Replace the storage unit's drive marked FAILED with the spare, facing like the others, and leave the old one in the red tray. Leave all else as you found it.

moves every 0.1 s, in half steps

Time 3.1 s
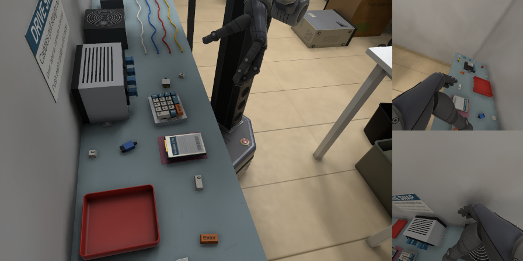C549 R432573473529560425404519479096t515488623i521606624m504606625r487607622l472604602e498592518 L521577371426559467445474579096t515512623i521394624m504394625r487393622l472396602e583586460

R501500501 L501500501
Lm500502500
Li498500500m500519499r500511501l500502501
Li496500500m500544485r500542494l502524507
Li495500500m501555462r502564467l506554496
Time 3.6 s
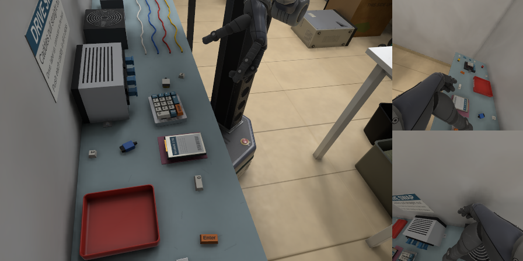C549 R432573473529560425404519479096t515488623i521606624m504606625r487607622l472604602e498592519 L521578371426559467445474579086t515512623i518395624m504427618r487422620l473410608e583586460

Lm502542456r503552448l507562468
Li498500500m502519468r502525456l504538454
Lm501504487l502512462
Lm501501494r500500495l500500484
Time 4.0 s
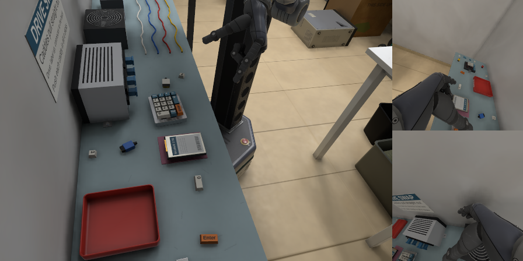C549 R432573473529560425404519479096t515488623i521606624m504606625r487607622l472604602e498592519 L521578371426559467445474579072t515512623i516395624m506456579r490461571l478461563e583586460

Lt500499500i500501500m500500495r500499495l501500494
L499498501499508496500t500491501i500509501
L493498504496518490500t500487501i500512501m500500498
L484496506494534481500t500485501i500515501
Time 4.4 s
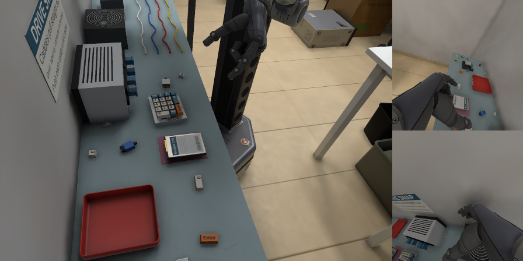C549 R432573473529560425404519479096t515488623i521606624m504606625r487607622l472604602e498592519 L519577372427563474451479585056t515502624i516405625m506456574r490460567l479461559e583587460

L477496508491548470500t500487500i500514500
L473496509489556467500t500487500i500513500
L470496509487558466500t500486500i500512500
L470498512486560464500t500492500i500506500
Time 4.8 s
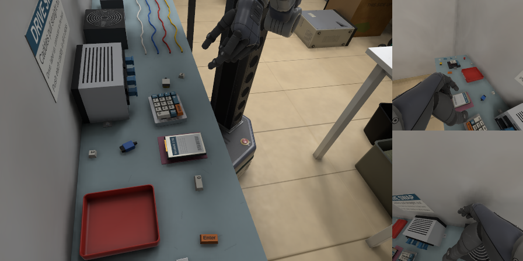C549 R432573473529560425404519479096t515488623i521606624m504606625r487607622l472604602e498592519 L513577375439579496488495599032t515486624i516422625m506456574r490460567l479461559e576591450

L468498513483560464500t502476496i502523496m500500498r500500497l500499498
L467500514482560465500t500498500i500503500m499500500r500500499l500500501
L467502517481560468500t499500500i499502500m500500501l500500501
L467502517480560469500t499508502i498491502m500500501r500500501
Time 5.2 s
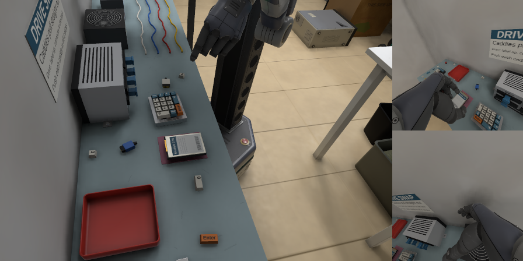C549 R431573473529560425404519479096t515488623i521606624m504606625r487607622l472604602e498592519 L506578378463593507534506594022t515479624i516429625m506456574r490460565l479461560e567593438

L467504517476560471500
L467506517474560472500t500501500
L468508519473560473500
L468510521473562476500
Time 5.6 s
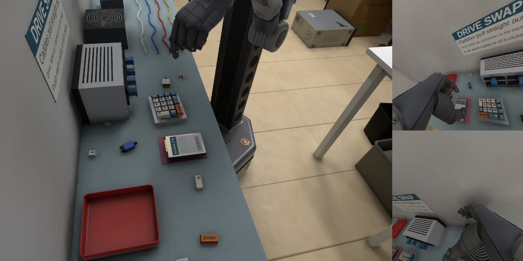C549 R431573473529560425404519479096t515488623i521606624m504606625r487607622l472604602e498592519 L499580382486599500574511566025t515481624i515426626m506456574r490460566l479461560e562593431

L469512523470562479500
R503498500 L469514520468560483500
L471518521467560487500
L472522523465560492500
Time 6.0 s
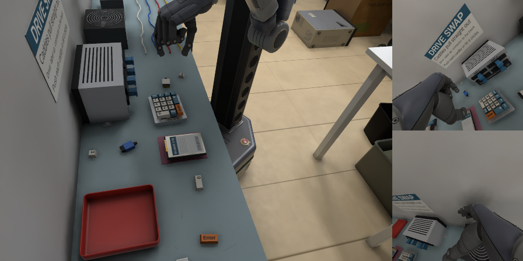C549 R431573473529560425404519479096t515488623i521606624m504606625r487607622l472604602e498592519 L493584386494598479597511522025t515481624i515425626m506456574r490460566l479461560e562593431

L474524522465560497500
L476528522465562503500
L478530520464560508500
L479532519464560511500
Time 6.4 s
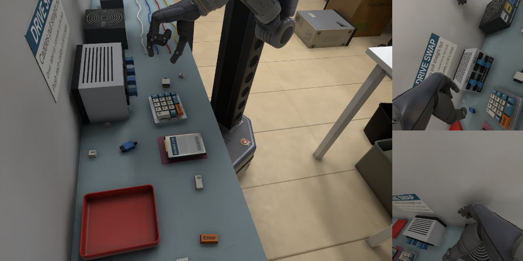C549 R432573473529560425404519479096t515488623i521606624m504606625r487607622l472604602e498592518 L486590390476588460595513473025t515481624i515425626m506456574r490460566l479461560e568593438

L480534516463560513500
L481532515464560514500
L481532515464560514500
L480536513465562516500
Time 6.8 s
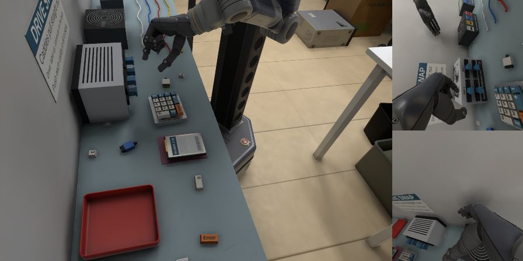C549 R432573473529560425404519479096t515488623i521606624m504606625r487607622l472604602e498592518 L480597393448573455571508430025t515481624i515425626m506456574r490460566l479461560e573592443

L480540511467562517500
L480546505469560520500
L480554499478558523500
L485548495488548522500
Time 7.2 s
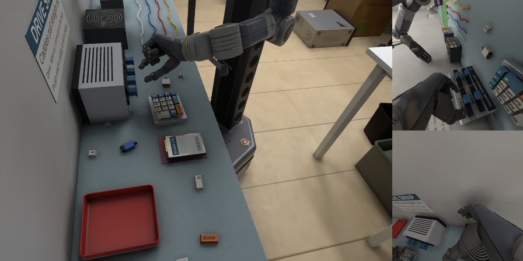C549 R432573473529560425404519479096t515488623i521606624m504606625r487607622l472604602e498592518 L474608394421555473533501406025t515481624i515425626m506456574r490460566l479461560e569593440

L492536494492534518500
L497520497495520510500
L499506501
hold
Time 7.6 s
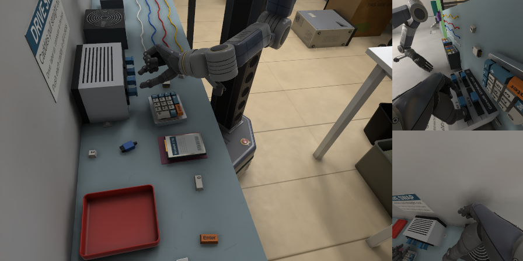C549 R431573473529560425404519479096t515488623i521606624m504606625r487607622l472604602e498592518 L473611394415549482521500402025t515481624i515425626m506456574r490460566l479461560e565593436

L501500501500500500500
hold
Lt500499500i500502500
L494500500t500495500i500506500
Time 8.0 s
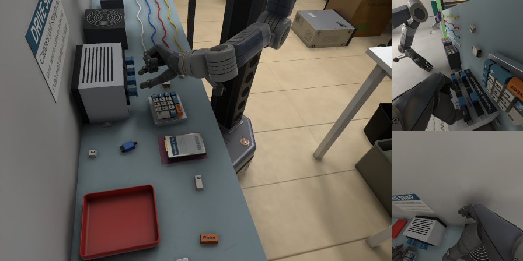C549 R432573473529560425404519479096t515488623i521606624m504606625r487607622l472604602e498592519 L473612394415549482521500402024t515480624i515426626m506456574r490460566l479461560e565593436

L485502498
L477506499t500496500i500506500
L476508498t500496500i500506500
L479504495i500506500
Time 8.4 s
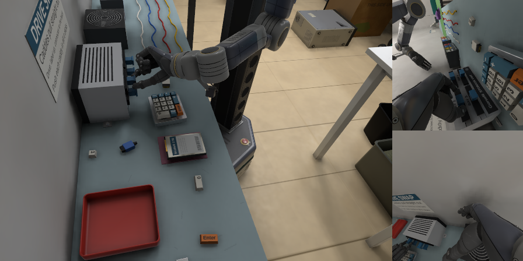C549 R431573473529560425404519479096t515488623i521606624m504606625r487607622l472604602e498592518 L467613393415549482521500402015t515475624i515434626m506457574r490460566l479461560e563593433

L486502497t500496500i500507500
L493500498t500496500i501507499
L499500501t500496500
Lt500496500i500501499
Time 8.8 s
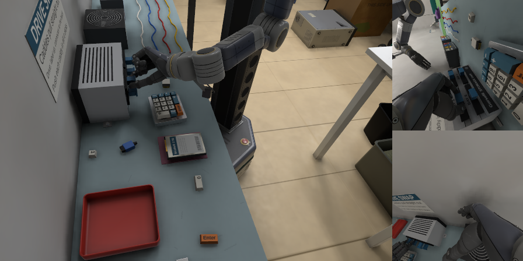C549 R432573473529560425404519479096t515488623i521606624m504606625r487607622l472604602e498592518 L466613393415549482521500402008t515471624i516439626m506457574r490460566l479461560e562593432

Lt500496500
Lt500496500
Lt501491497i502511497l500500499
Lt503474489i506529487m500500497r500499498l500500498
Lt505460478i509542475r500500497l501500497
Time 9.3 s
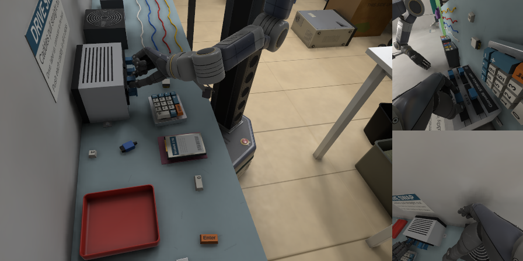C549 R431573473529560425404519479096t515488623i521606624m504606625r487607622l472604602e498592518 L466613393415549482521500402004t515467624i515439625m506456574r490460565l478461559e562593432

Lt506458476i510542473m500500497r500500497
L510498502i510542473m500500497r500500497l501499497
L517498503m500500497r500500497
L524498505i510543472m500500497r500500497l501499498
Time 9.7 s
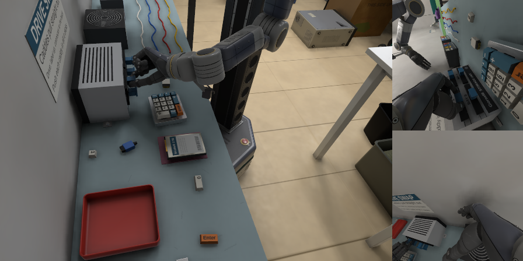C549 R431573473529560425404519479096t515488623i521606624m504606625r487607622l472604602e498592519 L466613393415549482521500402003t515465623i516439625m506456570r490460562l479460555e562593432

L528498507t506460477m500500497r500500497l500500498
L525498507
L524498505m500500497r500499497l500500498
L522498504
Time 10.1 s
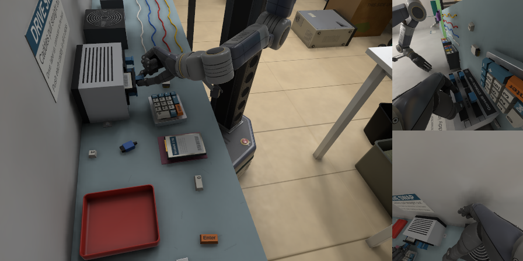C549 R432573473529560425404519479096t515488623i521606624m504606625r487607622l472604602e498592519 L472613394415549482521500402003t515465623i515439625m506456566r490460559l479460553e565593435

L520498504m500500497l500499498
L511498503
Lm500499498r500499499l500499499
L503500500
hold
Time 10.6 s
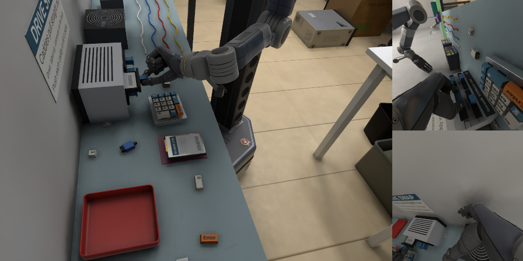C549 R431573473529560425404519479096t515488623i521606624m504606625r487607622l472604602e498592518 L474613394415549482521500402003t515465623i515439625m507455563r490459557l478459551e566593437

L500498500r499499499l500499500
L489498497
L476500495
L470500495
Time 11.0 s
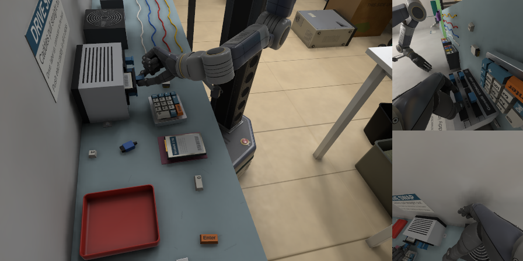C549 R432573473529560425404519479096t515488623i521606624m504606625r487607622l472604602e498592518 L471613394415549482521500402003t515465623i515439625m507455563r490458556l478458551e565593435

L473500495
L473500495
L475500496
L480502496
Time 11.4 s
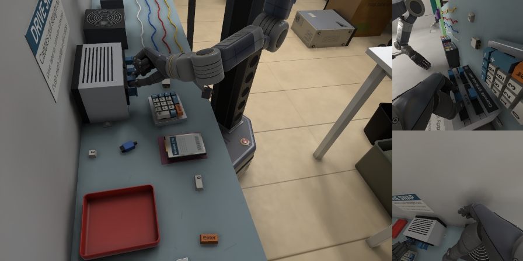C549 R432573473529560425404519478096t515488623i521606624m504606625r487607622l472604602e498592518 L465613392415549482521500402003t515465623i516439625m507455563r490458556l478458551e562593431

L480504496
L476506498
L472506496499498501500t506460476i510543473r500499500
hold
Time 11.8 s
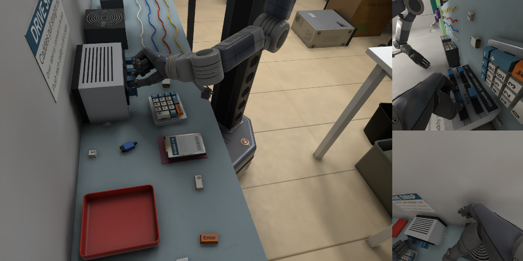C549 R433572473528560425404519478096t515488623i521606624m504606625r487607622l472604602e498592518 L465613392414549482521501402003t516464623i516439624m507455563r490457556l478458551e561593430

L478506496
L486504499
L497500503
L503500503
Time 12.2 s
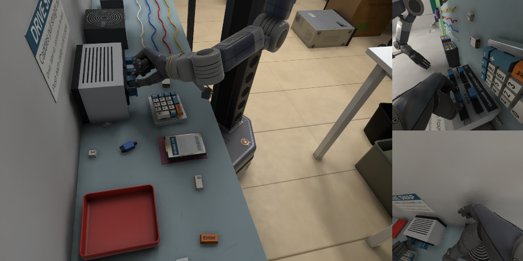C549 R432573473529560425404519479096t515488623i521606624m504606625r487607622l472604602e498592518 L465613392414548482521500402003t516464623i516439624m507455563r490457556l478458551e562593431

L507498505
hold
L505498506
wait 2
L504498504t504470486i506533485
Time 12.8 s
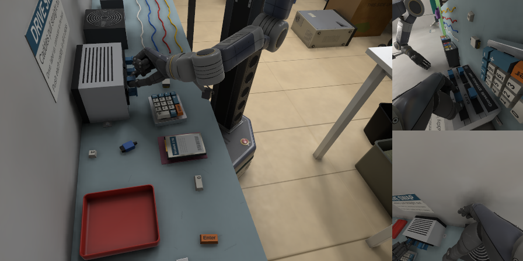C549 R431573473529560425404519479096t515488623i521606624m504606625r487607622l472604602e498592519 L465613392414548482521500402003t515465623i515439624m507455563r490457556l478458551e562593432

L503498503t501491497i502510497
L504498504t500501500i500499500
L508500503t500502500i499497500
L522500507t500502500i499496500
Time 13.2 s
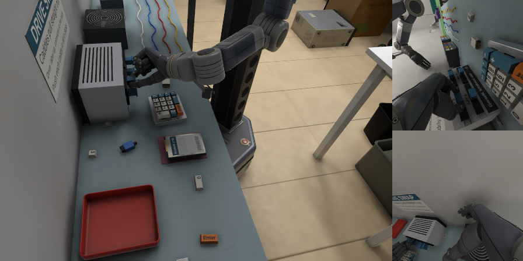C549 R431573473529560425404519479096t515488623i521606624m504606625r487607622l472604602e498592519 L466613393414548482521500402007t515468624i516437625m507455563r490457556l478458551e562593432

L539500510t500503500i500496500m500500501
L542512510t501512500i500488500m500500502r500500503l500500503
L534526507t501513500i500488500m500502507r500502506l501502505
L514536503t500509500i500494500m500502508r500501504l501503506
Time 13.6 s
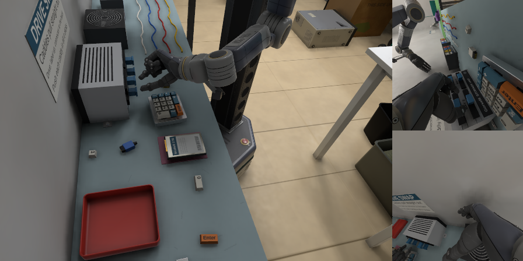C549 R432573473529560425404519479096t515488623i521606624m504606625r487607622l472604602e498592519 L474616394414548481521500402023t515479624i515425625m507456565r490458559l478458554e566593437

L500538500t500503500m500501507r500502506l500501503
L497524500m500500505r500502503l500500502
L499506501r500502503l500500502
Lr500500502
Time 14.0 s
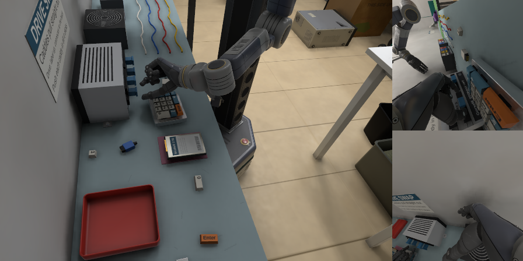C549 R431573473529560425404519479096t515488623i521606624m504606625r487607622l472604602e498592518 L473622394414548481521500402026t515482624i515425625m507457573r490460564l478460558e566593437

hold
hold
Ll501501501
L496500498t500496500i500504500
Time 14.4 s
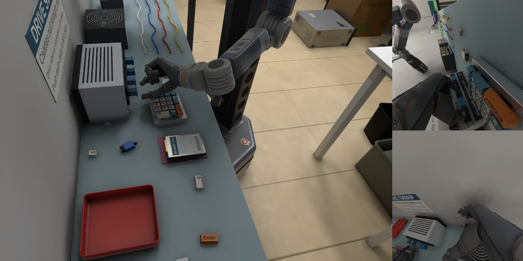C549 R432573473529560425404519479096t515488623i521606624m504606625r487607622l472604602e498592518 L473622394414548481521500402026t515482624i515425625m507457574r490460566l478461559e566593437

L486502497
L476504495i500504500
L473506495t500497500i500504500
L478506496t500497500i500504500
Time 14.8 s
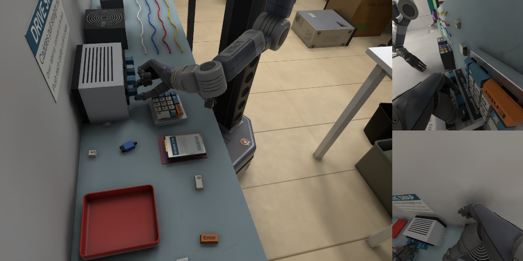C549 R431573473529560425404519479096t515488623i521606624m504606625r487607622l472604602e498592518 L467623393415548481521500402019t515477624i515430625m507457574r490460566l479461560e564593434

L485502498i500504500
L493500498t500497500i500504500
Lt500497500i500504500
L501500501t500497500i500504500
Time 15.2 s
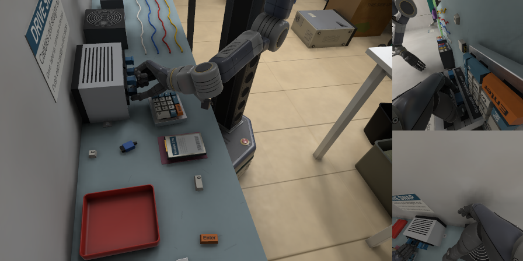C549 R432573473529560425404519479096t515488623i521606624m504606625r487607622l472604602e498592518 L466623393415548481521500402014t515474624i515434625m507457574r490460566l479461560e563593432

Lt500497500i500504500
Lt499497500i500504500
Lt499497500i500505500
Lt500496500i500501500
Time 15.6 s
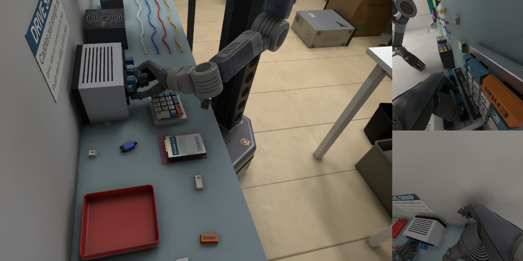C549 R432573473529560425404519479096t515488623i521606624m504606625r487607622l472604602e498592519 L466623393414548481521500402008t515471624i515438626m507457574r490460566l479461560e563593432

Li500499500
L501498499t500499500
Lt501485495i503519493m500500499r500500499l500500499
L503498500t504468486i507535483m500500497r500500497l501500497
Lt506457476i510545472
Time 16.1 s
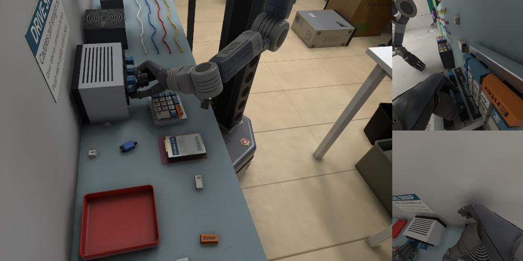C549 R431573473529560425404519479096t515488623i521606624m504606625r487607622l472604602e498592518 L466623393414548481521500402004t515467623i516440625m507457573r490460565l479461559e563593432

Li510543472m500500497r500500497l501499497
Lm500500497r500500497l501500497
Lm500500497
L510498502t506460477m500500497r500500497l500500498
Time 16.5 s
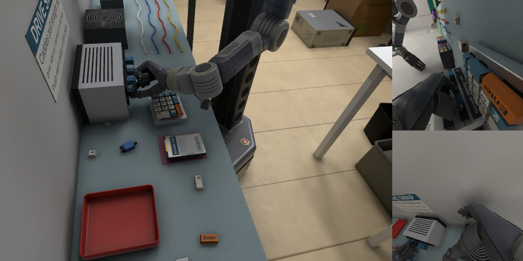C549 R431573473529560425404519479096t515488623i521606624m504606625r487607622l472604602e498592519 L466623393414548482521500402003t515466623i516440625m507457569r490460561l479461555e562593432

L517498503
L524496505500500500500m500500497r500499497l500499498
L531496507
L527498505m500500497r500499498l500499498
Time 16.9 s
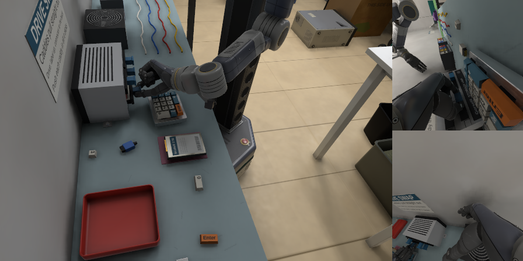C549 R431573473529560425404519479096t515488623i521606624m504606625r487607622l472604602e498592519 L469623393414548482520501402002t515465623i515439625m507456566r490459558l479460553e564593434

L524500505
L521500505
L520498504m500499498r500499499l500499499
L513498502
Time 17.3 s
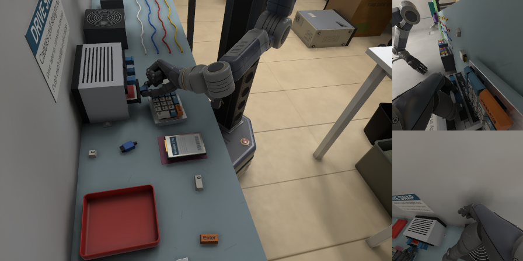C549 R431573473529560425404519479096t515488623i521606624m504606625r487607622l472604602e498592518 L473623394414548482520500402002t515465623i515439625m507456564r490459557l478459552e566593437

hold
Li510545471r499499499
hold
L504498502
L514498503
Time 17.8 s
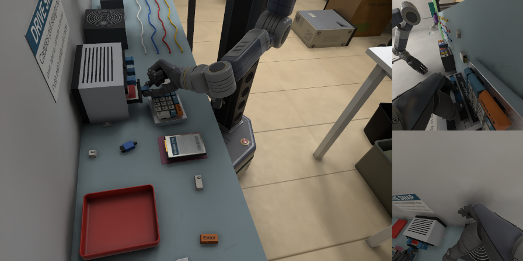C549 R431573473529560425404519479096t515488623i521606624m504606625r487607622l472604602e498592518 L474623394414548482520500402003t515465623i516439625m507455563r490458556l478458551e566593437

L527498505
L534498507
L534498507
L530500505
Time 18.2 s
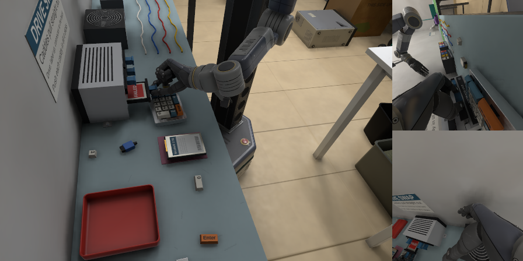C549 R432573473529560425404519479096t515488623i521606624m504606625r487607622l472604602e498592518 L480623396414548482521500402003t515465623i516439625m507455563r490458556l478458551e569593441

L524500505
L515498502
Lt506462478r500499500
L503498500
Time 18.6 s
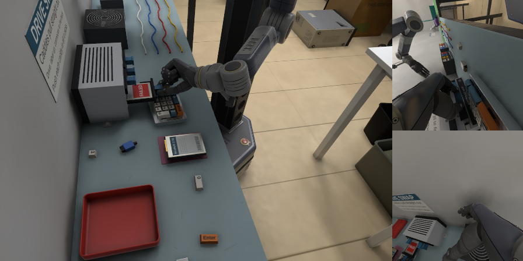C549 R431573473529560425404519479096t515488623i521606624m504606625r487607622l472604602e498592518 L483623396414548482520500402003t515465623i516439625m507455563r490457556l478458551e570592442

hold
Lt505470486i507536481
Lt501489497i502513496
L503496500t500501500i500499500
Lt500501500i500497500
L501494501t500502499i500497500
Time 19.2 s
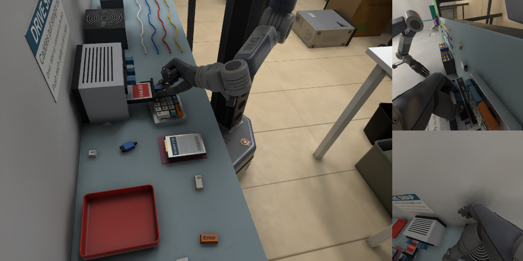C549 R432573473529560425404519479096t515488623i521606624m504606625r487607622l472604602e498592518 L484623396414548482521500402007t515468623i516436626m507455562r490457556l478458551e570592443

L501476501502500490500t500503500i500496500
L497464503505500482500t500514501i499488500m500501505r500502503l500501504
L476474498505500476500t500521501i499481500m500502507r500501503l500501503
L458490493507502472500t500526501i499476500m499502508r500502506l501502506
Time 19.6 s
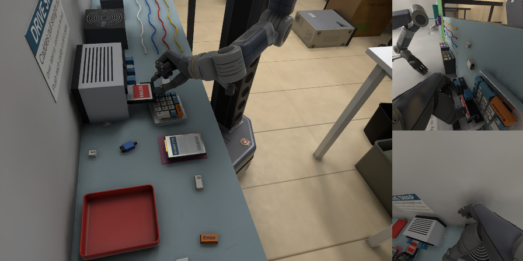C549 R432573473529560425404519479096t515488623i521606624m504606625r487607622l472604602e498592518 L480618396423561484521500402029t515483624i515421626m507457568r490458559l478459554e568593439

L451504491507502469500t500524500i500478500m499500506l500500503
L456514491507500472500m499499505l500500503
L475522496505500482500m500499503r500500502l500500502
L493524501r500500502
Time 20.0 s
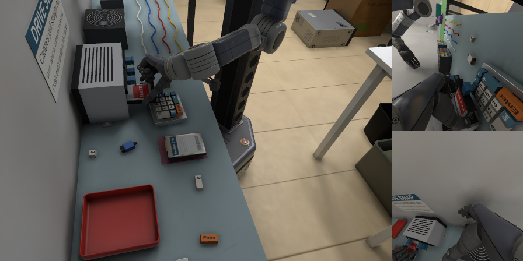C549 R431573473529560425404519479096t515488623i521606624m504606625r487607622l472604602e498592518 L473622394435575487520501402058t515503624i515403626m506457574r490459563l478460558e559593428

L501514501r500500502
Lr500500502l501500501
Lr500500502
hold
Lt500495500i500503499l500501501
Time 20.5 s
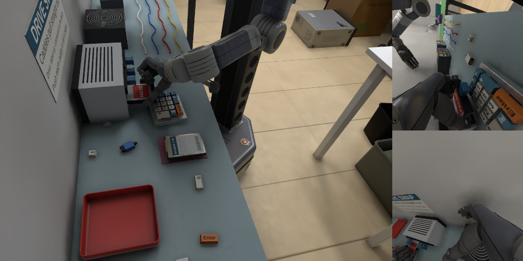C549 R431573473529560425404519479096t515488623i521606624m504606625r487607622l472604602e498592519 L473624394434574487520501402058t515503624i515403626m506457574r490459566l479460559e560593429

L503500500t500494500
Lt500494500i500504500
Lt500494500i500506500
L501500501t500499500i500507500
Lt500498500i500501500
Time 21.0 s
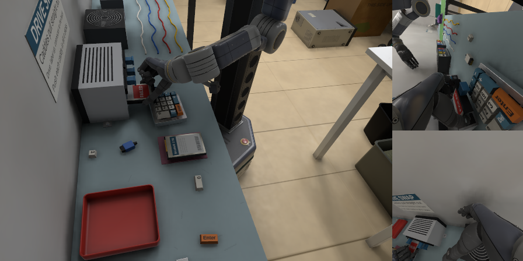C549 R432573473529560425404519479096t515488623i521606624m504606625r487607622l472604602e498592519 L473624394434574487520501402050t515497624i515408625m506457574r490460566l478461560e560593429

Lt501483500i501514501m500500499r500500499l501499499
Lt502466497i502529498m500500497r500500497l501500497
Lt503456493i503541494
Lm500500497r500500497l501500497
Lt503456491i504542492m500500497r500500497l501499497
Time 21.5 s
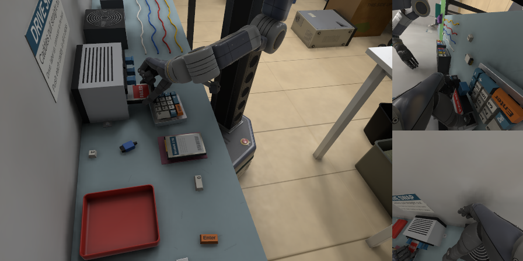C549 R432573473529560425404519479096t515488623i521606624m504606625r487607622l472604602e498592518 L473624394434574487520501402047t514495624i514410625m506457570r490460563l479461556e560593429

Lm500500497
Lm500500497r500500497l500500498
Lm500500497r500500497l500500498
L500500503
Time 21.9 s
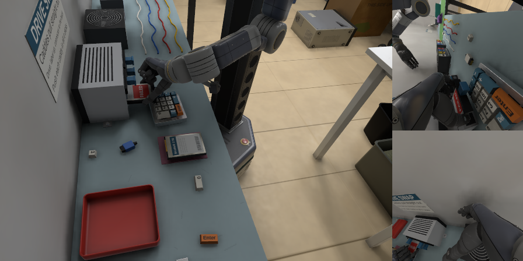C549 R432573473529560425404519479096t515488623i521606624m504606625r487607622l472604602e498592518 L473624394434574487520501402047t515495624i515410625m506456566r490460559l479460553e560593429

Lm500500497r500499497l500499498
hold
hold
L518496508500500497500m500499498r500499499l500499499
L535496511502500496500
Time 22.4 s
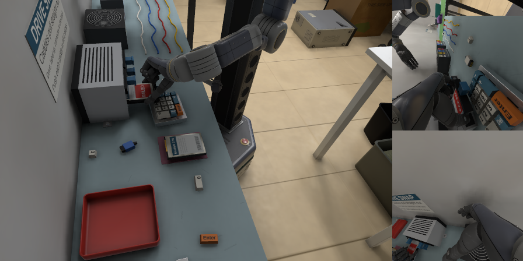C549 R431573473529560425404519479096t515488623i521606624m504606625r487607622l472604602e498592518 L474624395435575487521501402047t515495624i515410625m506456564r490459557l478459552e560593429

L549496512502500496500
L556494514m500499500r499499499
L563486515
L562474514
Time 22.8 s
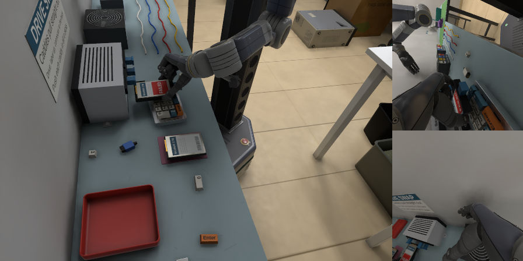C549 R432573473529560425404519479096t515488623i521606624m504606625r487607622l472604602e498592519 L488621398436576487521501402048t515495624i515410625m506455563r490458556l478458551e566593436

L545448510
L524422505
L503410500
L485414495
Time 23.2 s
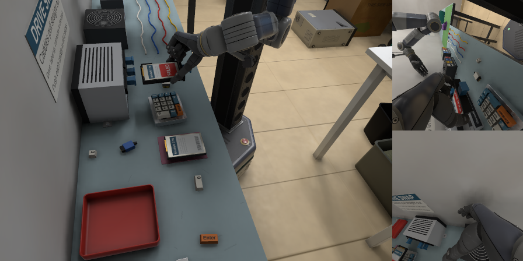C549 R432573473529560425404519479096t515488623i521606624m504606625r487607622l472604602e498592518 L492605399436576487521501402048t515495624i515410625m506455563r490458556l478458551e566593436

L458438490
L433462486
L414484484
L404496482
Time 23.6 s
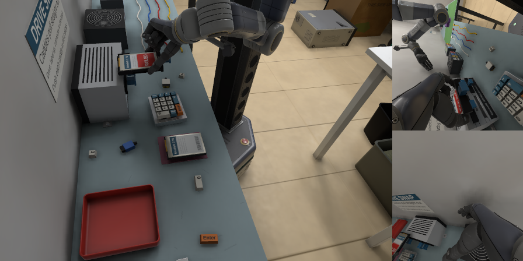C549 R431573473529560425404519479096t515488623i521606624m504606625r487607622l472604602e498592518 L478598396437576488521501402048t515495624i515410625m506455563r490458556l478458551e557592425

L402500479500500500500
L407502479
L426508484
L449516490
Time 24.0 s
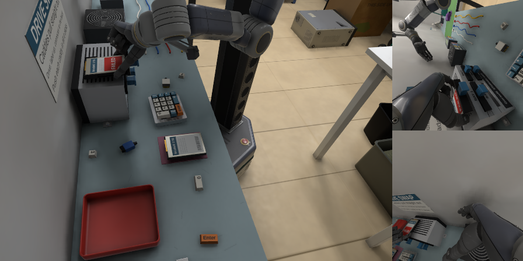C549 R431573473529560425404519479096t515488623i521606624m504606625r487607622l472604602e498592519 L458599391437577488520501402048t515495624i515410625m506455563r490458556l478458551e545588415

L475522493
L493522498
L501514501
hold
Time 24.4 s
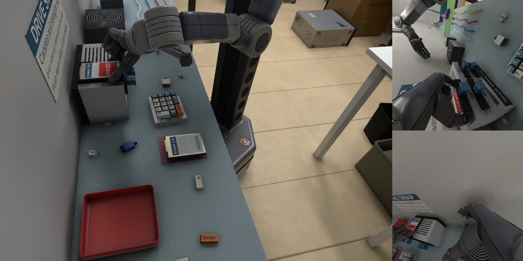C549 R432573473529560425404519479096t515488623i521606624m504606625r487607622l472604602e498592519 L454603391437577488521501402048t514495624i515410625m506455563r490458556l478458551e544587414

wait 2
Lt502477498i501522499
L501498501t500501500i500501500
Lt500502500i500499500
L500494500t500503500i500498500
L492484497t500502500i500497500
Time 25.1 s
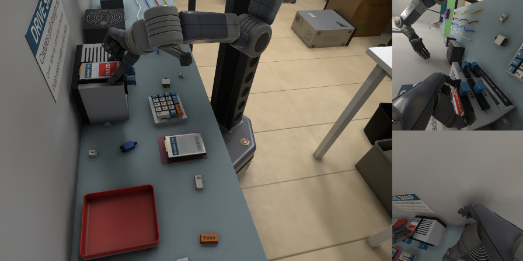C549 R431573473529560425404519479096t515488623i521606624m504606625r487607622l472604602e498592519 L454603391437577488521501402052t513498624i515408625m506455563r490458556l478458551e544587414

L482478495t500509499i500492500m500501503r500501502l500501501
L473484495t501507500m500501506r501503503l501503503
L470490495t501504500i500498500r500501506l501502505
L480494496i500503500m500500506r500501504
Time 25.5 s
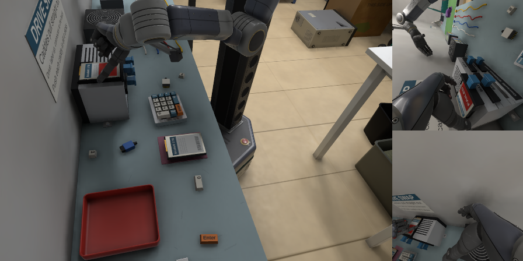C549 R431573473529560425404519479096t515488623i521606624m504606625r487607622l472604602e498592519 L448599389437577488520501402063t514506624i515400625m506456568r490460559l479461554e539584411

Lt501498500m500500505r500500503
Lm500501505r500500502l500500502
Lr500500502
Lr500500502l500500502
Lr500500502
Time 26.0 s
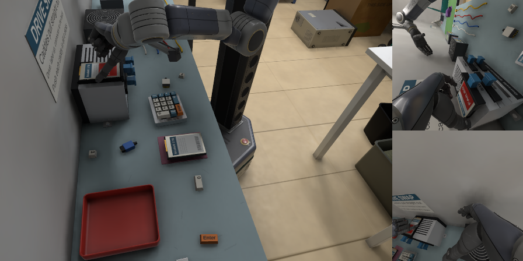C549 R431573473529560425404519479096t515488623i521606624m504606625r487607622l472604602e498592519 L447599389437577488521501402059t515504624i515403625m506457574r490460564l478461558e539584411

L503500500r500500502l500500502
Lr500500502
hold
L503498500
Ll501500500
hold
L500506500t500493500i500506500
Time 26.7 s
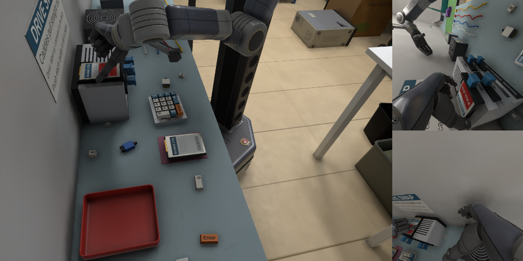C549 R431573473529560425404519479096t515488623i521606624m504606625r487607622l472604602e498592519 L448599389437576488521501402058t515503624i515404625m506457574r490460566l479461559e539584411

L500520503500502500500
L501522504t500493500i500505500
L501510501t500493500i500505500
Lt500493500i500506500
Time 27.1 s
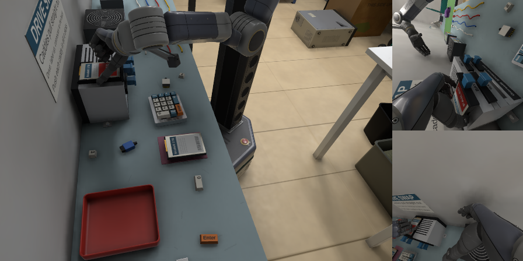C549 R431573473529560425404519479096t515488623i521606624m504606625r487607622l472604602e498592519 L447603389437577488520501402046t514495624i515411625m506457574r490460566l479461559e539584411

L501500501
Lt501494500i500506500
Lt502480499i501519499m500500498r500500498l500500498
Lt503467496i503531496m500500497r500500497
Lt504462494i504535494m500500497l501500497
Lt504462493i503536493m500500497r500500497
Li503536493m500500497r500500497l501499497
Lm500500497
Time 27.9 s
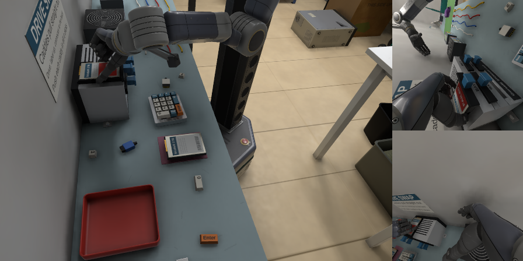C549 R431573473529560425404519479096t515488623i521606624m504606625r487607622l472604602e498592519 L447603389437577488520501402042t514492624i515414625m506457570r490460562l479461556e539584411

L501490501m500500497r500500497l500500498
L501472501m500500497l500500498
L503456492499496501500m500500497r500499497l500500498
L508452479500488500500
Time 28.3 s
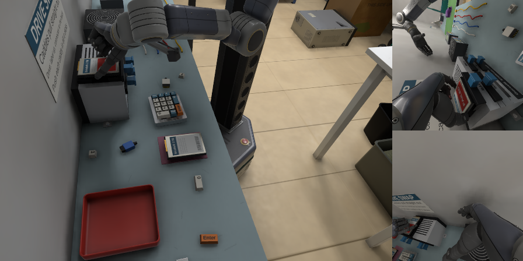C549 R431573473529560425404519479096t515488623i521606624m504606625r487607622l472604602e498592519 L447598389437577487521501402042t514492624i516414625m506457566r490460559l479460553e539584410

L513462458500476500500m500499498l500499498
L521480434500462500500m500499498r499499498
L526494413500452500500
L528500401499446501500
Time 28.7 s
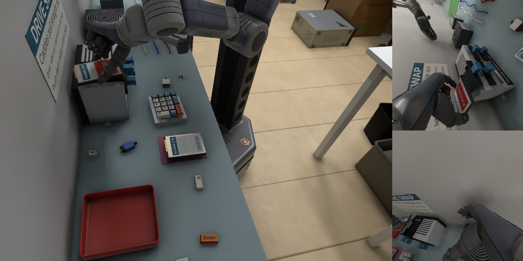C549 R431573473529560425404519479096t515488623i521606624m504606625r487607622l472604602e498592519 L451593374443577471546501411042t515492624i516414625m506456563r490459556l479459551e540584410

L530504396499442501500m500499499r500498499l500499500
L530510396500440500500
L528518395500440500500
L527526396499442501500
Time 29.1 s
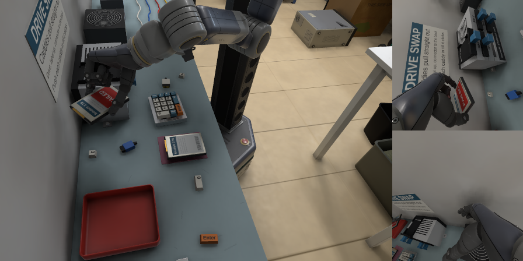C549 R432573473529560425404519479096t515488623i521606624m504606625r487607622l472604602e498592519 L458596349461577449580501441043t515492624i516414625m506455563r490457556l478458551e543585410

L525530398499442501500
L527532396499442499500
L525532398499444499500
L525534398497444500500
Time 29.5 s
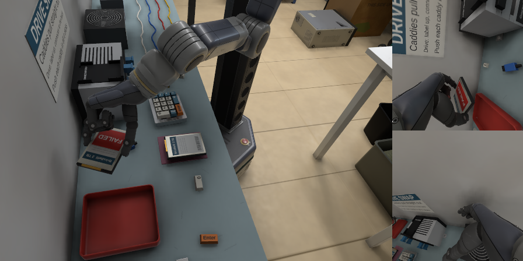C549 R432573473529560425404519479096t515488623i521606624m504606625r487607622l472604602e498592519 L464602328484577438597501475043t515492624i516414625m506455563r490457556l478458551e541584408

L522540406497448500500
L519548417499454501500
L514556438499466501500
L508564465499480499500
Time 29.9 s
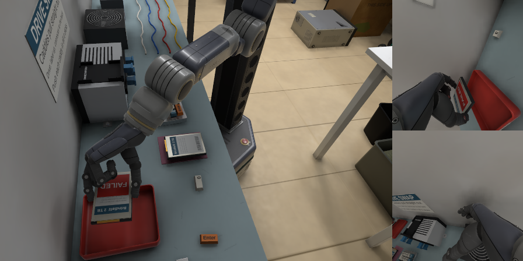C549 R431573473529560425404519479096t515488623i521606624m504606625r487607622l472604602e498592519 L469612308507577436599501513043t515492624i516414625m506455563r490457556l478458551e536580403

L505560485499490499500
L502544496
L501528501
hold
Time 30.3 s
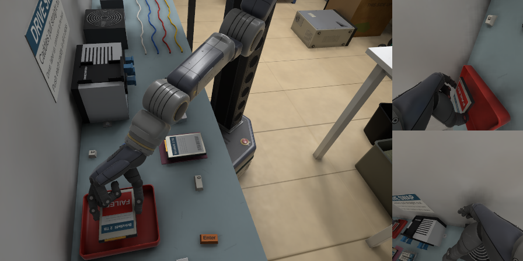C549 R432573473529560425404519479096t515488623i521606624m504606625r487607622l472604602e498592519 L470624304512576437598501519043t515492624i516414625m506455563r490457556l478458551e535579402

hold
hold
L500498503500498500500
hold
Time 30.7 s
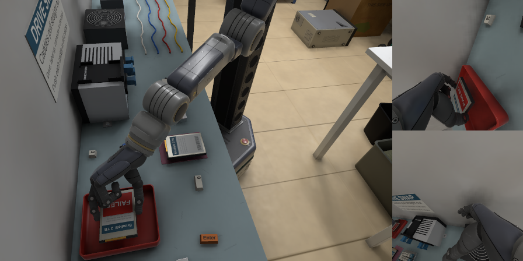C549 R432573473529560425404519479096t515488623i521606624m504606625r487607622l472604602e498592519 L470625304512576437598501520043t515492624i516414625m506455563r490457556l478458551e535579402

L501498501
hold
L501506499
L503518494
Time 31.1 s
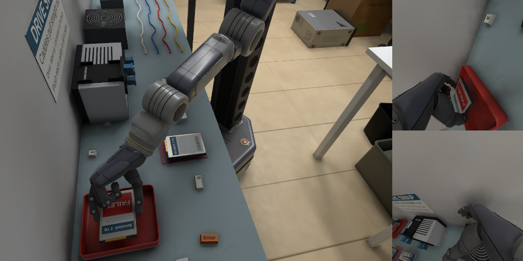C549 R432573473529560425404519479096t515488623i521606624m504606625r487607622l472604602e498592519 L470625304512576437598501520043t515492624i516414625m506455563r490457556l478458551e535578402

L505528493500500503500
L504530496
L503526500
L500516503
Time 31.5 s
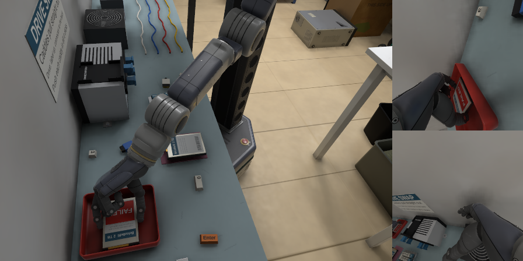C549 R432573473529560425404519479096t515488623i521606624m504606625r487607622l472604602e498592519 L471632303512577437598502520043t515492624i516414625m506455563r490457556l478458551e535577400

L500508503
hold
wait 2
Lt503481499i501519499
L501500501t500499500i500500501
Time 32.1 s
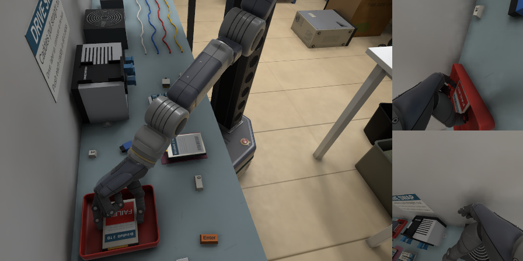C549 R432573473529560425404519479096t515488623i521606624m504606625r487607622l472604602e498592519 L470633303512576437598502520043t513492624i516413625m506455563r490457556l478458551e535577400

L501498501t500502500i500499500
L503494500t500503500i500498500
L504478502t500503500i500497500
L503458503500502500500t501508500i500493500m500501503r500501502l500501501
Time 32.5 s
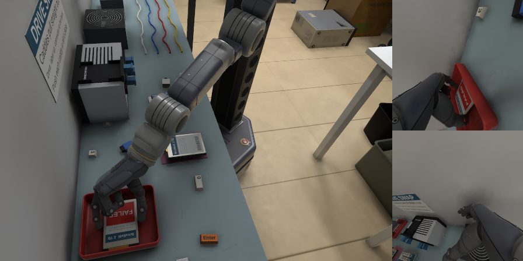C549 R431573473529560425404519479096t515488623i521606624m504606625r487607622l472604602e498592519 L471630303512577437598502520049t513496624i516409626m506455563r490457556l478458551e535578401

L505440509500506500500t501508500i500493500m500501506r500503503l500500503e504508513
L512428516500514500500t501506500i499496500r500501505l500501504
L528436534500530500500t501501500m500500506r500501503
L540448550500546500500m500500506r500499505l501502505
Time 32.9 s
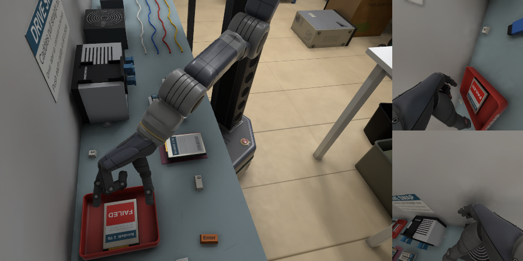C549 R431573473529560425404519479096t515488623i521606624m504606625r487607622l472604602e499592519 L474616309501576436600502503058t515503624i515404626m506456570r490459561l478459555e540582404

L549470561500558500500m500501505r500501505
L551488567500562500500r500501505
L552496569500564500500m500500501l500500502
L552498569500566500500
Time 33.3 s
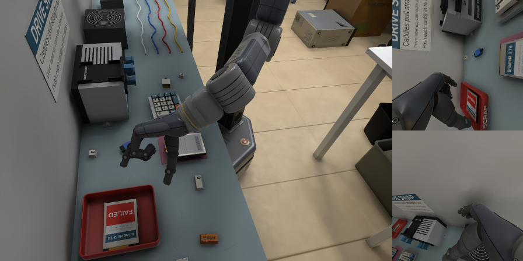C549 R432573473529560425404519479096t515488623i521606624m504606625r487607622l472604602e499592519 L484613324471576442590501457057t515502624i515404626m506457574r490460566l478461559e551586408

L553500566503566500500
L553500566503564500500
L553500566501564499500
L553502566501564499500
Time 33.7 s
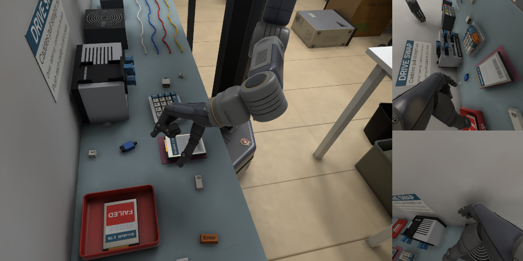C549 R432573473529560425404519479096t515488623i521606624m504606625r487607622l472604602e498592519 L494613339447576462559501419057t515502624i515404626m506456574r490460566l478461560e555587406

L550508563503564500500
L546516558503560500500
L536536545501546499500
L526556531501530499500
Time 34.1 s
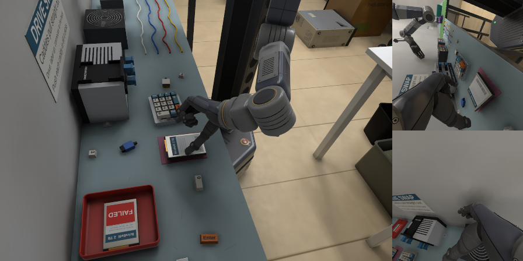C549 R432573473529560425404519479096t515488623i521606624m504606625r487607622l472604602e498592519 L502617351437576484526501403057t515502624i515404626m506456574r490460566l478461560e558586403

L512554516501516499500
L505538506
L501520501
hold
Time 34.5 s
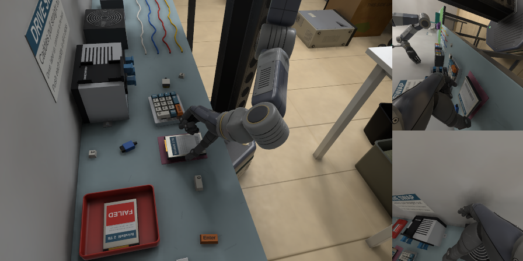C549 R432573473529560425404519479096t515488623i521606624m504606625r487607622l472604602e498592519 L504627353437577489519502402057t515502624i515404626m506456574r490460566l478461560e558586403

hold
hold
hold
L503516503t500496500i500503500
L503530503t500495500
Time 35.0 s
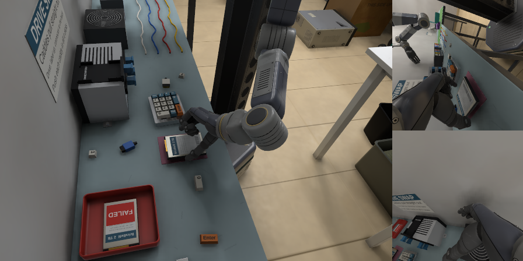C549 R432573473529560425404519479096t515488623i521606624m504606625r487607622l472604602e498592519 L504629353437577489519502402054t515500625i515406626m506456574r490460566l478461560e559586403

L501520504i500503500
Lt500496500i500503500
L501500501t500496500
Lt500496500i500503500
Lt500496500i500503500
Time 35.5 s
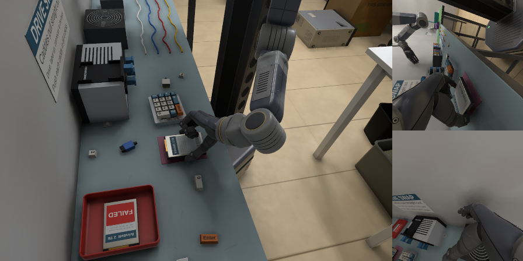C549 R432573473529560425404519479096t515488623i521606624m504606625r487607622l472604602e498592519 L504631353437577489519502402047t515495624i515410626m506456574r490460566l478461560e559586403

Lt500496500
Lt500501500i500499500
Lt501488500i501511500m500500499r500500499l501500499
Lt501475497i502525498m500500497r500500497l501500497
Lt502464494i503535495
L501494501m500500497r500500497
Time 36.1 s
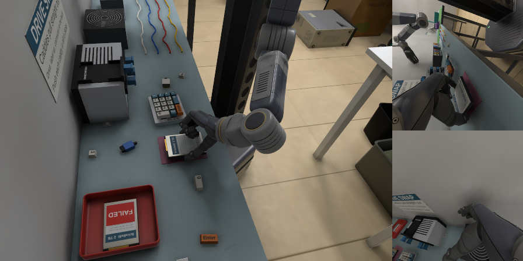C549 R432573473529560425404519479096t515488623i521606624m504606625r487607622l472604602e498592519 L504631353437577489519502402042t515491624i515412626m506456572r490460564l479461557e559586403

L501478501t502464493i503536494m500500497r500500497l501500498
L501460501m500500497l501500498
L500442503m500500497r500500497l500500498
L500428503m500500497r500500497l500500498e506498495
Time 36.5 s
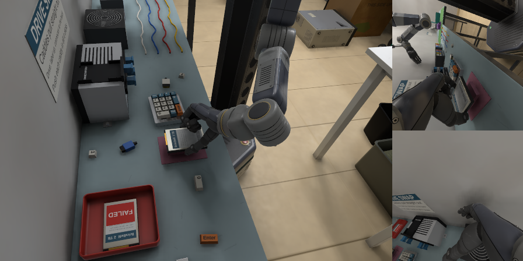C549 R432573473529560425404519479096t515488623i521606624m504606625r487607622l472604602e498592519 L504623353437577489519502402042t515491625i515412626m506456568r490460561l479460555e559586404

L497422503e515496486
L496420504m500500497r500499497l500499498e521492481
L490414507e522488477
L485412511499500501500e521486473
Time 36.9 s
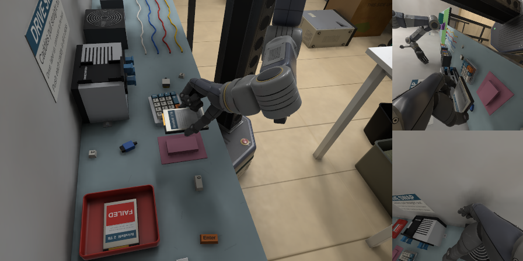C549 R432573473529560425404519479096t515488623i521606624m504606625r487607622l472604602e498592518 L503608354437577488519501402042t515491625i515412626m506456565r490460558l479460553e563584400

L475428517t503465493m500499498r499499499l500499499e518486475
L462448527e516488479
L445468537e511492485
L429486547r500498499l500499499e494498497
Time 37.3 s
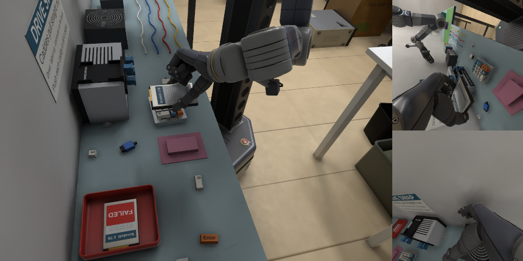C549 R432573473529560425404519479096t515488623i521606624m504606625r487607622l472604602e498592518 L494593360437577488519501402042t515491625i515412626m506455563r490459557l478459552e566582395

L416496556
L406500563
L401502567500500500500
L401502567
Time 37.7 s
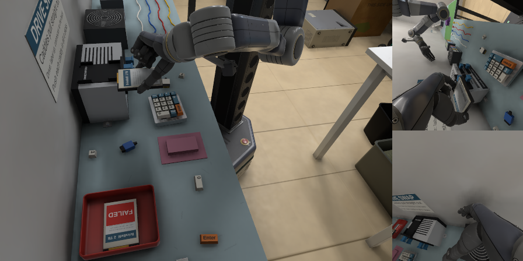C549 R432573473529560425404519479096t515488623i521606624m504606625r487607622l472604602e498592519 L476593371437577488519501402042t515491625i515412626m506455563r490457556l478458551e559582397

L401502564
L406502563
L422504551
L440506539
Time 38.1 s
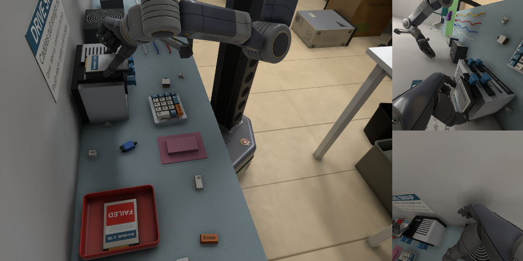C549 R431573473529560425404519479096t515488623i521606624m504606625r487607622l472604602e499592519 L452594386438577488519501402042t515491625i515412626m506455563r490457556l478458551e549580396

L465516524
L485522511
L498516504
L503504500
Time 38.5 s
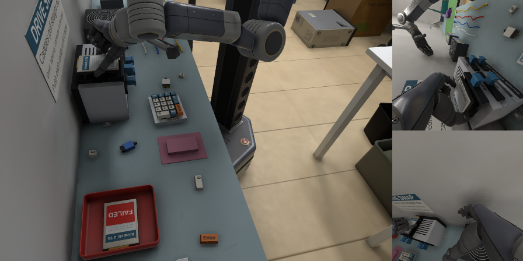C549 R431573473529560425404519479096t515488623i521606624m504606625r487607622l472604602e499592519 L447598389437577488519501402042t515491625i515412626m506455563r490457556l478458551e547580397

hold
hold
L501502499501500501500
L503506497
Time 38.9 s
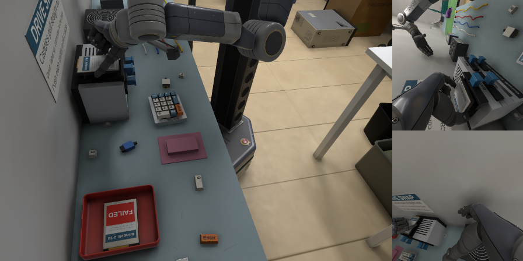C549 R431573473529560425404519479096t515488623i521606624m504606625r487607622l472604602e499592519 L447598389437577489519501402042t515491625i515412626m506455563r490457556l478458551e547580397

L503508497501498501500
L503508500
L503510500
L503510500
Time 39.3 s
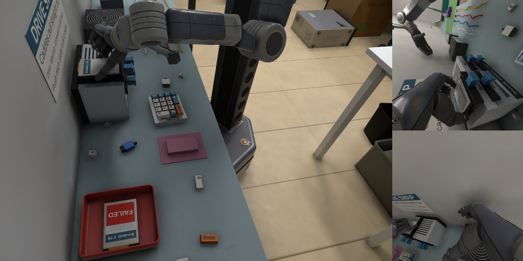C549 R431573473529560425404519479096t515488623i521606624m504606625r487607622l472604602e499592519 L447600389436576489520502402042t515491625i515412626m506455563r490457556l478458551e548581398

L501508501
L501508501
L504506502
hold
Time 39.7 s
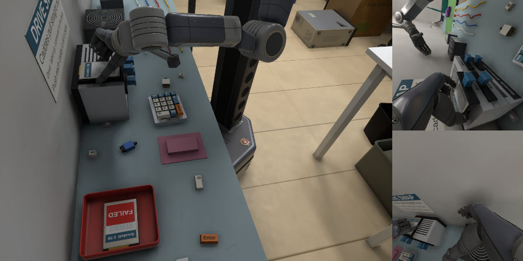C549 R431573473529560425404519479096t515488623i521606624m504606625r487607622l472604602e499592519 L447602389436576488520502402042t515491625i515412626m506455563r490457556l478458551e548582399

L504500502
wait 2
Lt503473496i502527497
L501498501t501491500i500509500
L501496501t500501500i500499500
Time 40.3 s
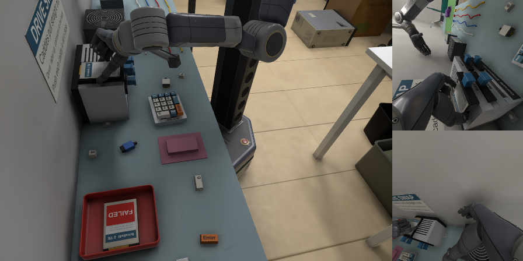C549 R431573473529560425404519479096t515488623i521606624m504606625r487607622l472604602e499592519 L447603389437576488520502402043t515491625i515412626m506455563r490457556l478458551e548582399

L504492502t500502500i500498500
L518484505500500503500t500503500i500497500
L534480510497498506500t500504500i500496500
L532500511t500511500i500492500m500501505r500502504l501502503
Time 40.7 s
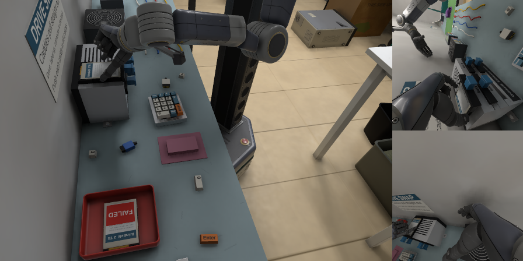C549 R431573473529560425404519479096t515488623i521606624m504606625r487607622l472604602e499592519 L450600389436575488521502402047t515494625i515409626m506455563r490457556l478458551e551583401

L522520509500500503500i500495500m500501506r500501504l500501503
L513518505t500506500m500500507r500502507l500501504
Lm500500506l500501502
Lm500500505r500500504l501503504
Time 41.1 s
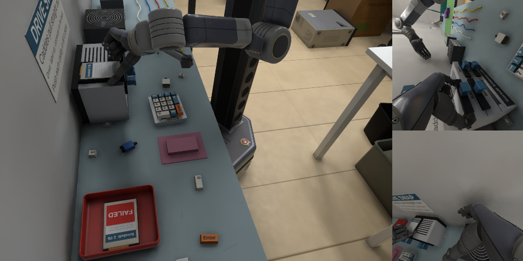C549 R431573473529560425404519479096t515488623i521606624m504606625r487607622l472604602e498592519 L454603391434574487521502402059t515504625i515403626m506456570r490460563l478459555e554586404

Lr500500502l501502503
Lt501498500i500503500m500500502r500500503l501500504
Lt501497500i500504500
L504500502497502500500i500504500
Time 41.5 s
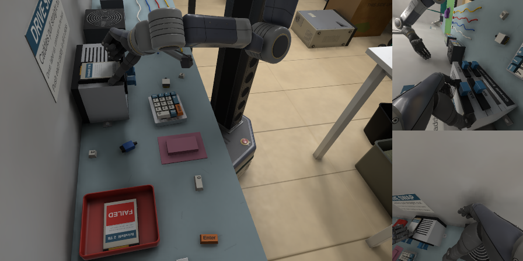C549 R432573473529560425404519479096t515488623i521606624m504606625r487607622l472604602e498592519 L454603391434574487521502402056t515502625i515406626m506456574r490460566l479461559e554585404

Lt500502500i500504500
Li500504500
Li500504500
Lt500492501i500506501r500500499
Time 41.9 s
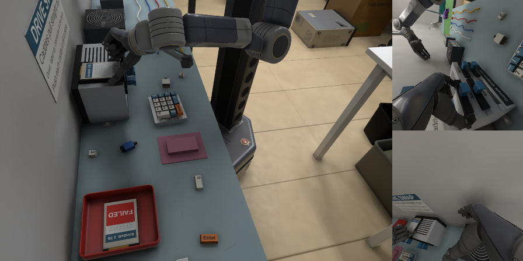C549 R431573473529560425404519479096t515488623i521606624m504606625r487607622l472604602e498592519 L454603391434574487520500402056t515504625i515410626m506456574r490459566l479461560e554586404

Lt501475501i501521500m500500497r500500497l500500498
Lt502461498i503535495
Lt502459496i503539493m500500497r500500497l501500497
Li504539492m500500497r500500497
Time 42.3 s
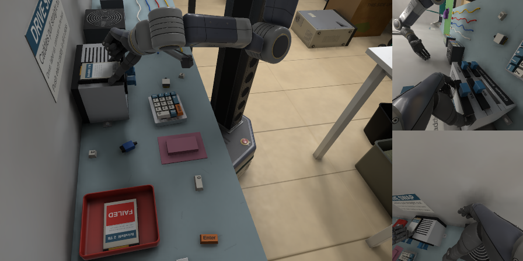C549 R432573473529560425404519479096t515488623i521606624m504606625r487607622l472604602e498592519 L454603391434574487520500402049t514498625i515413626m506456571r490460563l479460557e554585404

L501496501t503460495m500500497r500500497l501500498
L504484502m500500497r500500497l500500498
L510472502i502539492m500500497r500500497l500500498
L530472505501500501500
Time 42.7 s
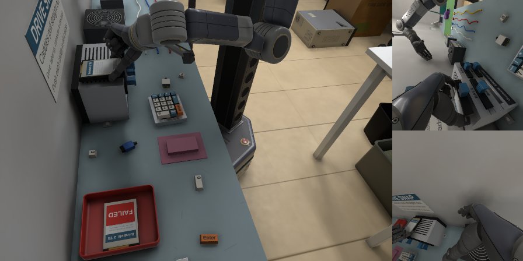C549 R431573473529560425404519479096t515488623i521606624m504606625r487607622l472604602e498592519 L456599391434574487520501402049t515498625i516413626m506456567r490460560l479460555e554585404

L555484512500500503500m500500497r500499497l500499498
L579492517498500504500
L595494521498500504500m500500497l500499498
L601498521500500503500
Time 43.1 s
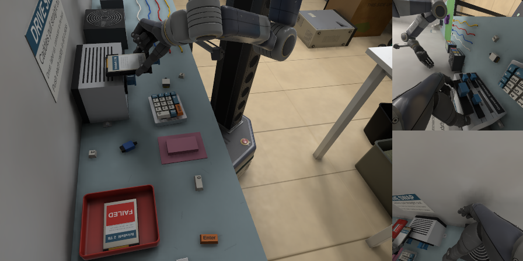C549 R432573473529560425404519478096t515488623i521606624m504606625r487607622l472604602e498592519 L471598394432572486520501402049t516498625i514413626m506456564r490459557l479459553e563590415

L598502521500500503500m500499498r499499499l500499498
L588514519500500503500
L572532516500500503500
L545556510t500460495r500499499
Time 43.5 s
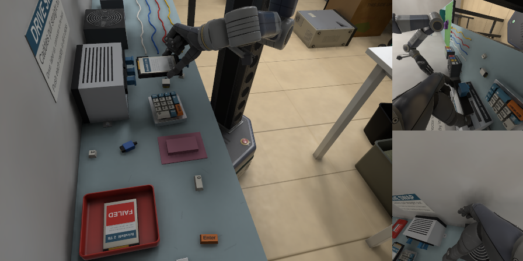C549 R432573473529560425404519479096t515488623i521606624m504606625r487607622l472604602e498592519 L491603398430570486521501402049t516498625i514413626m506455562r490458557l478458551e567593434

L521576505
L503580500
L492572500
L475550496
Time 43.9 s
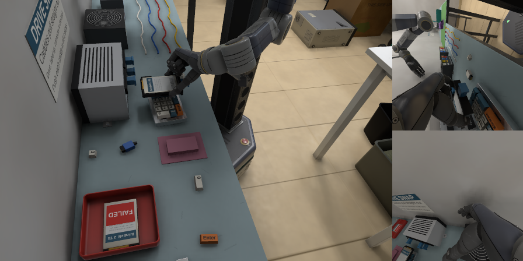C549 R431573473529560425404519479096t515488623i521606624m504606625r487607622l472604602e498592518 L490619398430571487520501402049t515498625i514413626m506455562r490457556l478458551e568593441

L463528493
L463510493
L470502495
L485498498
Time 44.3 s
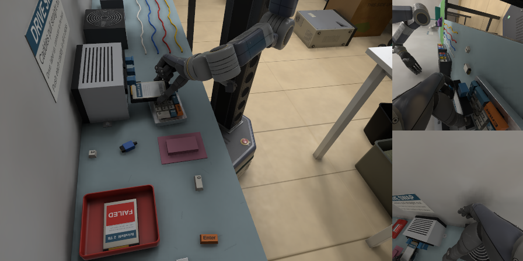C549 R431573473529560425404519479096t515488623i521606624m504606625r487607622l472604602e498592518 L483622397431571486520501402049t515498625i514413626m506455562r490457556l478458551e568593435

hold
hold
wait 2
L499498501499500501500
L496498501
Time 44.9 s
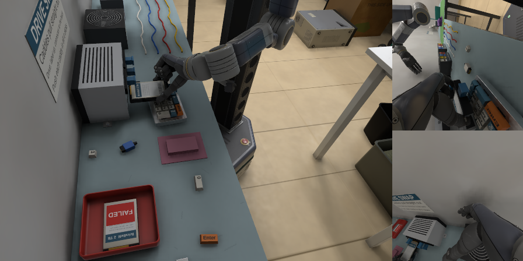C549 R432573473529560425404519479096t515488623i521606624m504606625r487607622l472604602e498592519 L482622397431571486520501402049t515498625i514413626m506455562r490457556l478458551e568593435

L496500501
L494502500
L492504500
L490506498
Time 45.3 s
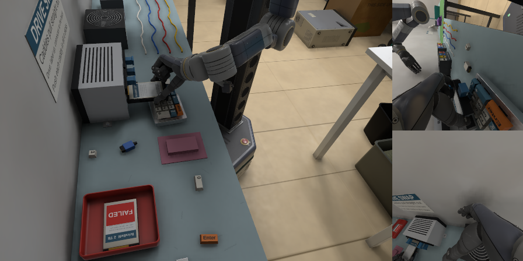C549 R432573473529560425404519479096t515488623i521606624m504606625r487607622l472604602e498592519 L480623396430570486520501402049t515498625i514413626m506455562r490457556l478458551e567593433

L490504498
L493500498
hold
L501498501
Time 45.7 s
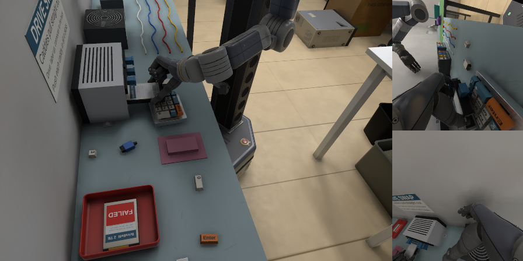C549 R431573473529560425404519479096t515488623i521606624m504606625r487607622l472604602e498592519 L479623396430570486520501402049t515498625i514413626m506455562r490457556l478458551e567593431

hold
hold
L490498498
L476498495
L473498495
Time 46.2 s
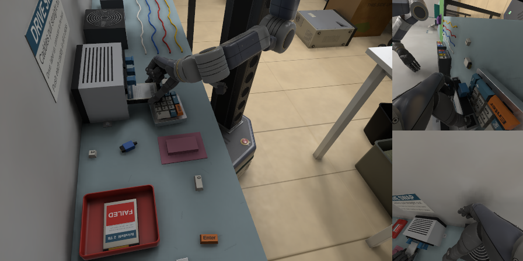C549 R432573473529560425404519479096t515488623i521606624m504606625r487607622l472604602e498592519 L476623395430570486520501402049t515498625i514413626m506455562r490457556l478458551e567593429

L478496496t500460495r500499500
L487496498
hold
hold
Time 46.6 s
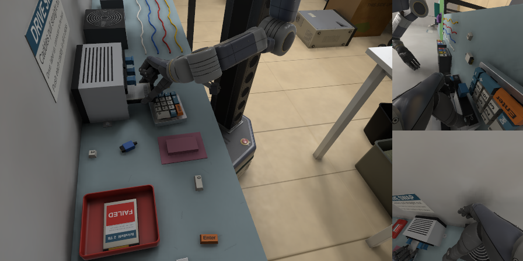C549 R431573473529560425404519479096t515488623i521606624m504606625r487607622l472604602e498592519 L472623395430570486520501402049t513498625i514413626m506455562r490457556l478458551e566592426

hold
Lt500480500i502520499
Lt499500500i500501500
L503496500t500501500i500498500
L503492500t500502500i499497500
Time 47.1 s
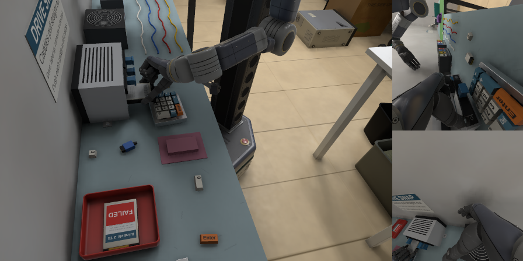C549 R431573473529560425404519479096t515488623i521606624m504606625r487607622l472604602e498592519 L473623395430570486520501402053t513501625i515411626m506455562r490457556l478458551e566592426

L508478503498500504500t500502500i500497500
L514466503497500508500i500498500
L511476503i500495500m500501504r500502503l500501503
Lt501501500i500495500m500501506r500501503
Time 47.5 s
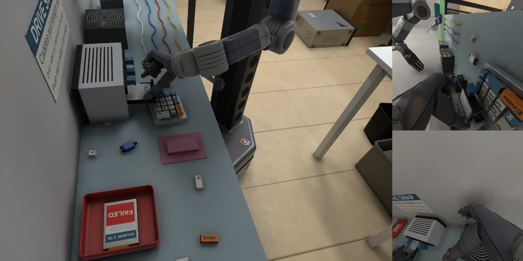C549 R432573473529560425404519479096t515488623i521606624m504606625r487607622l472604602e498592519 L474618395428567485520500402056t513503625i514407626m506455563r490457557l478459551e566593428

Li500495500r500502506l501502506
Lm500500506l500501504
L506500500500500503500t501497500i501502500m500500507r500501507l501501506
L522502504497500514500t501490500i501510500
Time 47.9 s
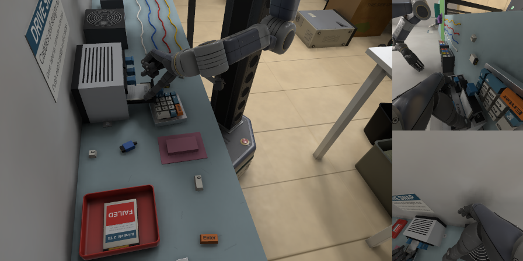C549 R431573473529560425404519479096t515488623i521606624m504606625r487607622l472604602e498592519 L474618395427567485520500402058t514503625i515403626m506456571r490459563l478461557e567593429

L539502507495500527500t501490499m500500503
L546502509493500531500t500490499i500508499
L542502507493498528500t500490499i500509499
L525502507495498515500t500488500i500510499
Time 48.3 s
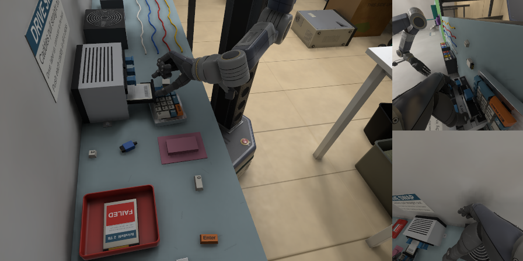C549 R432573473529560425404519479096t515488623i521606624m504606625r487607622l472604602e498592519 L483618396415550482521500402039t515490624i515416625m506456574r490459566l479461560e568592443

L508500503498500504500t500499500i500501500
Lt501490499i501509499m500500499r500500498l500500498
Lt500499500i500503500m500501500r500501500l500500499
Lt500497500i500505500m500501500
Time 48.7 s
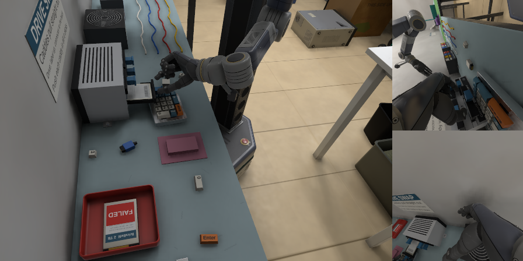C549 R431573473529560425404519479096t515488623i521606624m504606625r487607622l472604602e498592518 L484618396414548481521500402025t516481624i516425625m506456574r490459565l479461559e568592445

L501500501t500494500i500507500m500500499r500501500
Lt501481496i502520496m500500497r500500497l500500498
L501504499t500498500i500503500m500499500r500499500l500500501
L501508499t499500501i499501501
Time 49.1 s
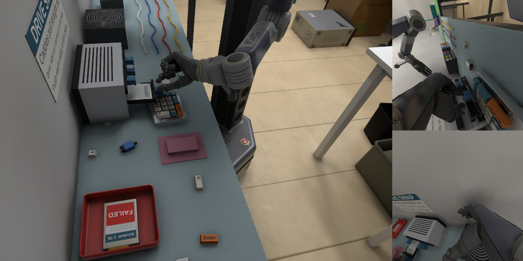C549 R432573473529560425404519479096t515488623i521606624m504606625r487607622l472604602e498592518 L484618396414548481521500402009t516471622i517437623m506457572r490460564l479461558e568592444

L501514501t499503502i498497502r500500502
L501516501t500499501m500500501
L501518501t500496500i500504500
L503516500501500499500t500495500i500505500
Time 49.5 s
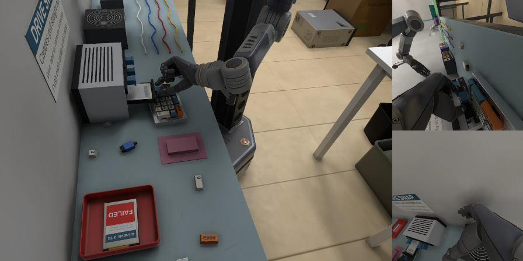C549 R432573473529560425404519479096t515488623i521606624m504606625r487607622l472604602e498592518 L484622396414548482521500402013t515473624i515434625m506456574r490460566l478461560e568592444

L503512500
L501508501t500496500i501505500
Lt500497500i501505500
L501500501t501496499i501506499
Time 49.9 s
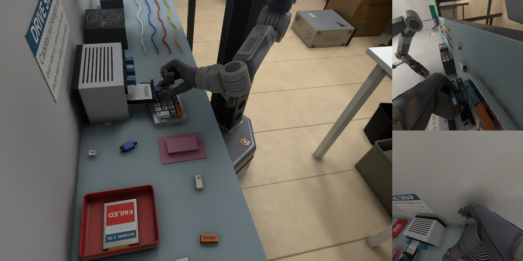C549 R432573473529560425404519479096t515488623i521606624m504606625r487607622l472604602e498592518 L484624396414548482521500402007t515469624i516439626m506456574r490460566l478461560e568592444

Lt503478492i504522491m500500498r500500498l500500498
Lt505462481i507536479m500500497r500500497l501500497
Lt506457475i508541472m500500497r500500497
Lm500500497r500500497l501499497
L497500500t507457475i509541472m500500497r500500497
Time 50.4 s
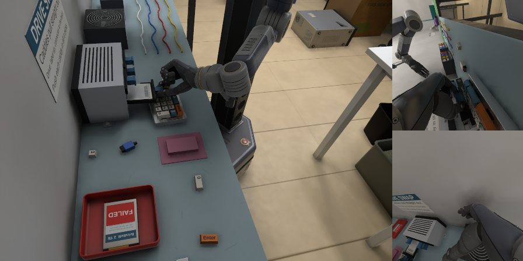C549 R431573473529560425404519479096t515488623i521606624m504606625r487607622l472604602e498592518 L483624396414549482521501402003t515466623i516440625m506456571r490460563l479461557e568592444

L479496495t507459476i509543472m500500497r500500497l500500498
L461494493t506460477m500500497r500500497l500500498
L449496490
L449498490t506461478m500500497r500499497l500499498
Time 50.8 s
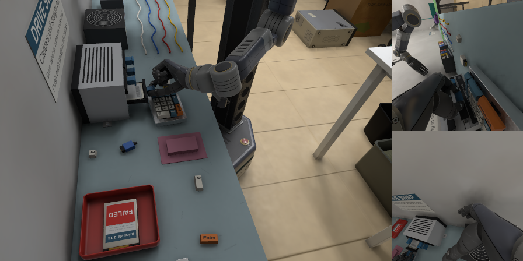C549 R432573473529560425404519479096t515488623i521606624m504606625r487607622l472604602e498592519 L476623395415549482521501402002t515464623i516438625m507456567r490460560l479460554e568593437

L454498491
L459498491m500500497l500499498
L465500494r499499498
L472502496
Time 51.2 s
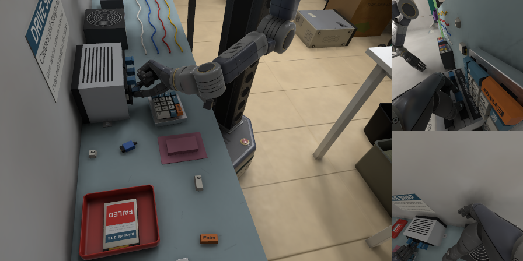C549 R432573473529560425404519479096t515488623i521606624m504606625r487607622l472604602e498592518 L467623393415549482521501402002t515464623i516438625m507456564r490459557l478459552e566593429

L479504498t507461478m500499498l500499499
L482506498t507460477i510544473r500498499
L475508496
L470508495
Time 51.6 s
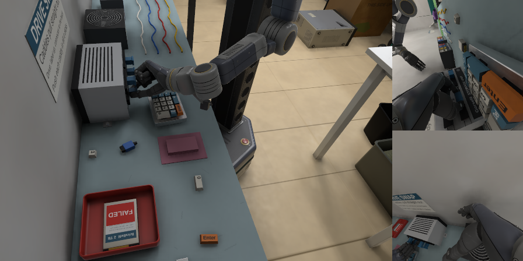C549 R433572473528560425404519478096t515488623i521606624m504606625r487607622l472604602e499592518 L465623392414548482520501402003t515464623i516439625m507455562r490457556l478458551e566592426

hold
L476508495
L487504498
L497502500
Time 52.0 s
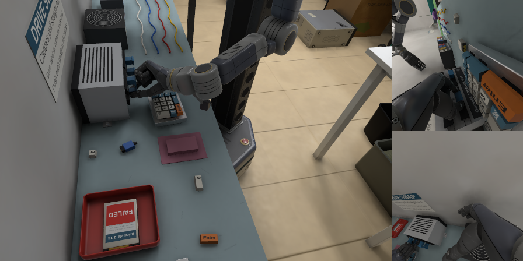C549 R433573473528560425404519479096t515488623i521606624m504606625r487607622l472604602e498592518 L465623392414548482521500402003t515464623i516439625m507455562r490457556l478458551e566593427

L503500503
L507500505
hold
hold
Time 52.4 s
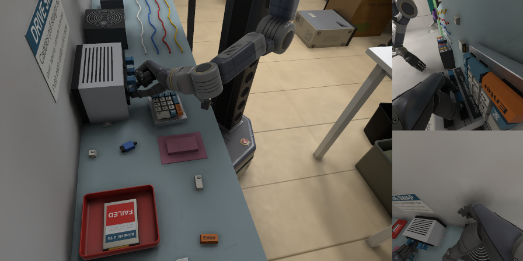C549 R431573473529560425404519479096t515488623i521606624m504606625r487607622l472604602e498592518 L466623392414548482521500402003t515464623i515438625m507455562r490457556l478458551e566593429

L497500503
L490502501
L485502498
L479504498
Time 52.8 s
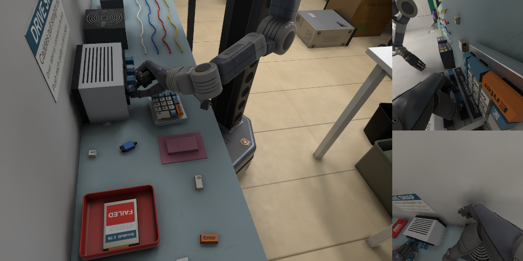C549 R432573473529560425404519478096t515488623i521606624m504606625r487607622l472604602e498592519 L466623392414549483520501402003t515464623i515439625m507455562r490457556l478458551e566593427

L470508495
L463510493
Le497496473
L469508493
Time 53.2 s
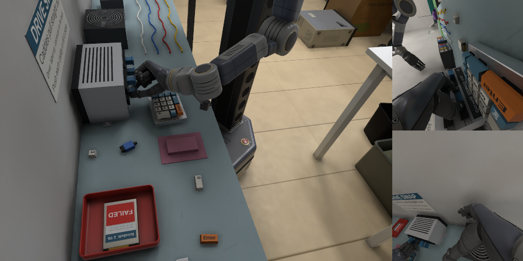C549 R434572473528560425404518478096t515488623i521606624m504606625r487607622l472604602e499592519 L465623392414548482520500402003t515465623i516439625m507455562r490457555l478458551e566592425

L480506496
L494502500
L501500501
L504500504
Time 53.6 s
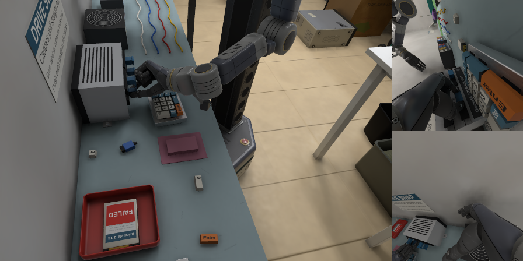C549 R431573473529560425404519479096t515488623i521606624m504606625r487607622l472604602e498592519 L465623392414548482520500402003t515465623i516439625m507455562r490457556l478458551e566593428

L504500504
hold
hold
L501500504t503478491i504525490
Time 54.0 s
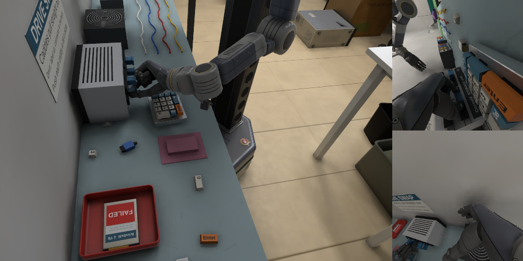C549 R431573473529560425404519479096t515488623i521606624m504606625r487607622l472604602e498592519 L466623392414548482521500402003t514465623i515439625m507455562r490457556l478458551e566593428

Lt501500500i500501500
L503500503t500501500i499498500
L508504503t499502499i497497499
L524500505t500502499i499496499
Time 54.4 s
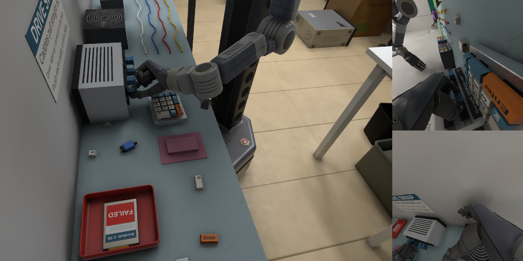C549 R432573473529560425404519479096t515488623i521606624m504606625r487607622l472604602e499592519 L466623393414548482521501402007t514468624i516437625m507455562r490457556l478458551e567593428

L542498510t501508500i499492500m500501503r500501502l500501501
L557492515t501518500i499483500m500501506r500504504l501502505
L562482514t501525500i499476500r500501505l500501503
L553456511t500527501i500474500m500500506r500501503l501502506
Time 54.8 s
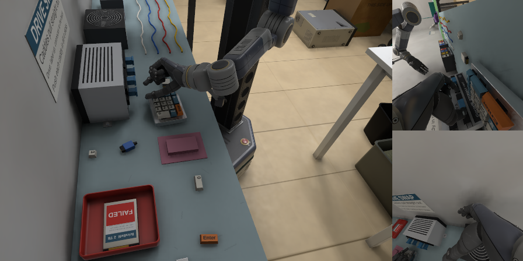C549 R432573473529560425404519479096t515488623i521606624m504606625r487607622l472604602e499592519 L477622395414548482521500402033t515485624i515419625m507456567r490460560l478460554e568593439

L539428507t500525500i500476499m500500506r500500502
L530412505t500518499i500484498m500500505r500499504
L524404505r500499504l500500502
L524404505m500500502
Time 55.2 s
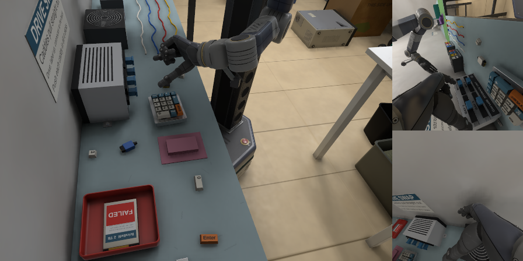C549 R431573473529560425404519479096t515488623i521606624m504606625r487607622l472604602e499592519 L484603397415549482521500402071t515511623i515395624m507456573r490459564l479461558e568592443

L522410504r500500502
L517430503r500501501
L511454503
L506476503r500501501
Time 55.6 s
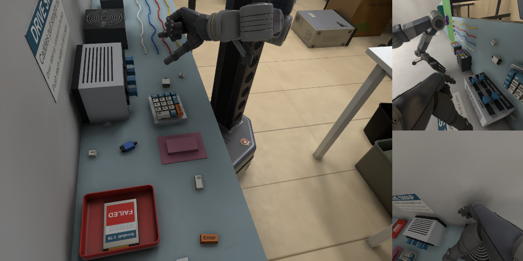C549 R432573473529560425404519479096t515488623i521606624m504606625r487607622l472604602e499592519 L488588397415549482521500402072t515512623i515394623m507456574r490459566l478461559e567593439

L503492503
hold
hold
hold
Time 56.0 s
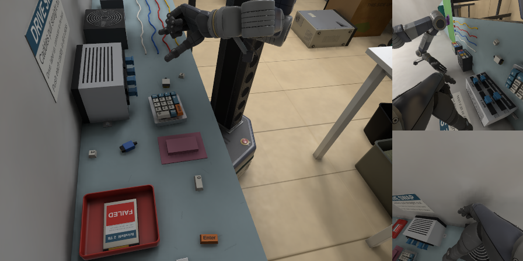C549 R432573473529560425404519479096t515488623i521606624m504606625r487607622l472604602e499592519 L488587397415549482521500402072t515512623i515394623m507456574r490460566l478461559e567593438

hold
hold
hold
hold
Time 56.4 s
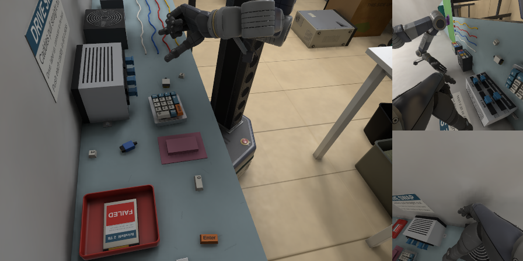C549 R432573473529560425404519479096t515488623i521606624m504606625r487607622l472604602e499592519 L488587397415549482521500402072t515512623i515394623m507456574r490460566l478461559e567593438

hold
hold
hold
hold
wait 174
done
